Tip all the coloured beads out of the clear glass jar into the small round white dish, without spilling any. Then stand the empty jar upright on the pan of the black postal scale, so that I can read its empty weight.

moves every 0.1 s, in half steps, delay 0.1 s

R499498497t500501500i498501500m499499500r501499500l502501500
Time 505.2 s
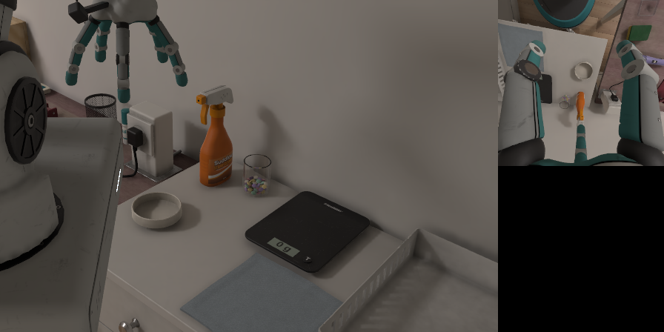C531 R458594474500600500490500600158t500410647i585472647m553573647r447573647l415472647e450474389

Rt500501499i498501499m496495501r504495501l506502501
R501498498t500502499m491487504r512484505l516505504
Rt500502499i496501500m490486504r512484505l516505504
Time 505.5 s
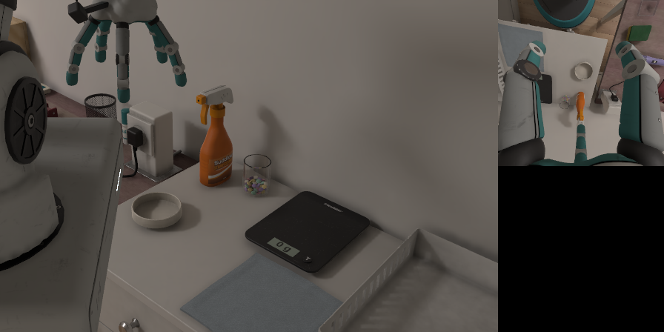C531 R458594474500600500490500600158t500411647i584473647m551571647r449571647l417473647e450474389

Rt500504500i494502501m491487503r512483504l515505503
Rt500506501i493502501m493491501r512483502l511504501
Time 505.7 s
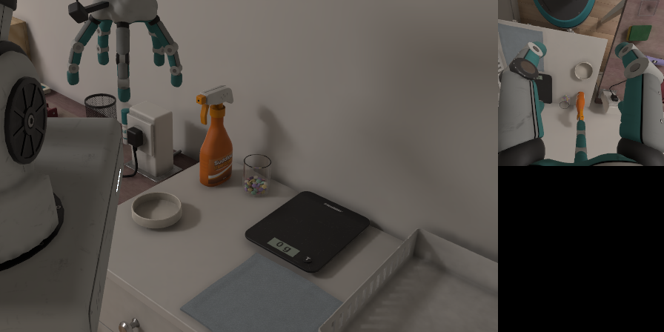C531 R458594474500600500490500600144t500412646i582473646m546563650r456561650l427476650e450474389

Rt500507501i494502500m495493500r512483501l508503500
Rt500508501i494502500m496494500r512484500l507502500
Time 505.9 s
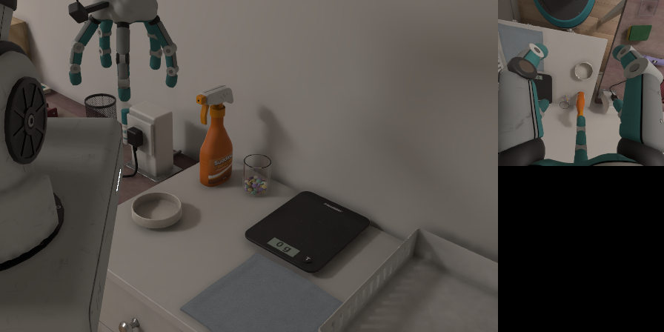C531 R458594474500600500490500600129t500416646i578475647m541556651r462552652l434479651e450474389

Rt500508500i494502500m496494499r512484498l506502499
Rt500506500m496495499r512484497l506502499
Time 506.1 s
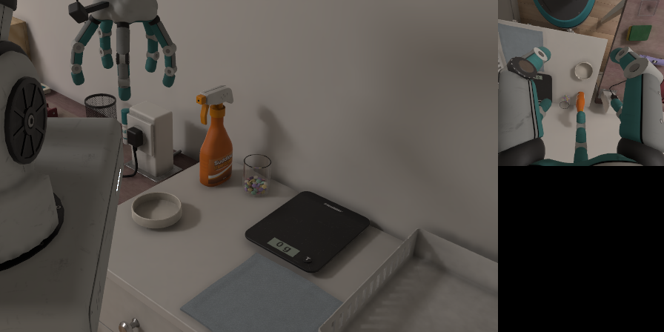C531 R458594474500600500490500600115t500420647i574476647m538553651r470542652l438480651e450474389

Rm497495499r511484496l505502499
Rm497495498r511485494l505502498
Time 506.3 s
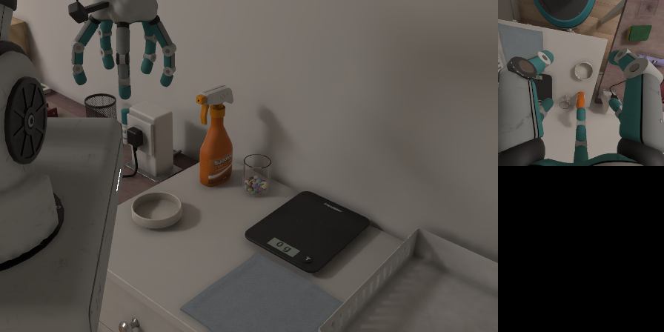C531 R458594474500600500490500600101t500425647i571477647m536549650r477532651l442481650e450474389

Rm497496498r511485493l505502498
Rm497496498r510486492l505501498
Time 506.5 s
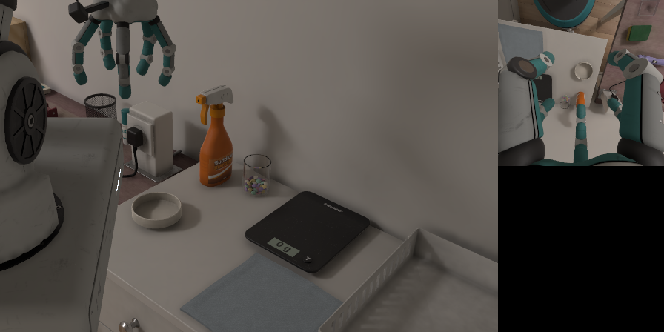C531 R458594474500600500490500600091t500426647i571477647m534546649r483523648l445482649e450474389

Rm497497498r510486491l504501498
Rr509487490
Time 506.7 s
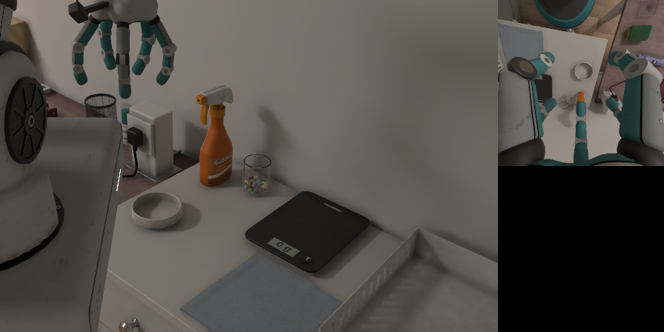C531 R458594474500600500490500600081t500426647i570477647m532544648r489515644l449484648e450474389

R500498496r509487489
Rr508488489
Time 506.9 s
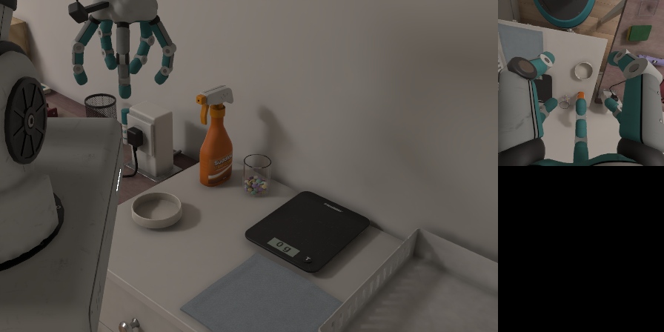C531 R458594474500600500490500600073t500426647i570477647m530542647r495507638l451484647e450474389

Rr508489488
R499498497r508490487
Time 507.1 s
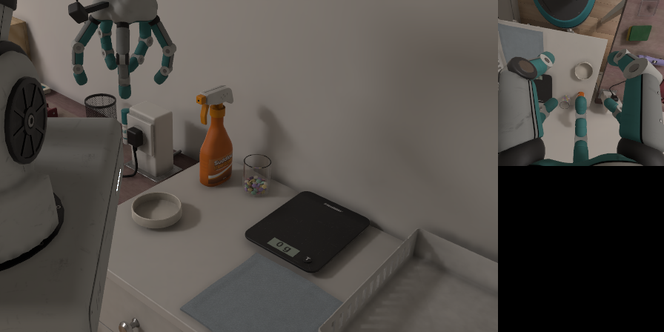C531 R458593474500600500490500600068t500426647i570477647m530541647r500500632l451484647e450474389

Rr507491486
R501498498502502501500r506491486
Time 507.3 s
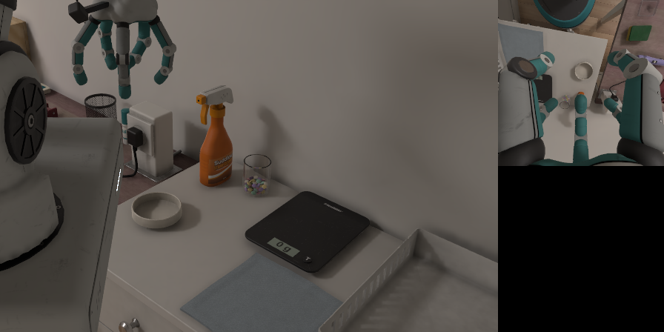C531 R458593474500600500490500600073t500426647i570477647m530541647r505493625l451484647e450474389

R511500502501510506500r505492485
R522506507500518512500r504494486
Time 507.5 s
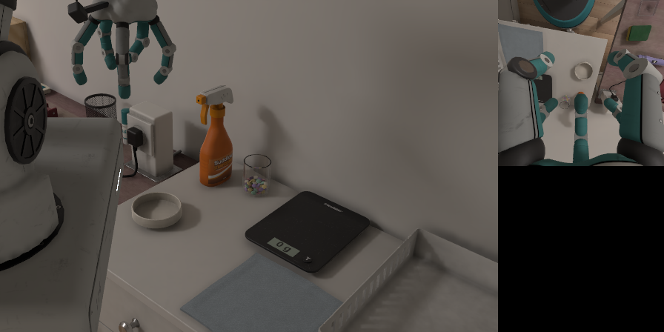C531 R458593474500600500491500600077t500426647i570477647m530541647r509488616l451484647e450474389

R535514512500528519500r503496489
R548520518501538524500r502499491
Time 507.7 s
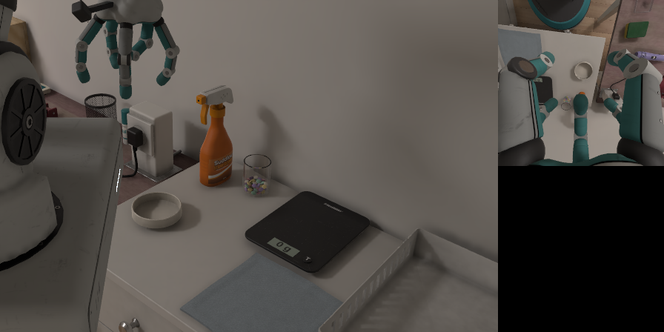C531 R460594475496600500497500600081t500426647i570477647m530541647r511484608l451484647e452474390

R559528523504546528500r501500493
R568536523504552531500r500500494
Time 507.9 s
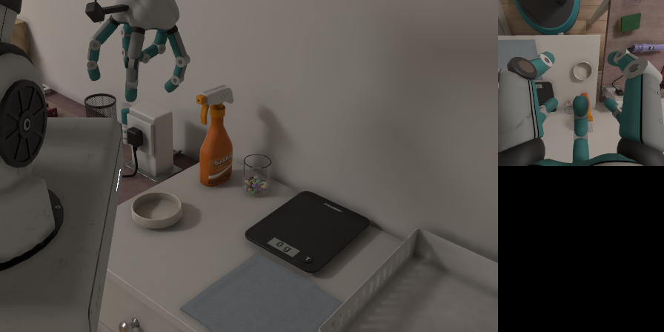C531 R464596477487599502511500599082t500426647i570477647m530541647r513482602l451484647e456476393

R574544525503554533500r499500494
R577548524503552533500
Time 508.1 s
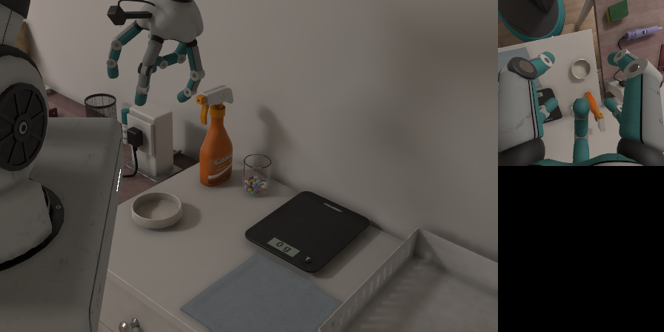C531 R471600480476597506530501595082t500426647i570477647m530541647r513483598l451484647e461479397

R578552525503552533500
R577556527503554533500
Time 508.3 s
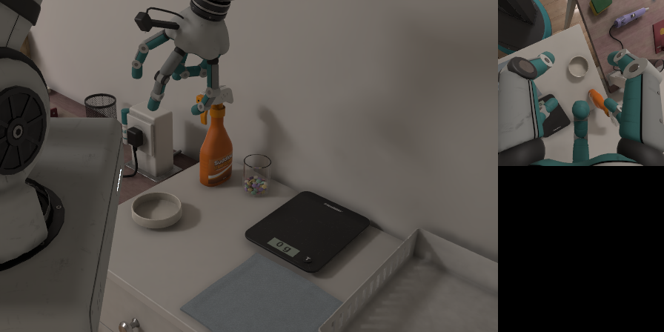C531 R479606483466593512548506588082t500426647i570477647m530541647r512483595l451484647e469484402

R576560526503554533500
R574562525503552533500
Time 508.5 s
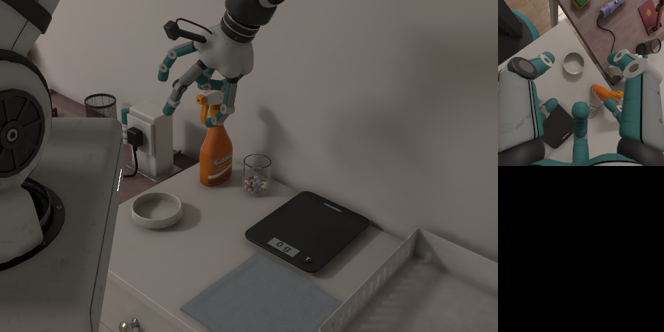C531 R488612487458588521564512576082t500426647i570477647m530541647r512483594l451484647e477490406

R571564526504552531500
R569566526504554531500
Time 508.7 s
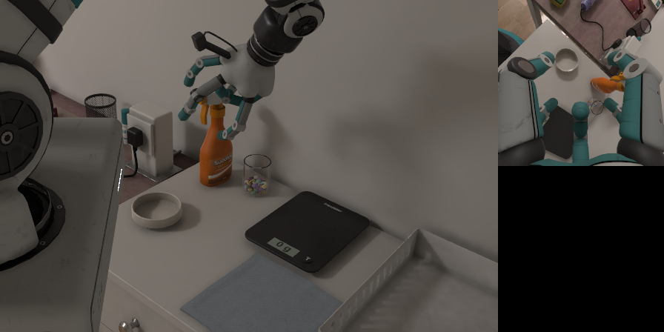C531 R496618490452582530575521562082t500426647i570477647m530541647r512483594l451484647e485497409

R562566525503554533500
R557566526503554533500
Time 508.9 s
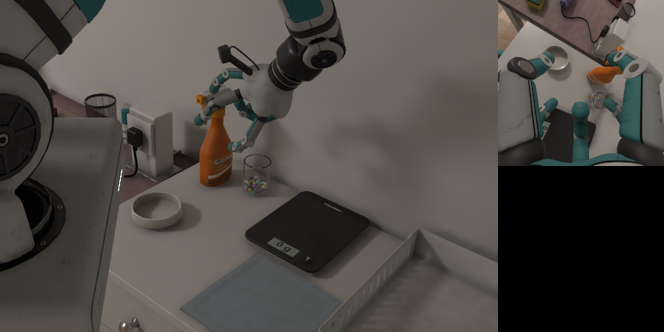C531 R504626494450576541583530547082t500426647i570477647m530541647r512483594l451484647e492505411

R550566526503554530500
R541564525503554530500
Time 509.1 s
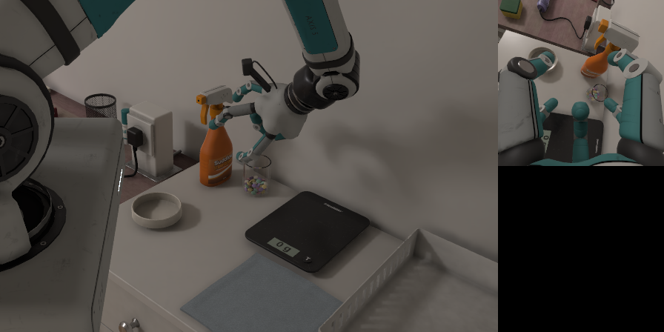C531 R510633497450569552586541529082t500426647i570477647m530541647r512483594l451484647e498513412

R533560523503552533500
R524556522504550531500
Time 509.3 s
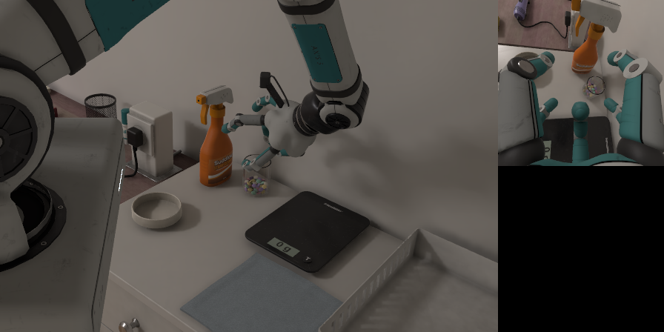C531 R516640501453563562585551512082t500426647i570477647m530541647r512483594l451484647e502521413

R515548521503544525500
R504538519502536520500
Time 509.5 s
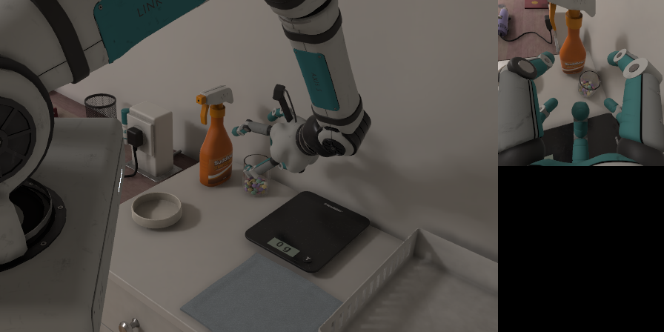C531 R518645503457559568581559501082t500426647i570477647m530541647r512483594l451484647e504528415

R497532517502522513500
R494526513
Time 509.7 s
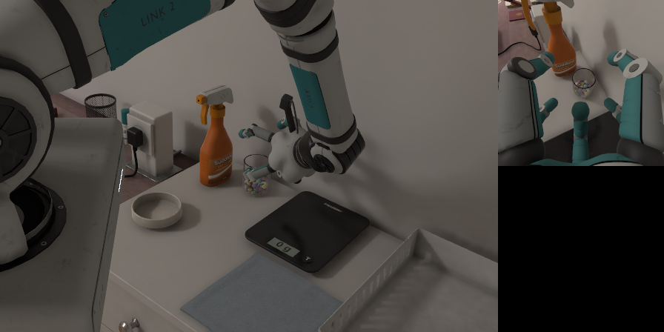C531 R520651506464554576573567487081t500426647i570477647m530541647r512483594l451484647e505532416

R496512507
hold
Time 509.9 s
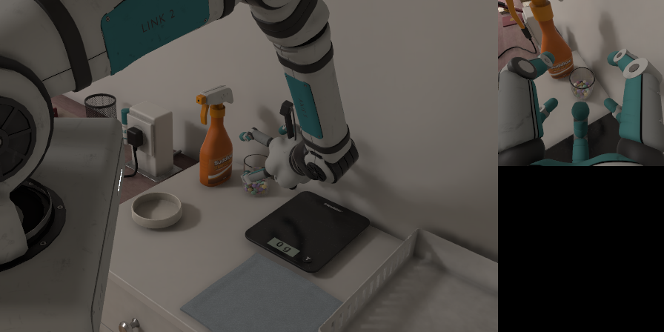C531 R520654508466553578571569484081t500426647i570477647m530541647r512483594l451484647e505535417

hold
hold
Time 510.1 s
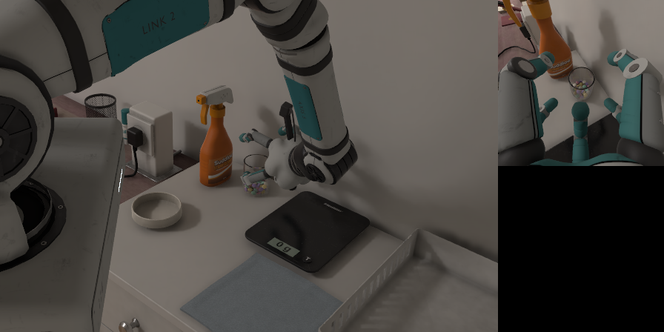C531 R520655508466553578571569485081t500426647i570477647m530541647r512483594l451484647e505536417

R497498498
hold
R497498498
hold
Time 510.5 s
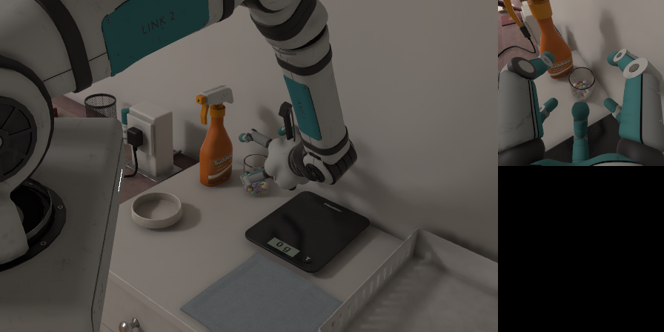C531 R520655508466553578571569485081t500426647i570477647m530541647r512483594l451484647e505536417

R497498498
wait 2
R497498498
R495508504
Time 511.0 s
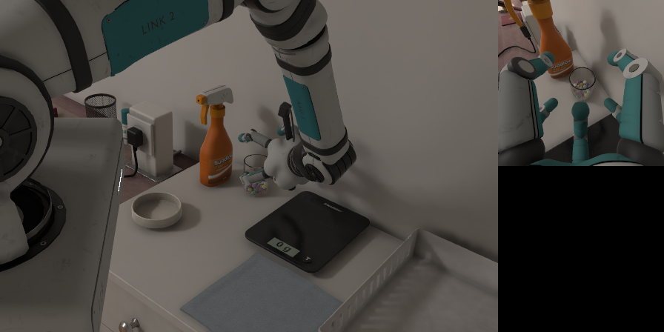C531 R520655508466553578571569485081t500426647i570477647m530541647r512483594l451484647e504536417

R493522512
R491536522
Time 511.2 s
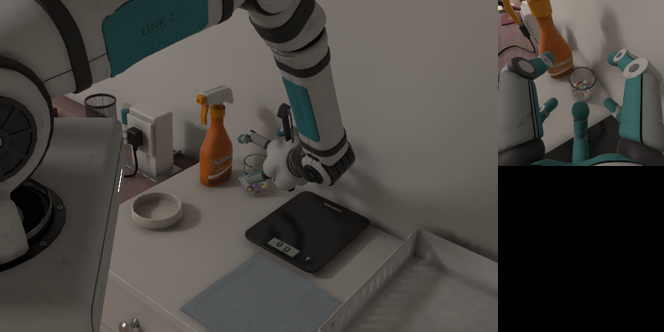C531 R519656509466553578571569485081t500426647i570477647m530541647r512483594l451484647e504537418

R489546526
R489548526
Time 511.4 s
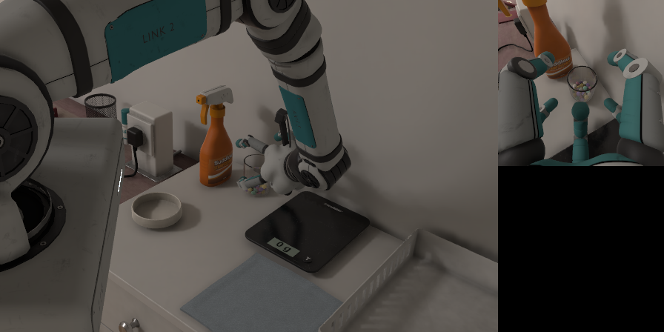C531 R518661512465553578571569485081t500426647i570477647m530541647r512483594l451484647e504541419

R488544523
R490536520
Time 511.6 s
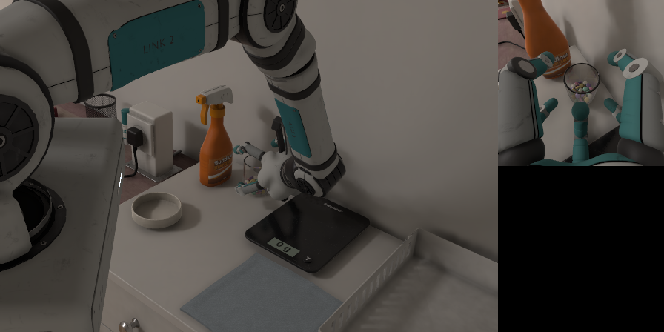C531 R517666515465553577571569485081t500426647i570477647m530541647r512483594l451484647e503547421

R493530515
R494520510
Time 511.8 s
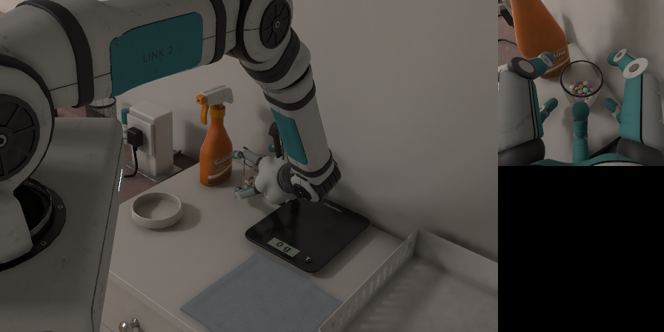C531 R516670517465553578571569485081t500426647i570477647m530541647r512483594l451484647e502552422

R494512506
R498504503
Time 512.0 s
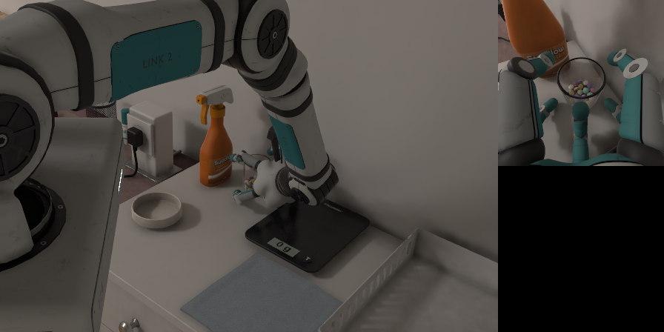C531 R516673518465553578571569485081t500426647i570477647m530541647r512483594l451484647e501556422

R498500499
hold
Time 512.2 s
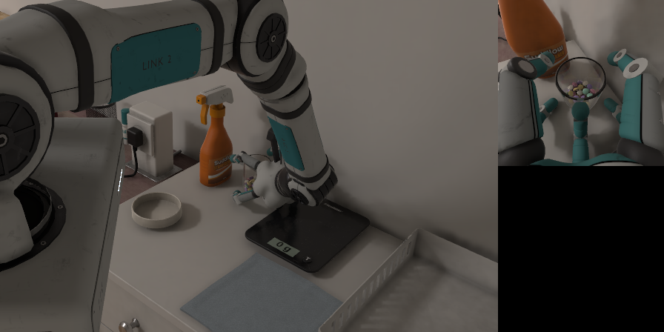C531 R516673519466553578571569485081t500426647i570477647m530541647r512483594l451484647e501557423

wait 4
R499496497
hold
hold
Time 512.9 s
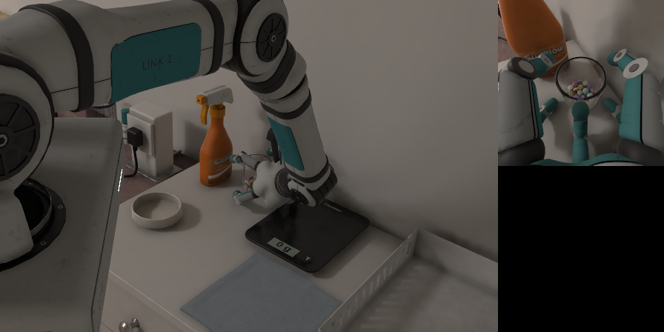C531 R516673519466553578571569485081t500426647i570477647m530541647r512483594l451484647e501557423

hold
Rt500525500i487504501m497495502l506502501
Rl505502502
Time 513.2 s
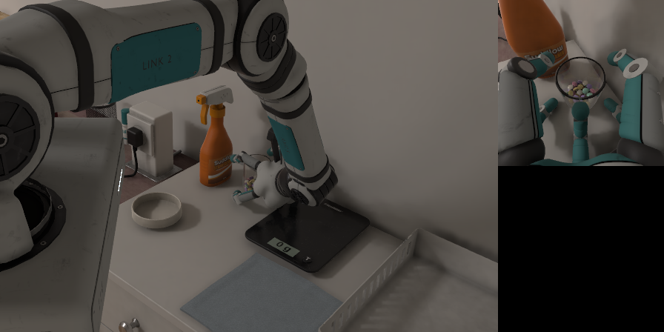C531 R516673519466553578571569485081t500427647i570477647m530541647r512483594l451484647e501557423

Rt500524499i487504501l505502502
Rt500520498i487504500m497495502l505502502
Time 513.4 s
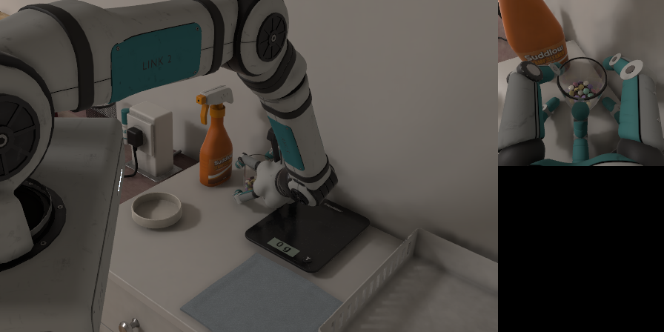C531 R516673519466553578571569485068t500444648i562480648m528539648r512483594l455485647e501557423

Rt500518498i487504500m497496502l505502502
Rt500518497i487504499m496496502l505502502
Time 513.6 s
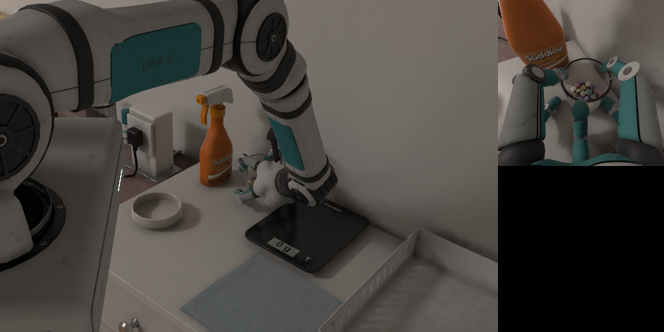C531 R516673519466553578571569485058t500456647i556482648m527536649r512483593l457486649e501557423

Rt500518497i486503499m496494501r501501500l507502501
Rt500517496m495493500r501501499l508502500
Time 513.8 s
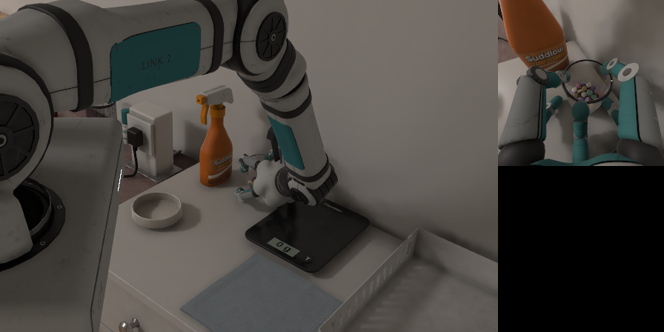C531 R516673519466553578571569485055t500459647i556484648m526536651r512483593l460487650e501557423

Ri487501499m494492499r501501500l509503499
Rt500514495i487500499l510503499
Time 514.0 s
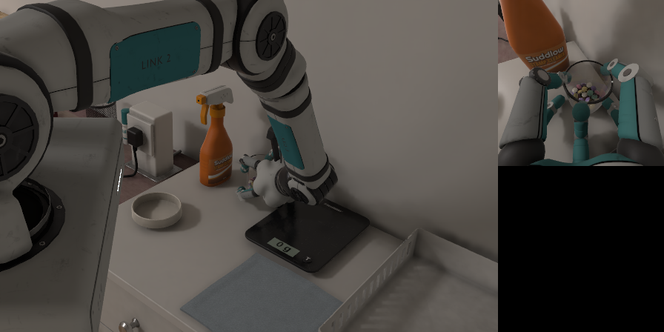C531 R516673519466553578571569485054t500461647i556486648m526536652r512483592l465489650e501556423

Rt500512494r501500501l510503498
hold
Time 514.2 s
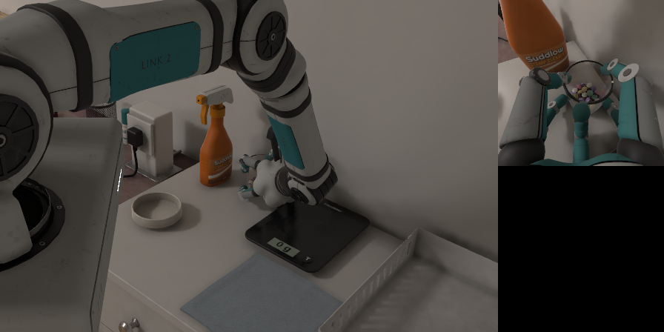C531 R516673519466553578571569485054t500461647i556485648m526536652r512484592l470491650e501556423

R499500497
R498492499
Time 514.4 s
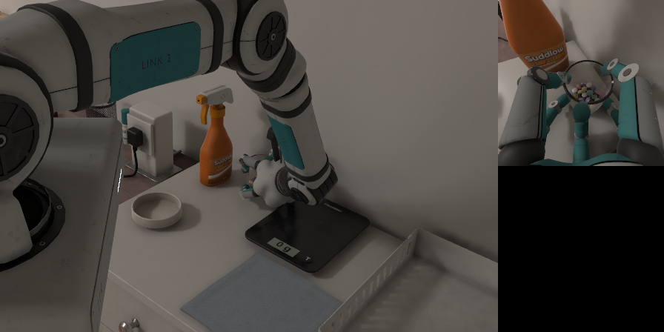C531 R516673519466553578571569485054t500461646i556485648m526536652r513483592l473491649e501556423

R498482499t500497501r499499502l509503497
R498466499500500500500t500495502r499498503
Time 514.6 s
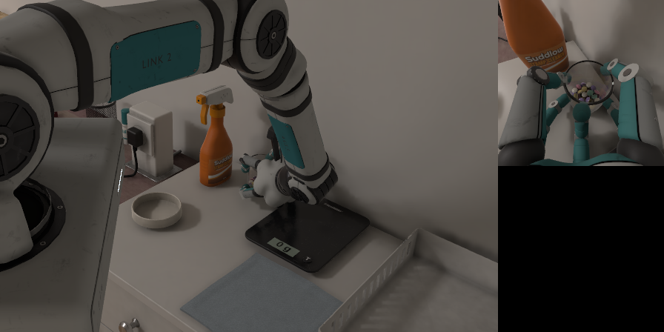C531 R516672519466553578571569484054t500461646i556486648m526536652r513483592l473491649e501556423

R499454497t500493502r499498504
R498458496t500496502r499499505l509504497
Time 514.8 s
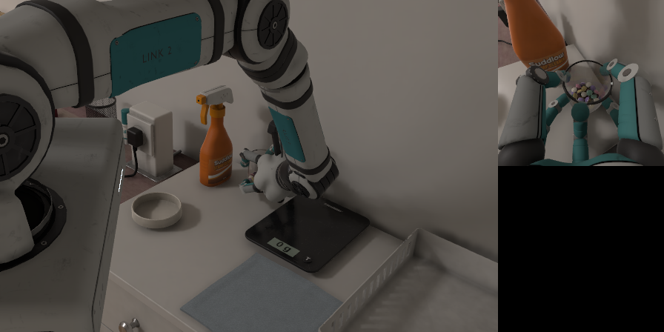C531 R516668519466553578571569484056t500457647i555485648m525535652r512482592l473490649e501553423

R497468498t500500501i489501499r500501506l510505497
R498482499t500505499r501503506
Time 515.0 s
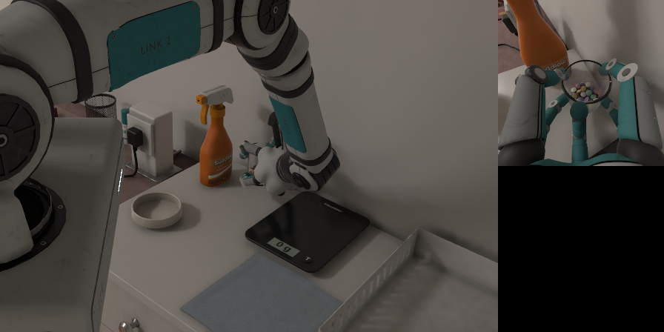C531 R516664519466553578571568484058t500454648i554484648m525535652r511481593l473490650e501549422

hold
hold
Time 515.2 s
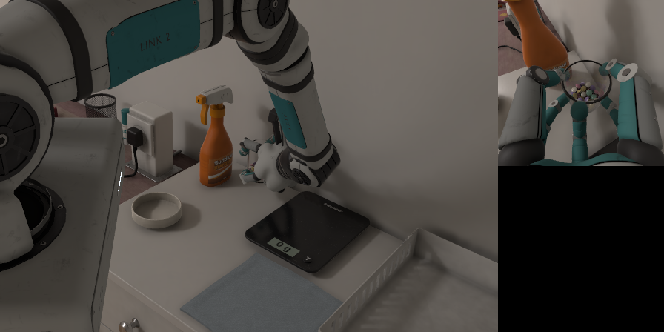C531 R516663519466553578571569484057t500456648i554484648m526535652r512482593l473491650e501547422

Rt500504498r500501500
R496496495t500505498r500502501
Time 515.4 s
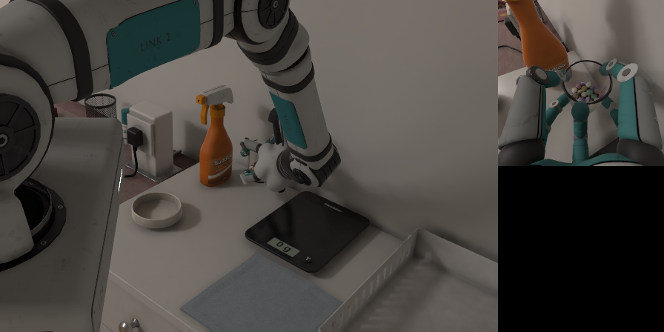C531 R516663519466553578571569484056t500457648i555484648m526535652r512482593l474492650e501547422

R487492487500492500500t500507497r501502501
R476488478500480500500t500508497
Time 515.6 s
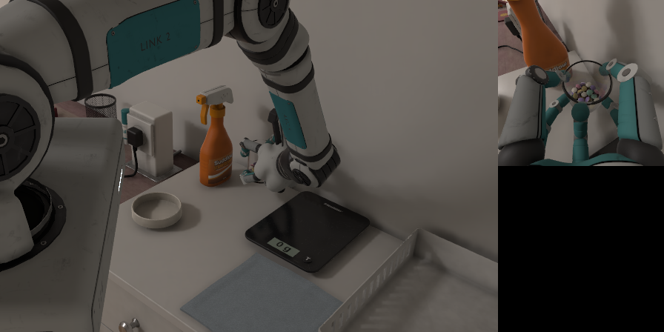C531 R515663518465553577571569485055t500458647i555484648m526535652r512483592l474492650e501547422

R467488470501468498500t500509497r502501503l509503497
R460488466499458497500m492492498l509502497
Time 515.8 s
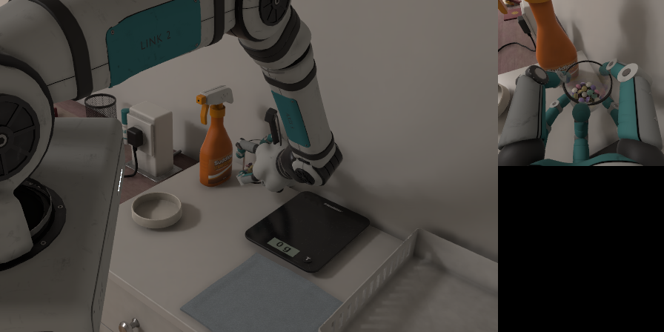C531 R512662516458553574572569491055t500459646i555484648m527536652r512484592l474492650e501546422

R456486461495450497500
R455488458493446496500
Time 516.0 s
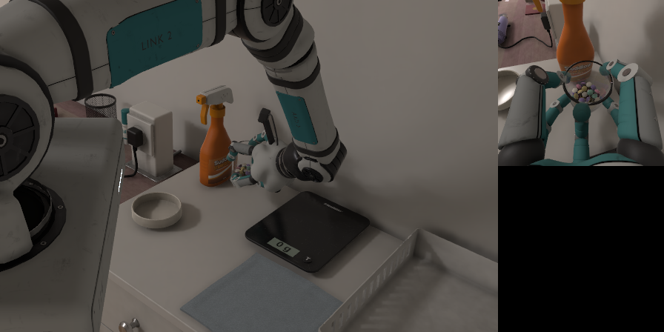C531 R508661512447554566574567503055t500460646i555484648m527536652r513484592l474493650e502546421

R456490461493444493500
R457492464491444488500
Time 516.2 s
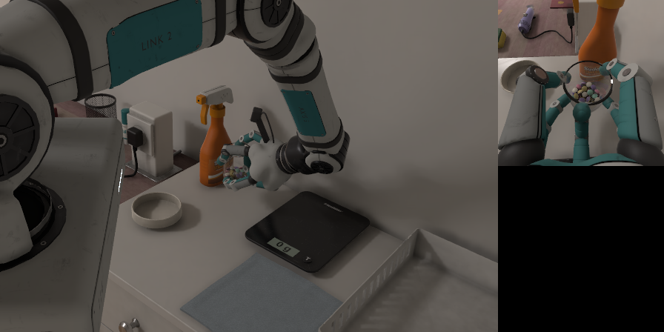C531 R503660507436557552573566517055t500460646i555484648m527536652r513484592l474492650e502546422

R459492467490446482500
R461490471489448476500
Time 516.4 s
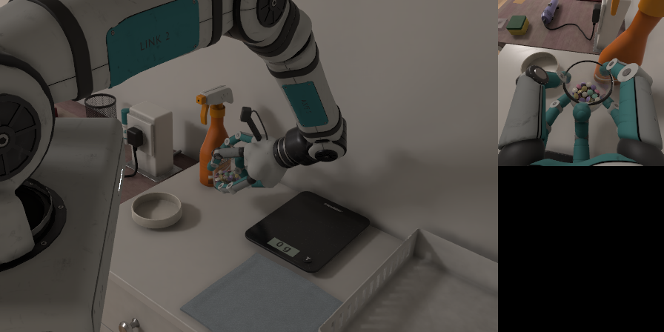C531 R498660503431562537572563529055t500460646i555484648m527536652r513484592l474492650e500547423

R462492474490450470500
R463492477491454466500
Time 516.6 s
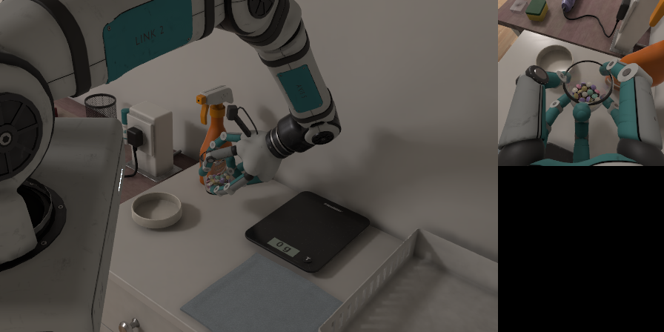C531 R494659499431570521571558541055t500460646i555484648m527536652r513484592l474492650e497545425

R466492479492460460500
R471492482495466455500
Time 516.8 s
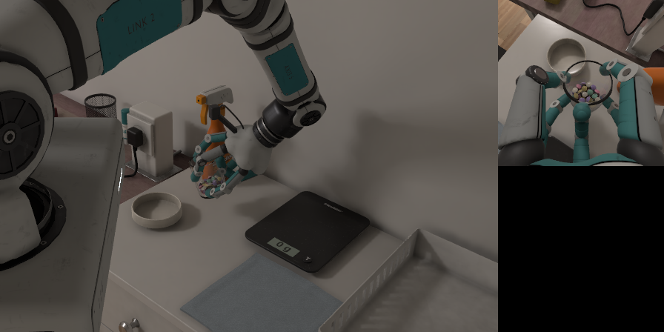C531 R491659497439579508571549551055t500460646i555484648m527536652r513484592l474492650e493541427

R475494484498472454500
R477496488500478455500
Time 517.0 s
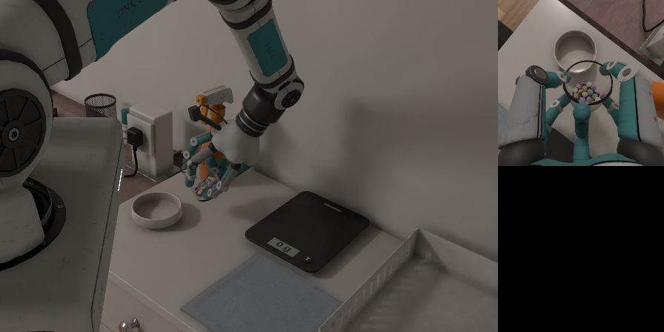C531 R488659495453588500572538559055t500460646i555484648m527536652r513484592l474492650e487533429

R484496492501486465500
R490496494501492475500
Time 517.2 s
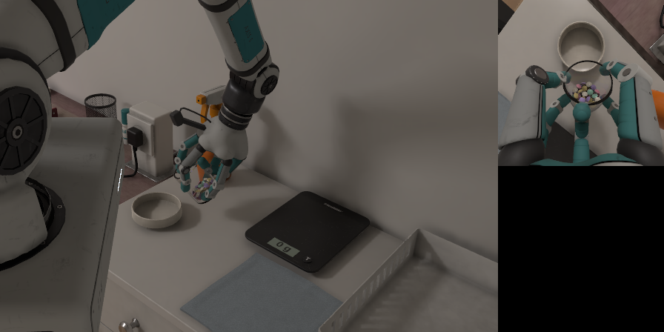C531 R487659494468595498572526564055t500460646i555484648m527536652r513484592l474492650e481527430

R496496495501496487500
hold
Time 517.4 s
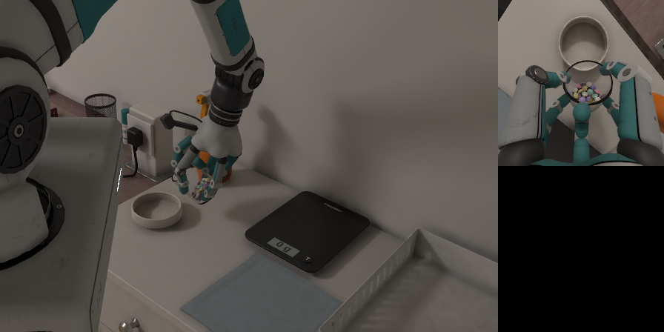C531 R486659493475597498573520566055t500460646i555484648m527536652r513484592l474492650e478524430

hold
hold
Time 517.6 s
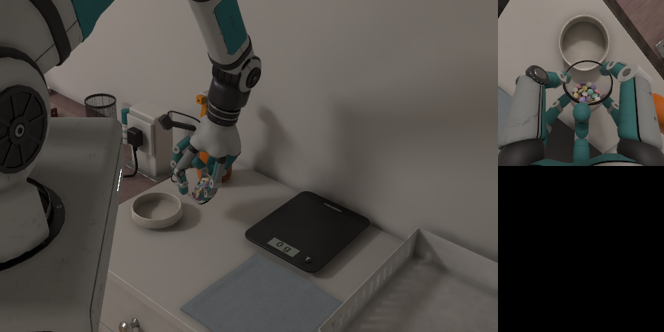C531 R486659493476597498572520566055t500460646i555484648m527536652r513484592l474492650e477523430

hold
R497498498500500488500
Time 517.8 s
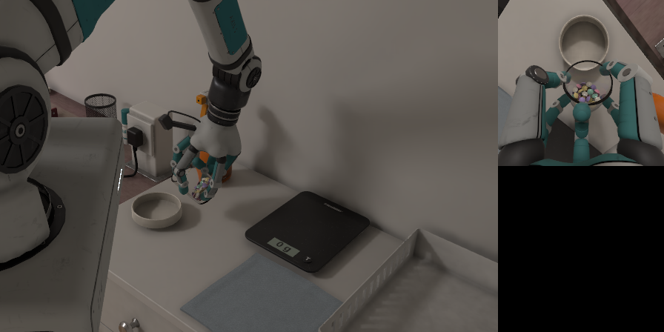C531 R486659493476597498572520566055t500460646i555484648m527536652r513484592l474492650e477523430

R495498497503500476500
R492498497504500467500
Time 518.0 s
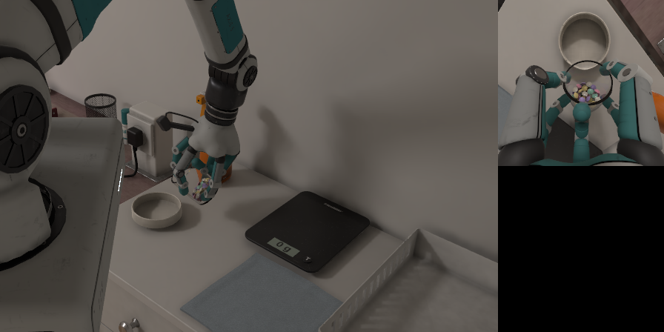C531 R486660493481598498573515566055t500460646i555484648m527536652r513484592l475492650e476522430

R492500495503500462500
R490500496503500462500
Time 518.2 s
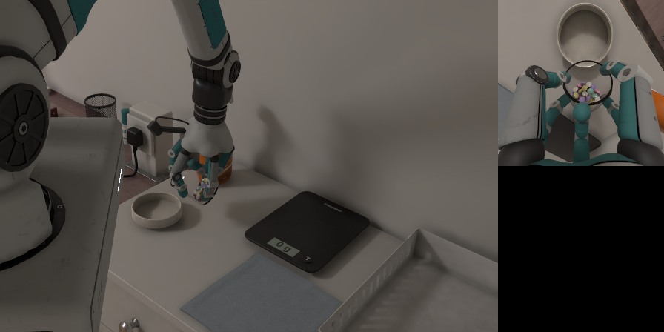C531 R486660493494600499575505566055t500460646i555484648m527536652r513484592l475492650e472519430

R489500498503500464500
R491500499504500467500
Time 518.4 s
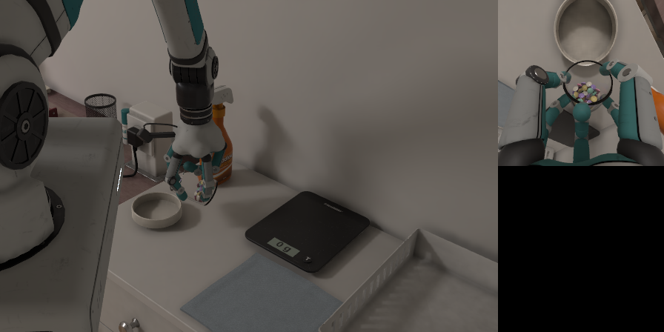C531 R486660493508600500575494566055t500460646i555484648m527536652r513484592l475492650e467518430

R490502496503500469500
R489502495503500469500
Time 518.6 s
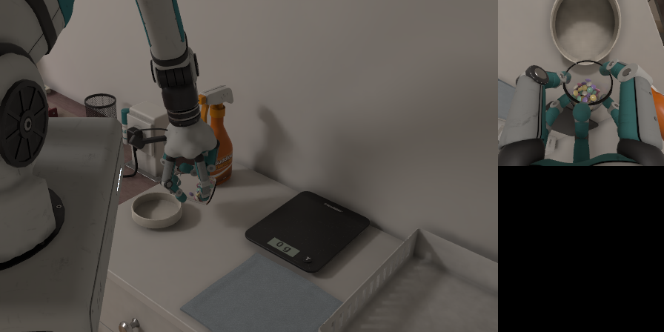C531 R485660493520598502573484566055t500460646i555484648m527536652r513484592l475492650e463517431

R488502497503500469500
R487500499502500466500
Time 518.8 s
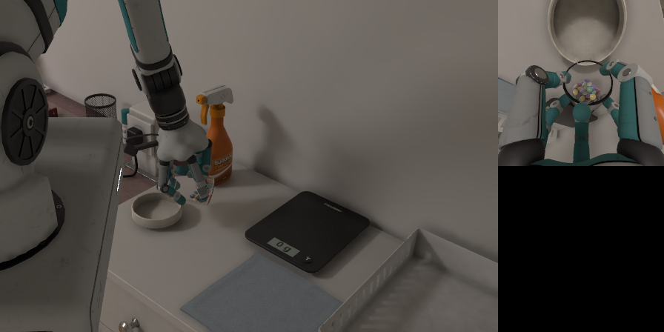C531 R484661493531595503571475566055t500460646i555484648m527536652r513484592l475492650e458517432

R485498498503500464500
R483498497504500463500
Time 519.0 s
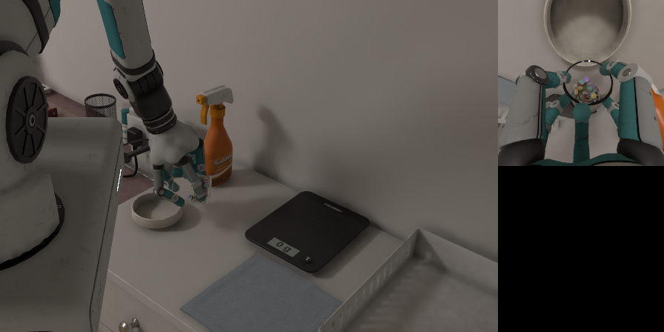C531 R483661493543590504567466566055t500460646i555484648m527536652r513484592l475492650e454519433

R484496495503500464500
R486494496503500469500
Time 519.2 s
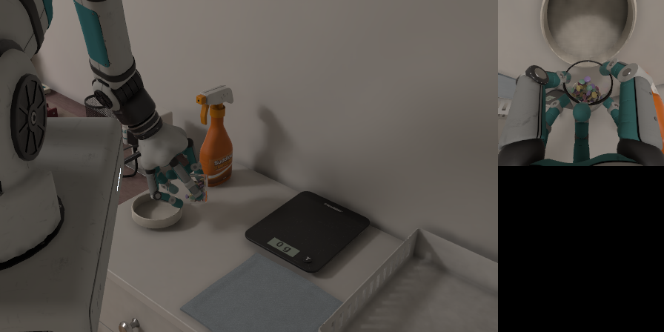C531 R482661493555584505562456565055t500460646i555484648m527536652r513484592l475492650e449521434

R488494497504500472500
R488494497504500474500
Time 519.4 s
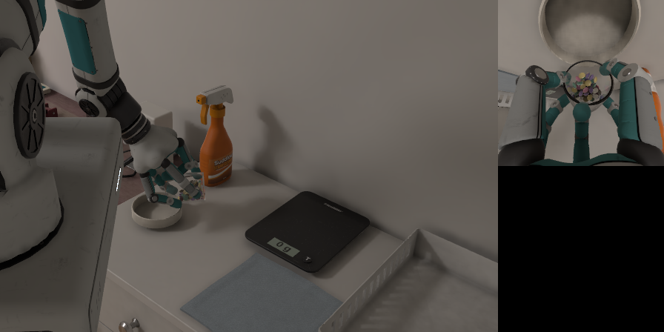C531 R480660492564577506556449565055t500460646i555484648m527536652r513484592l475492650e444524435

R488494497503500476500
R488494497501500475500
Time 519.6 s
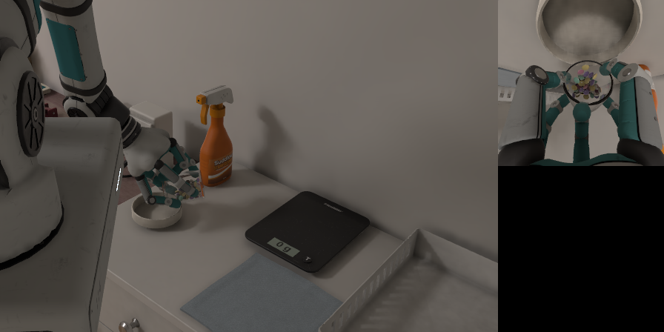C531 R479660492570571507551443564055t500460646i555484648m527536652r513484592l475492650e440526436

R486494496501500475500
R486494496503500476500
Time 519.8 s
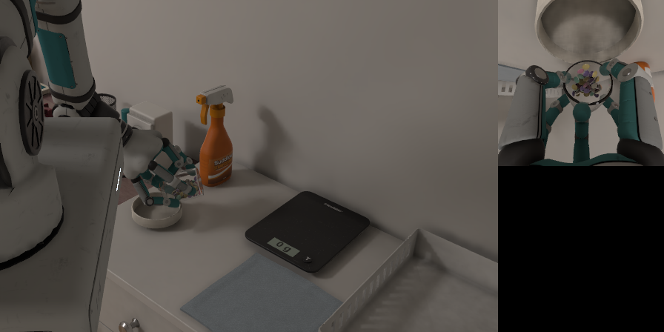C531 R478659492577564507545438564055t500460646i555484648m527536652r513484592l475492650e437529437

R488494497503500476500
R488496497503500476500
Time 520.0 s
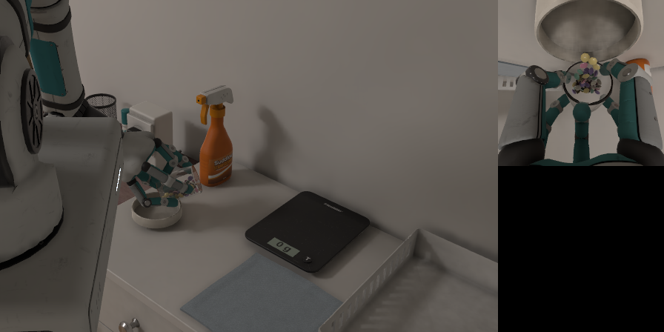C531 R477658492582556508540433563055t500460646i555484648m527536652r513484592l475492650e434533437

R488496497502500478500
R489498495501500479500
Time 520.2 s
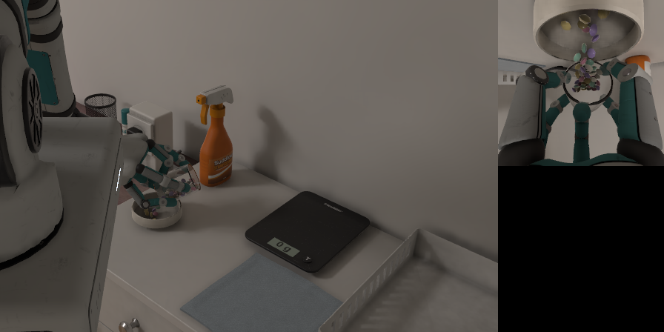C531 R475658492587549509534429562055t500460646i555484648m527536652r513484592l475492650e431537438

R490498496502500482500
hold
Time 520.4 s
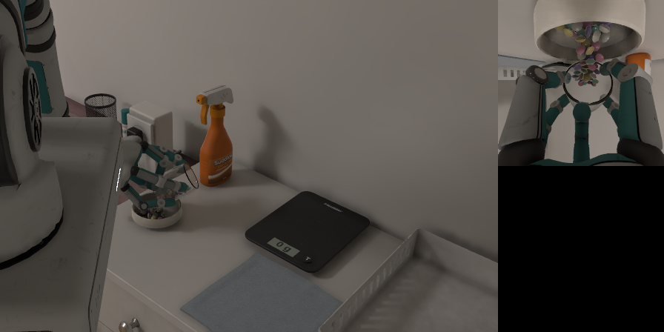C531 R474657492590542509528427562055t500460646i555484648m527536652r513484592l475492650e429540438

hold
hold
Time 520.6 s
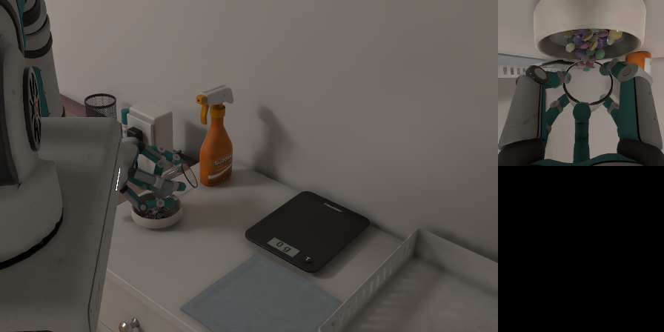C531 R474657492591540509526426561055t500460646i555484648m527536652r513484592l475492650e428543438

R501498498
hold
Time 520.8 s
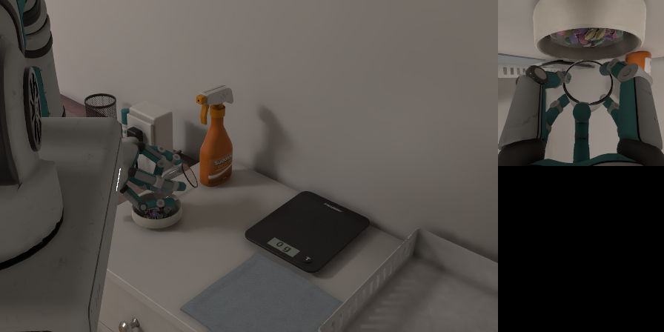C531 R474657492591540509526426561055t500460646i555484648m527536652r513484592l475492650e428543438

hold
hold
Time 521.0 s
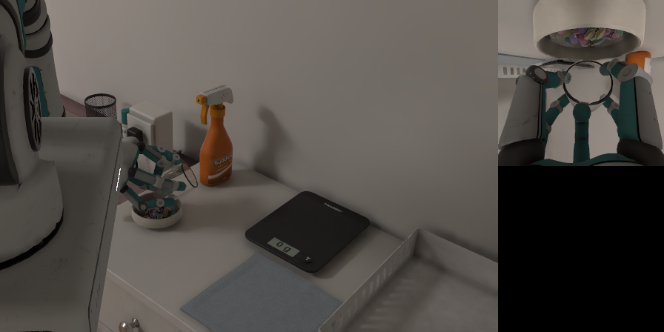C531 R474657492591540509527426561055t500460646i555484648m527536652r513484592l475492650e428543438

R504500498
hold
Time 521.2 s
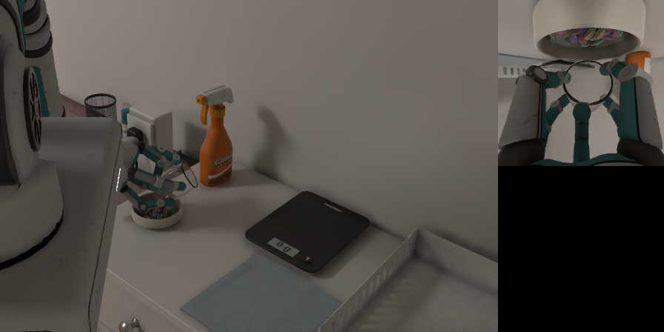C531 R474657492591540509527426561055t500460646i555484648m527536652r513484592l475492650e428543438

hold
hold
R503486499492496497500
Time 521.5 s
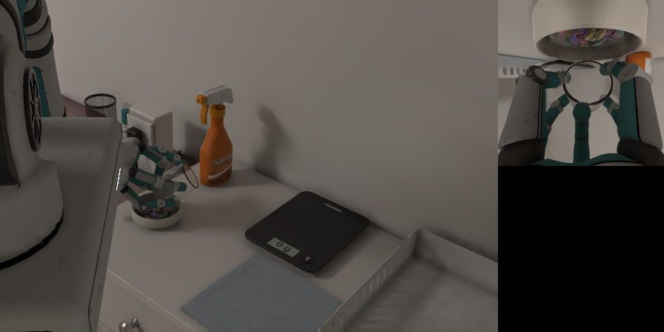C531 R474658492591540509527426561055t500460646i555484648m527536652r513484592l475492650e428543438

R506474499482490498500
R512468500471482498500
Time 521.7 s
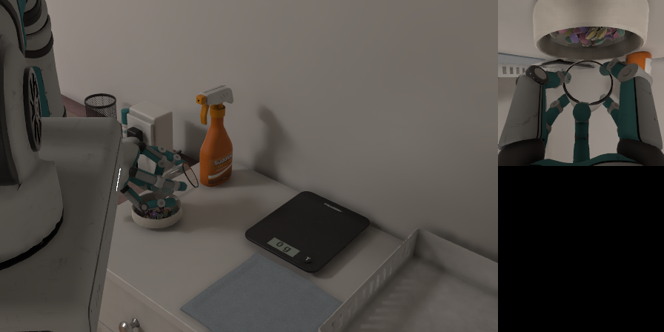C531 R474657492591540509525427563055t500460646i555484648m527536652r513484592l475492650e428542438

R516466501458476495500
R526466500449472494500
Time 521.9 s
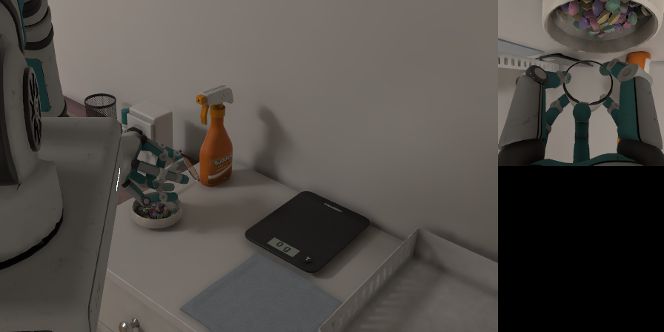C531 R475653492591540511520434572055t500460646i555484648m527536652r513484592l475492650e429538438

R535468501444468496500
R542470500442468495500
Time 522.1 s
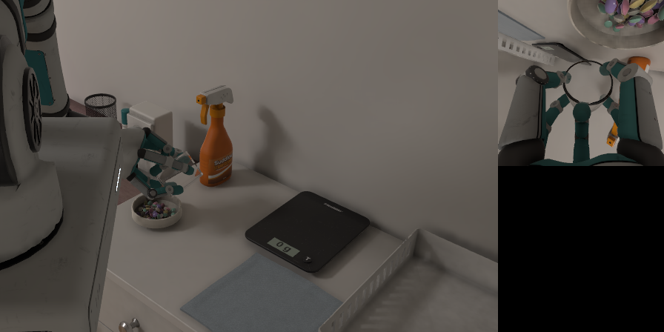C531 R478650493591540513511449585055t500460646i555484648m527536652r513484592l475492650e430535437

R545474500442468495500
R550480498442466495500
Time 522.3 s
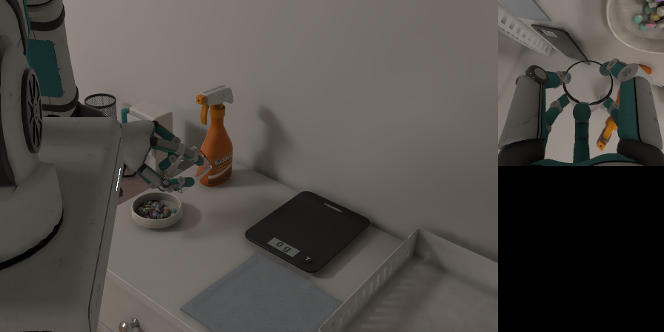C531 R482647493590541515499469595055t500460646i555484648m527536652r513484592l475492650e433530437

R556484497442466495500
R560488498442468495500
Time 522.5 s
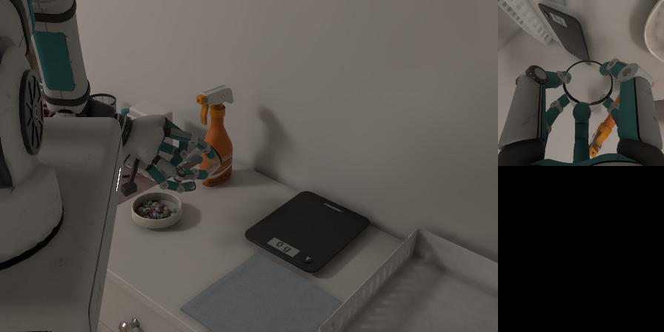C531 R487645493589543517486490598055t500460646i555484648m527536652r513484592l475492650e437527436

R562490499442468495500
R563494497442466495500
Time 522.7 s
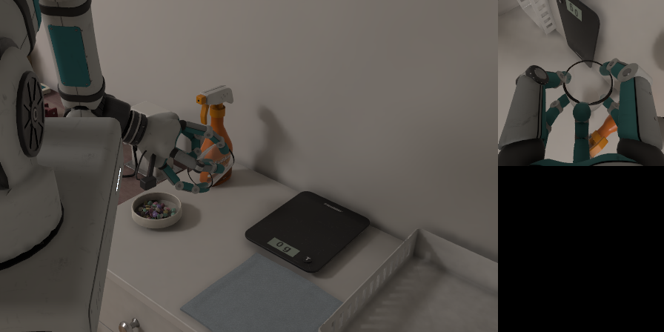C531 R494644493587545518474512596055t500460646i555484648m527536652r513484592l475492650e442524436

R563498494442466495500
R563502494444468496500
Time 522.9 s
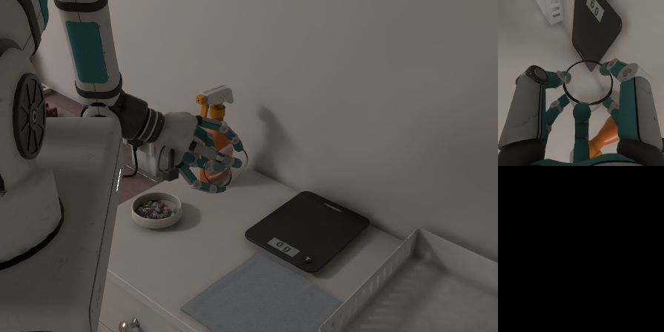C531 R501643493586547519463533587055t500460646i555484648m527536652r513484592l475492650e447522435

R561506496445470494500
R560508495445468494500
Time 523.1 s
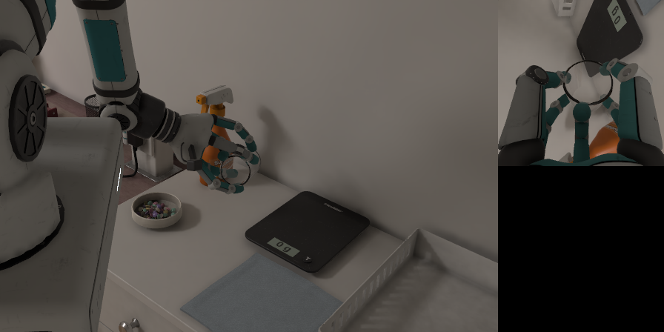C531 R507644493585550519454551572055t500460646i555484648m527536652r513484592l475492650e452521434

R558510494447468495500
R556510493447470495500
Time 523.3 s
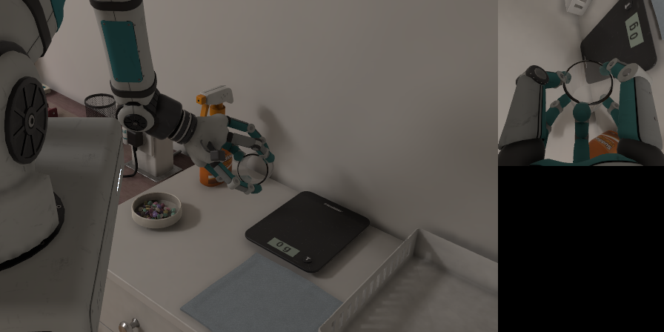C531 R514645493584552518448566554055t500460646i555484648m527536652r513484592l475492650e456522434

R552514492447470495500
R549516493448470496500
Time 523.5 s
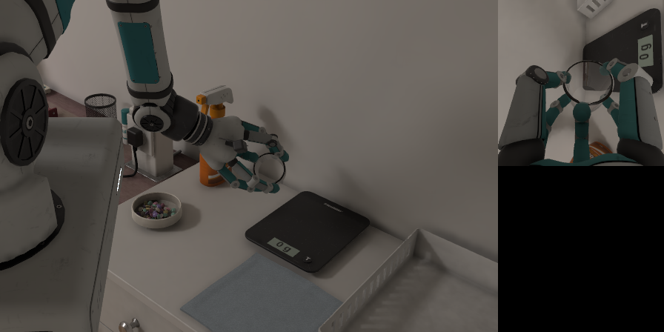C531 R520646492583554517444576534055t500460646i555484648m527536652r513484592l475492650e461522434

R546516494449470494500
R543520491449470494500
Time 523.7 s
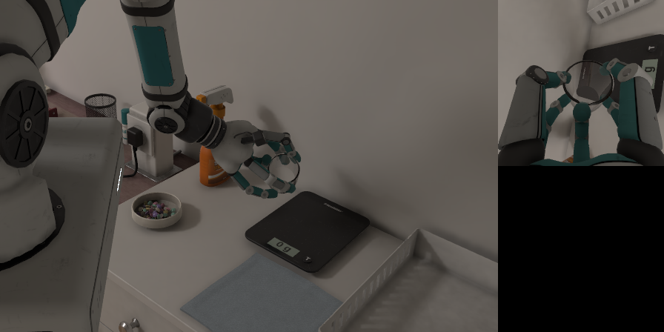C531 R526649492582556516443581512055t500460646i555484648m527536652r513484592l475492650e465524434

R538522493449472494500
R536522492448472496500
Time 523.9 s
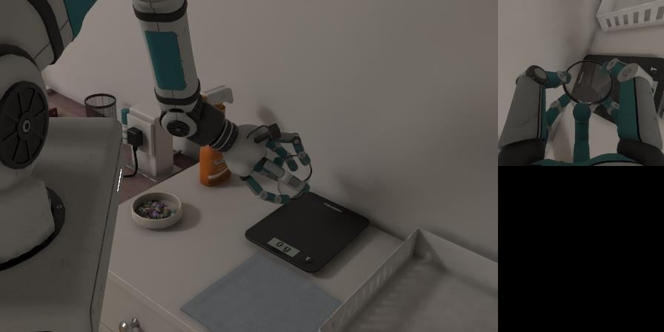C531 R531651491581557514444582489055t500460646i555484648m527536652r513484592l475492650e468526434

R531526491448470496500
R527528491451472495500
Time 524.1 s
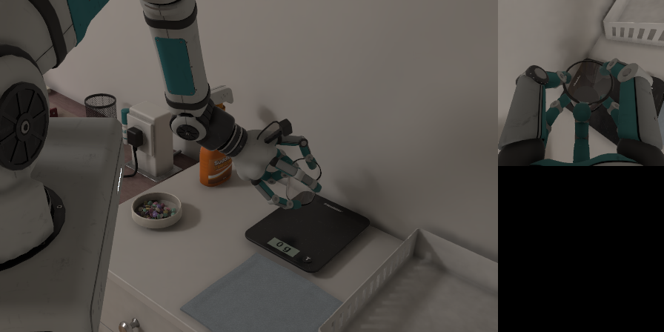C531 R535654490581558511448579468055t500460646i555484648m527536652r513484592l475492650e470529434

R521532492458474495500
R518534494473484497500
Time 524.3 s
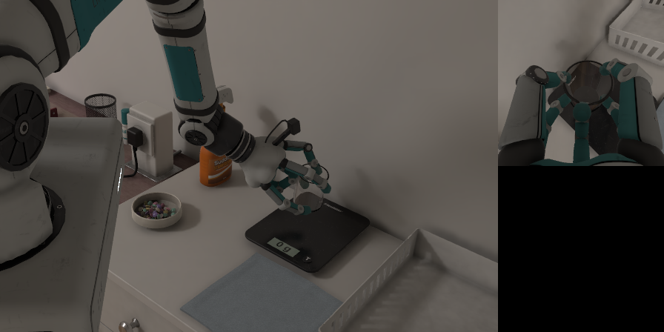C531 R538657490581558509454572448055t500460646i555484648m527536652r513484592l475492650e472532434

R512536496
R505530496
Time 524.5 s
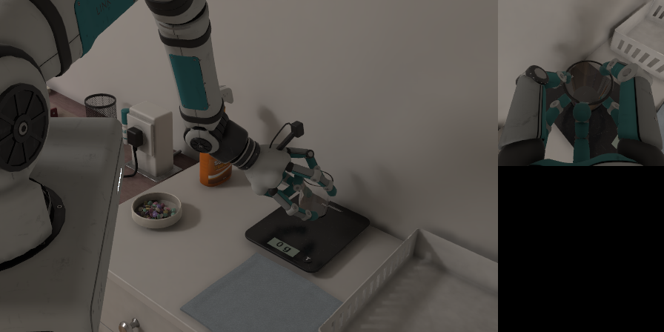C531 R540661489581558508458566437055t500460646i555484648m527536652r513484592l475492650e474536435

R499520497
R498510499
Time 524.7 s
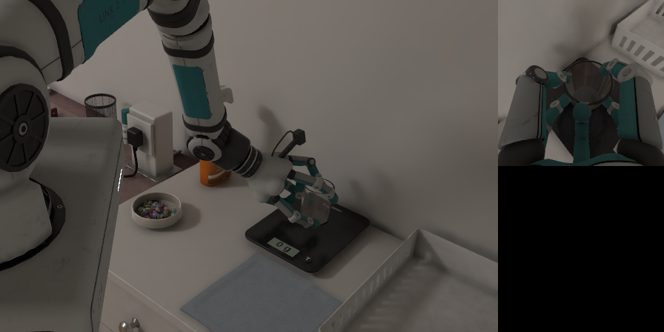C531 R541665489581558508459566437055t500460646i555484648m527536652r513484592l475492650e475540435

hold
R498500499
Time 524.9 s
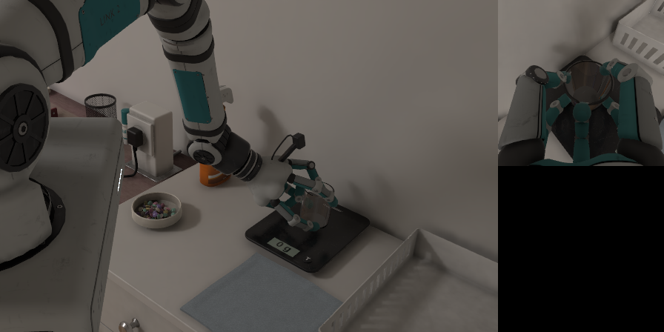C531 R541667489581558508459566437055t500460646i555484648m527536652r513484592l475492650e475541436

hold
hold
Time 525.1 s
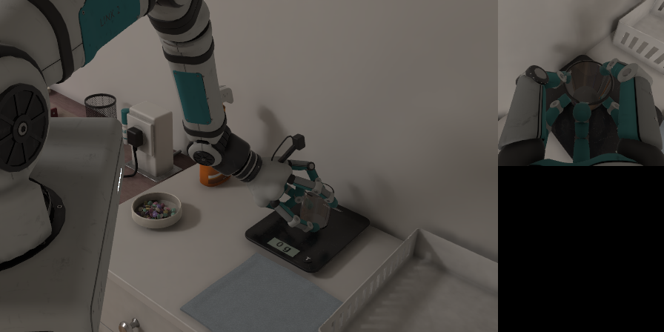C531 R541667489581558508459566437055t500460646i555484648m527536652r513484592l475492650e475542436

R499496497
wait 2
R497496498
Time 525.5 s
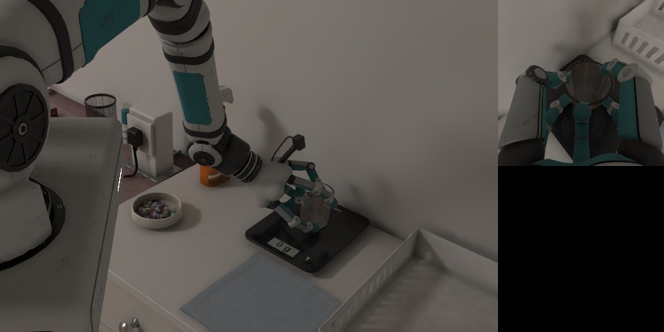C531 R541667489581558508459566437055t500460646i555484648m527536652r513484592l475492650e475542436

R495494497
hold
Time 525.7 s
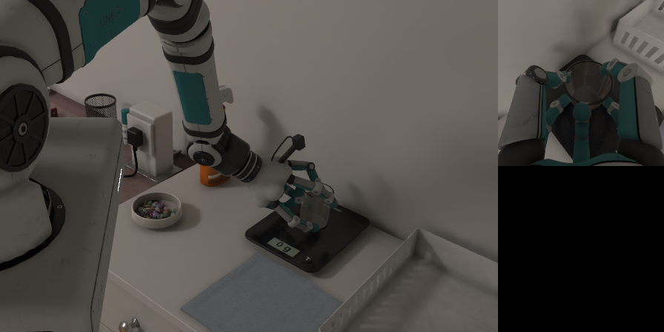C531 R541667489581558508459566437055t500460646i555484648m527536652r513484592l475492650e475542436

hold
R499498497
hold
Rt500479501i513496499m507510500r499498501l492497500
Rr499497502l494498500
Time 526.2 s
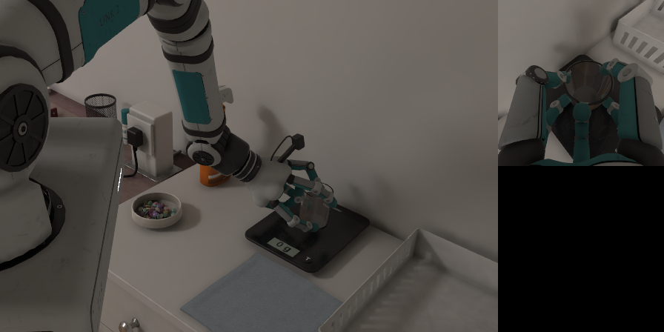C531 R541667489581558508459566437055t500460646i555484648m527536652r513484592l475492650e474541436

Rt500479501i513495499m507510500l494498499
Rt500479498i512495498m504506498r500499500l493498499
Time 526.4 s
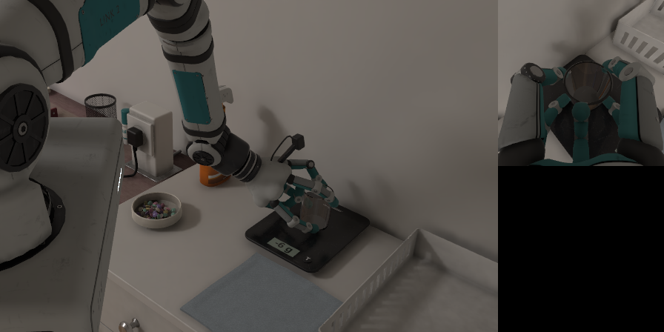C531 R541667489581558508459566437069t500446647i562482648m531541652r512482594l471491650e474541436

Rt500485499i508496499m503505498r500501499
Ri506497500m503505498l494498499
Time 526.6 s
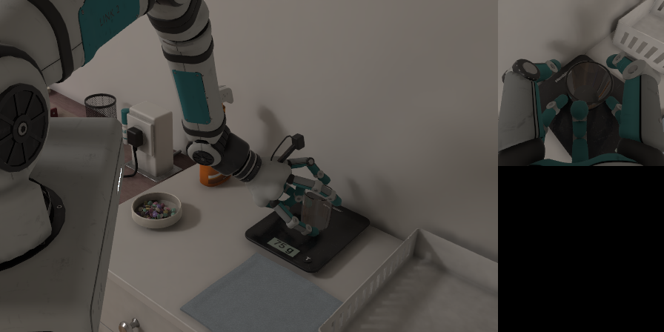C531 R541667489581558508459566437080t500436647i569479647m534545652r512481594l468490649e474541436

Rt500495501i504498500m502504498l494498499
Rt500496501i502498500m501502498r500501500l494498499
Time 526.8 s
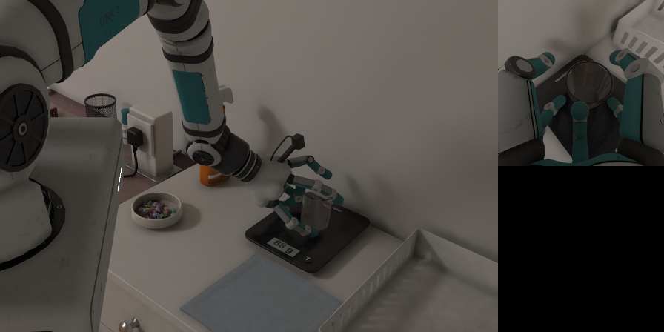C531 R541667489581558508459566437088t500426646i574477647m536548650r512482593l465489649e474541436

Rt500495501l493497499
Rt500494500m499499499l492497500
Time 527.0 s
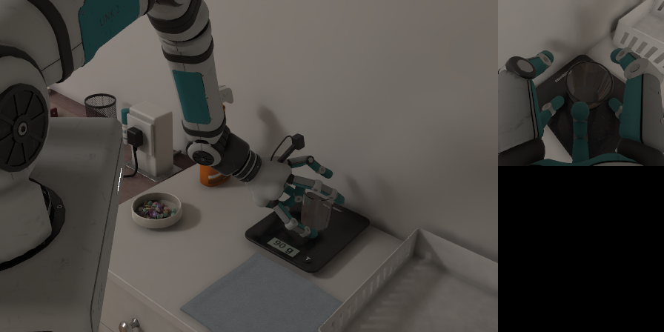C531 R541667489581558508459566437090t500424647i575476647m536550649r512482593l461488648e474541436

Rm498498499l492497500
Rm498498499l491497500
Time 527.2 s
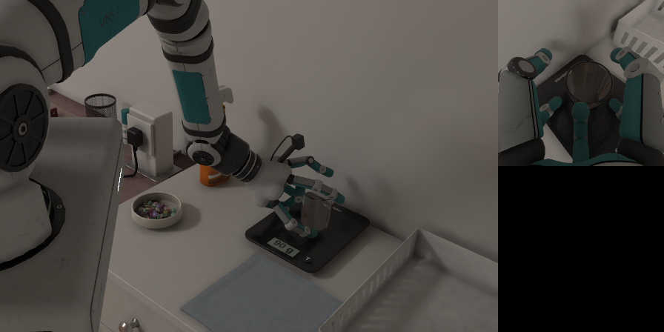C531 R541667489581558508459566437092t500420647i575475647m536549649r512483593l457486647e474541436

Rm498498499l492497499
R492492497m499498499l493498499
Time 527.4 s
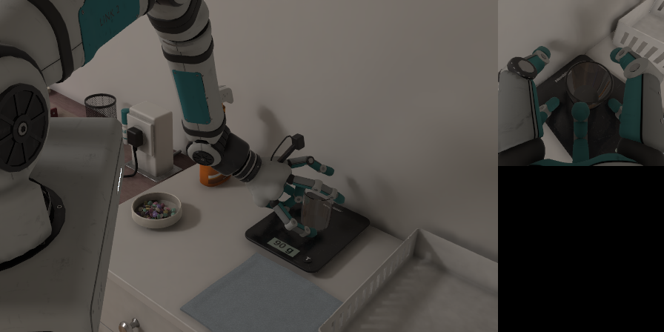C531 R541667489581558508459566437092t500418647i575475647m535548648r512483593l453485648e474541436

R483480497
R470462495
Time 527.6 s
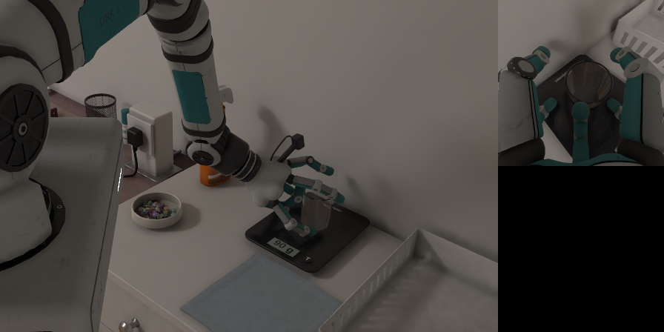C531 R540667489581558508459566437091t500418647i575475647m534547647r512483593l448483647e474541436

R459446493
R452432494
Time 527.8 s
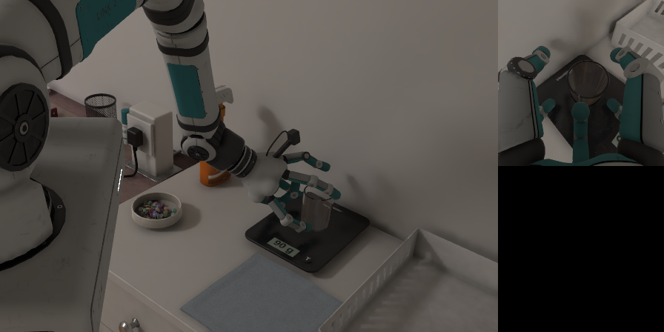C531 R537663489581558508459566437091t500418647i575475647m534546647r512483593l446483647e472537436

R448422493
R452422494
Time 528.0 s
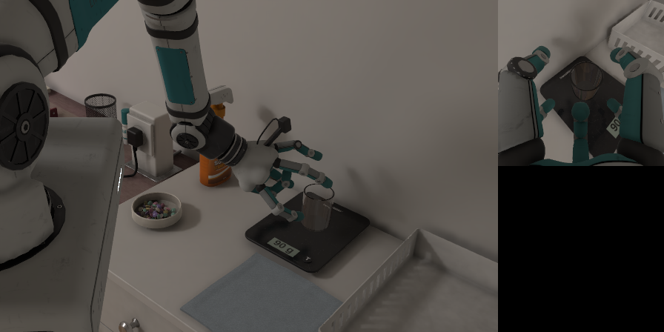C531 R532656488581558508459566437091t500418647i575475647m534546647r512483593l446483647e469530435

R461430495
R473444495
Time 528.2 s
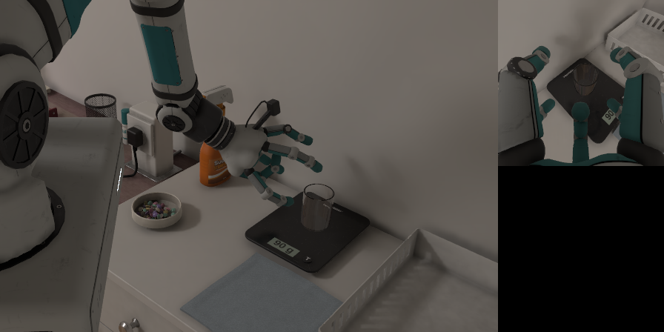C531 R527647488581558508459566437091t500418647i575475647m534546647r512483593l446483647e465522433

R482458496
R488476497
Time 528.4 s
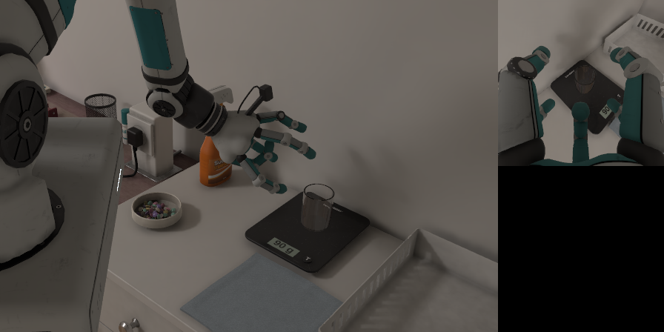C531 R524641487581558508459566437091t500418647i575475647m534546647r512483593l446483647e463517431

R494490499
hold
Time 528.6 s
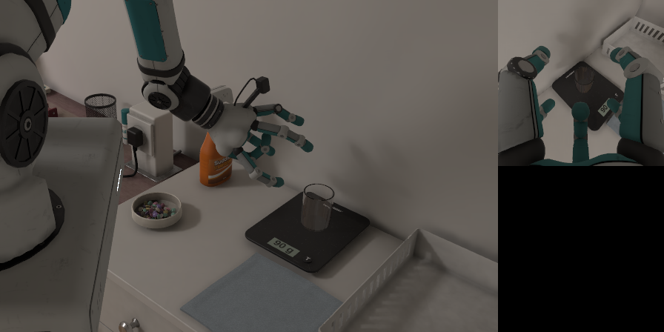C531 R522638487581558508459566437091t500418647i575475647m534546647r512483593l446483647e462514430

R501498498
hold
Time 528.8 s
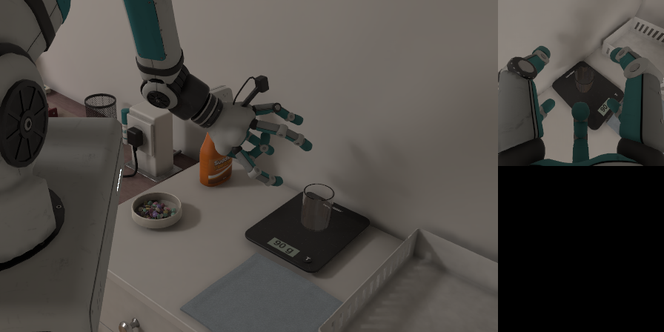C531 R522638487581558508459566437091t500418647i575475647m534546647r512483593l446483647e462514430

hold
hold
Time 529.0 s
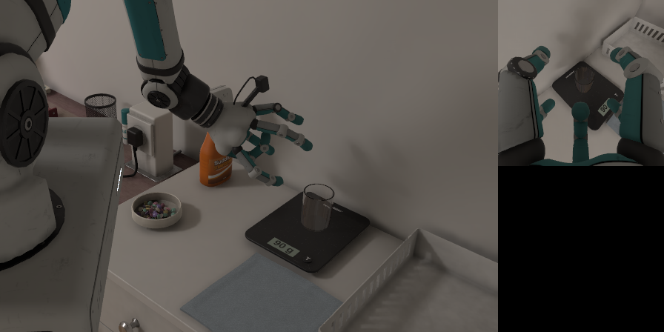C531 R522638487581558508459566437091t500418647i575475647m534546647r512483593l446483647e462514430

hold
hold
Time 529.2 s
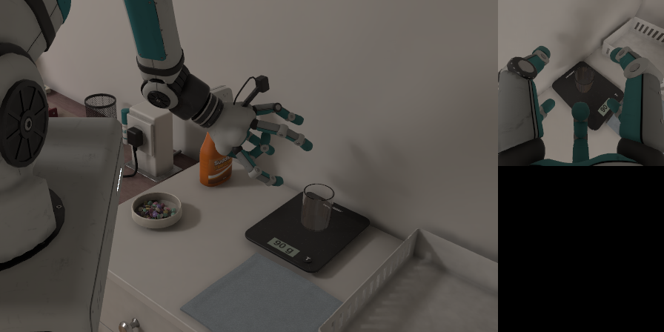C531 R522638487581558508459566437091t500418647i575475647m534546647r512483593l446483647e462514430

hold
hold
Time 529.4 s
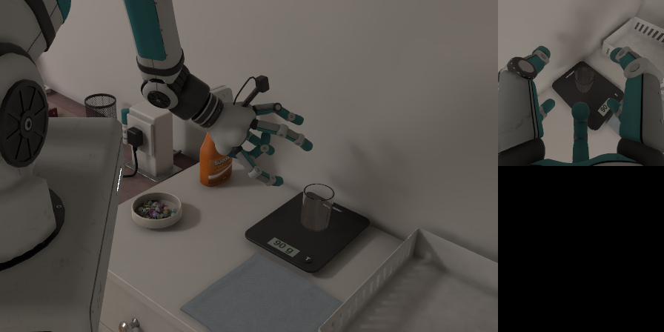C531 R522638487581558508459566437091t500418647i575475647m534546647r512483593l446483647e462514430

done
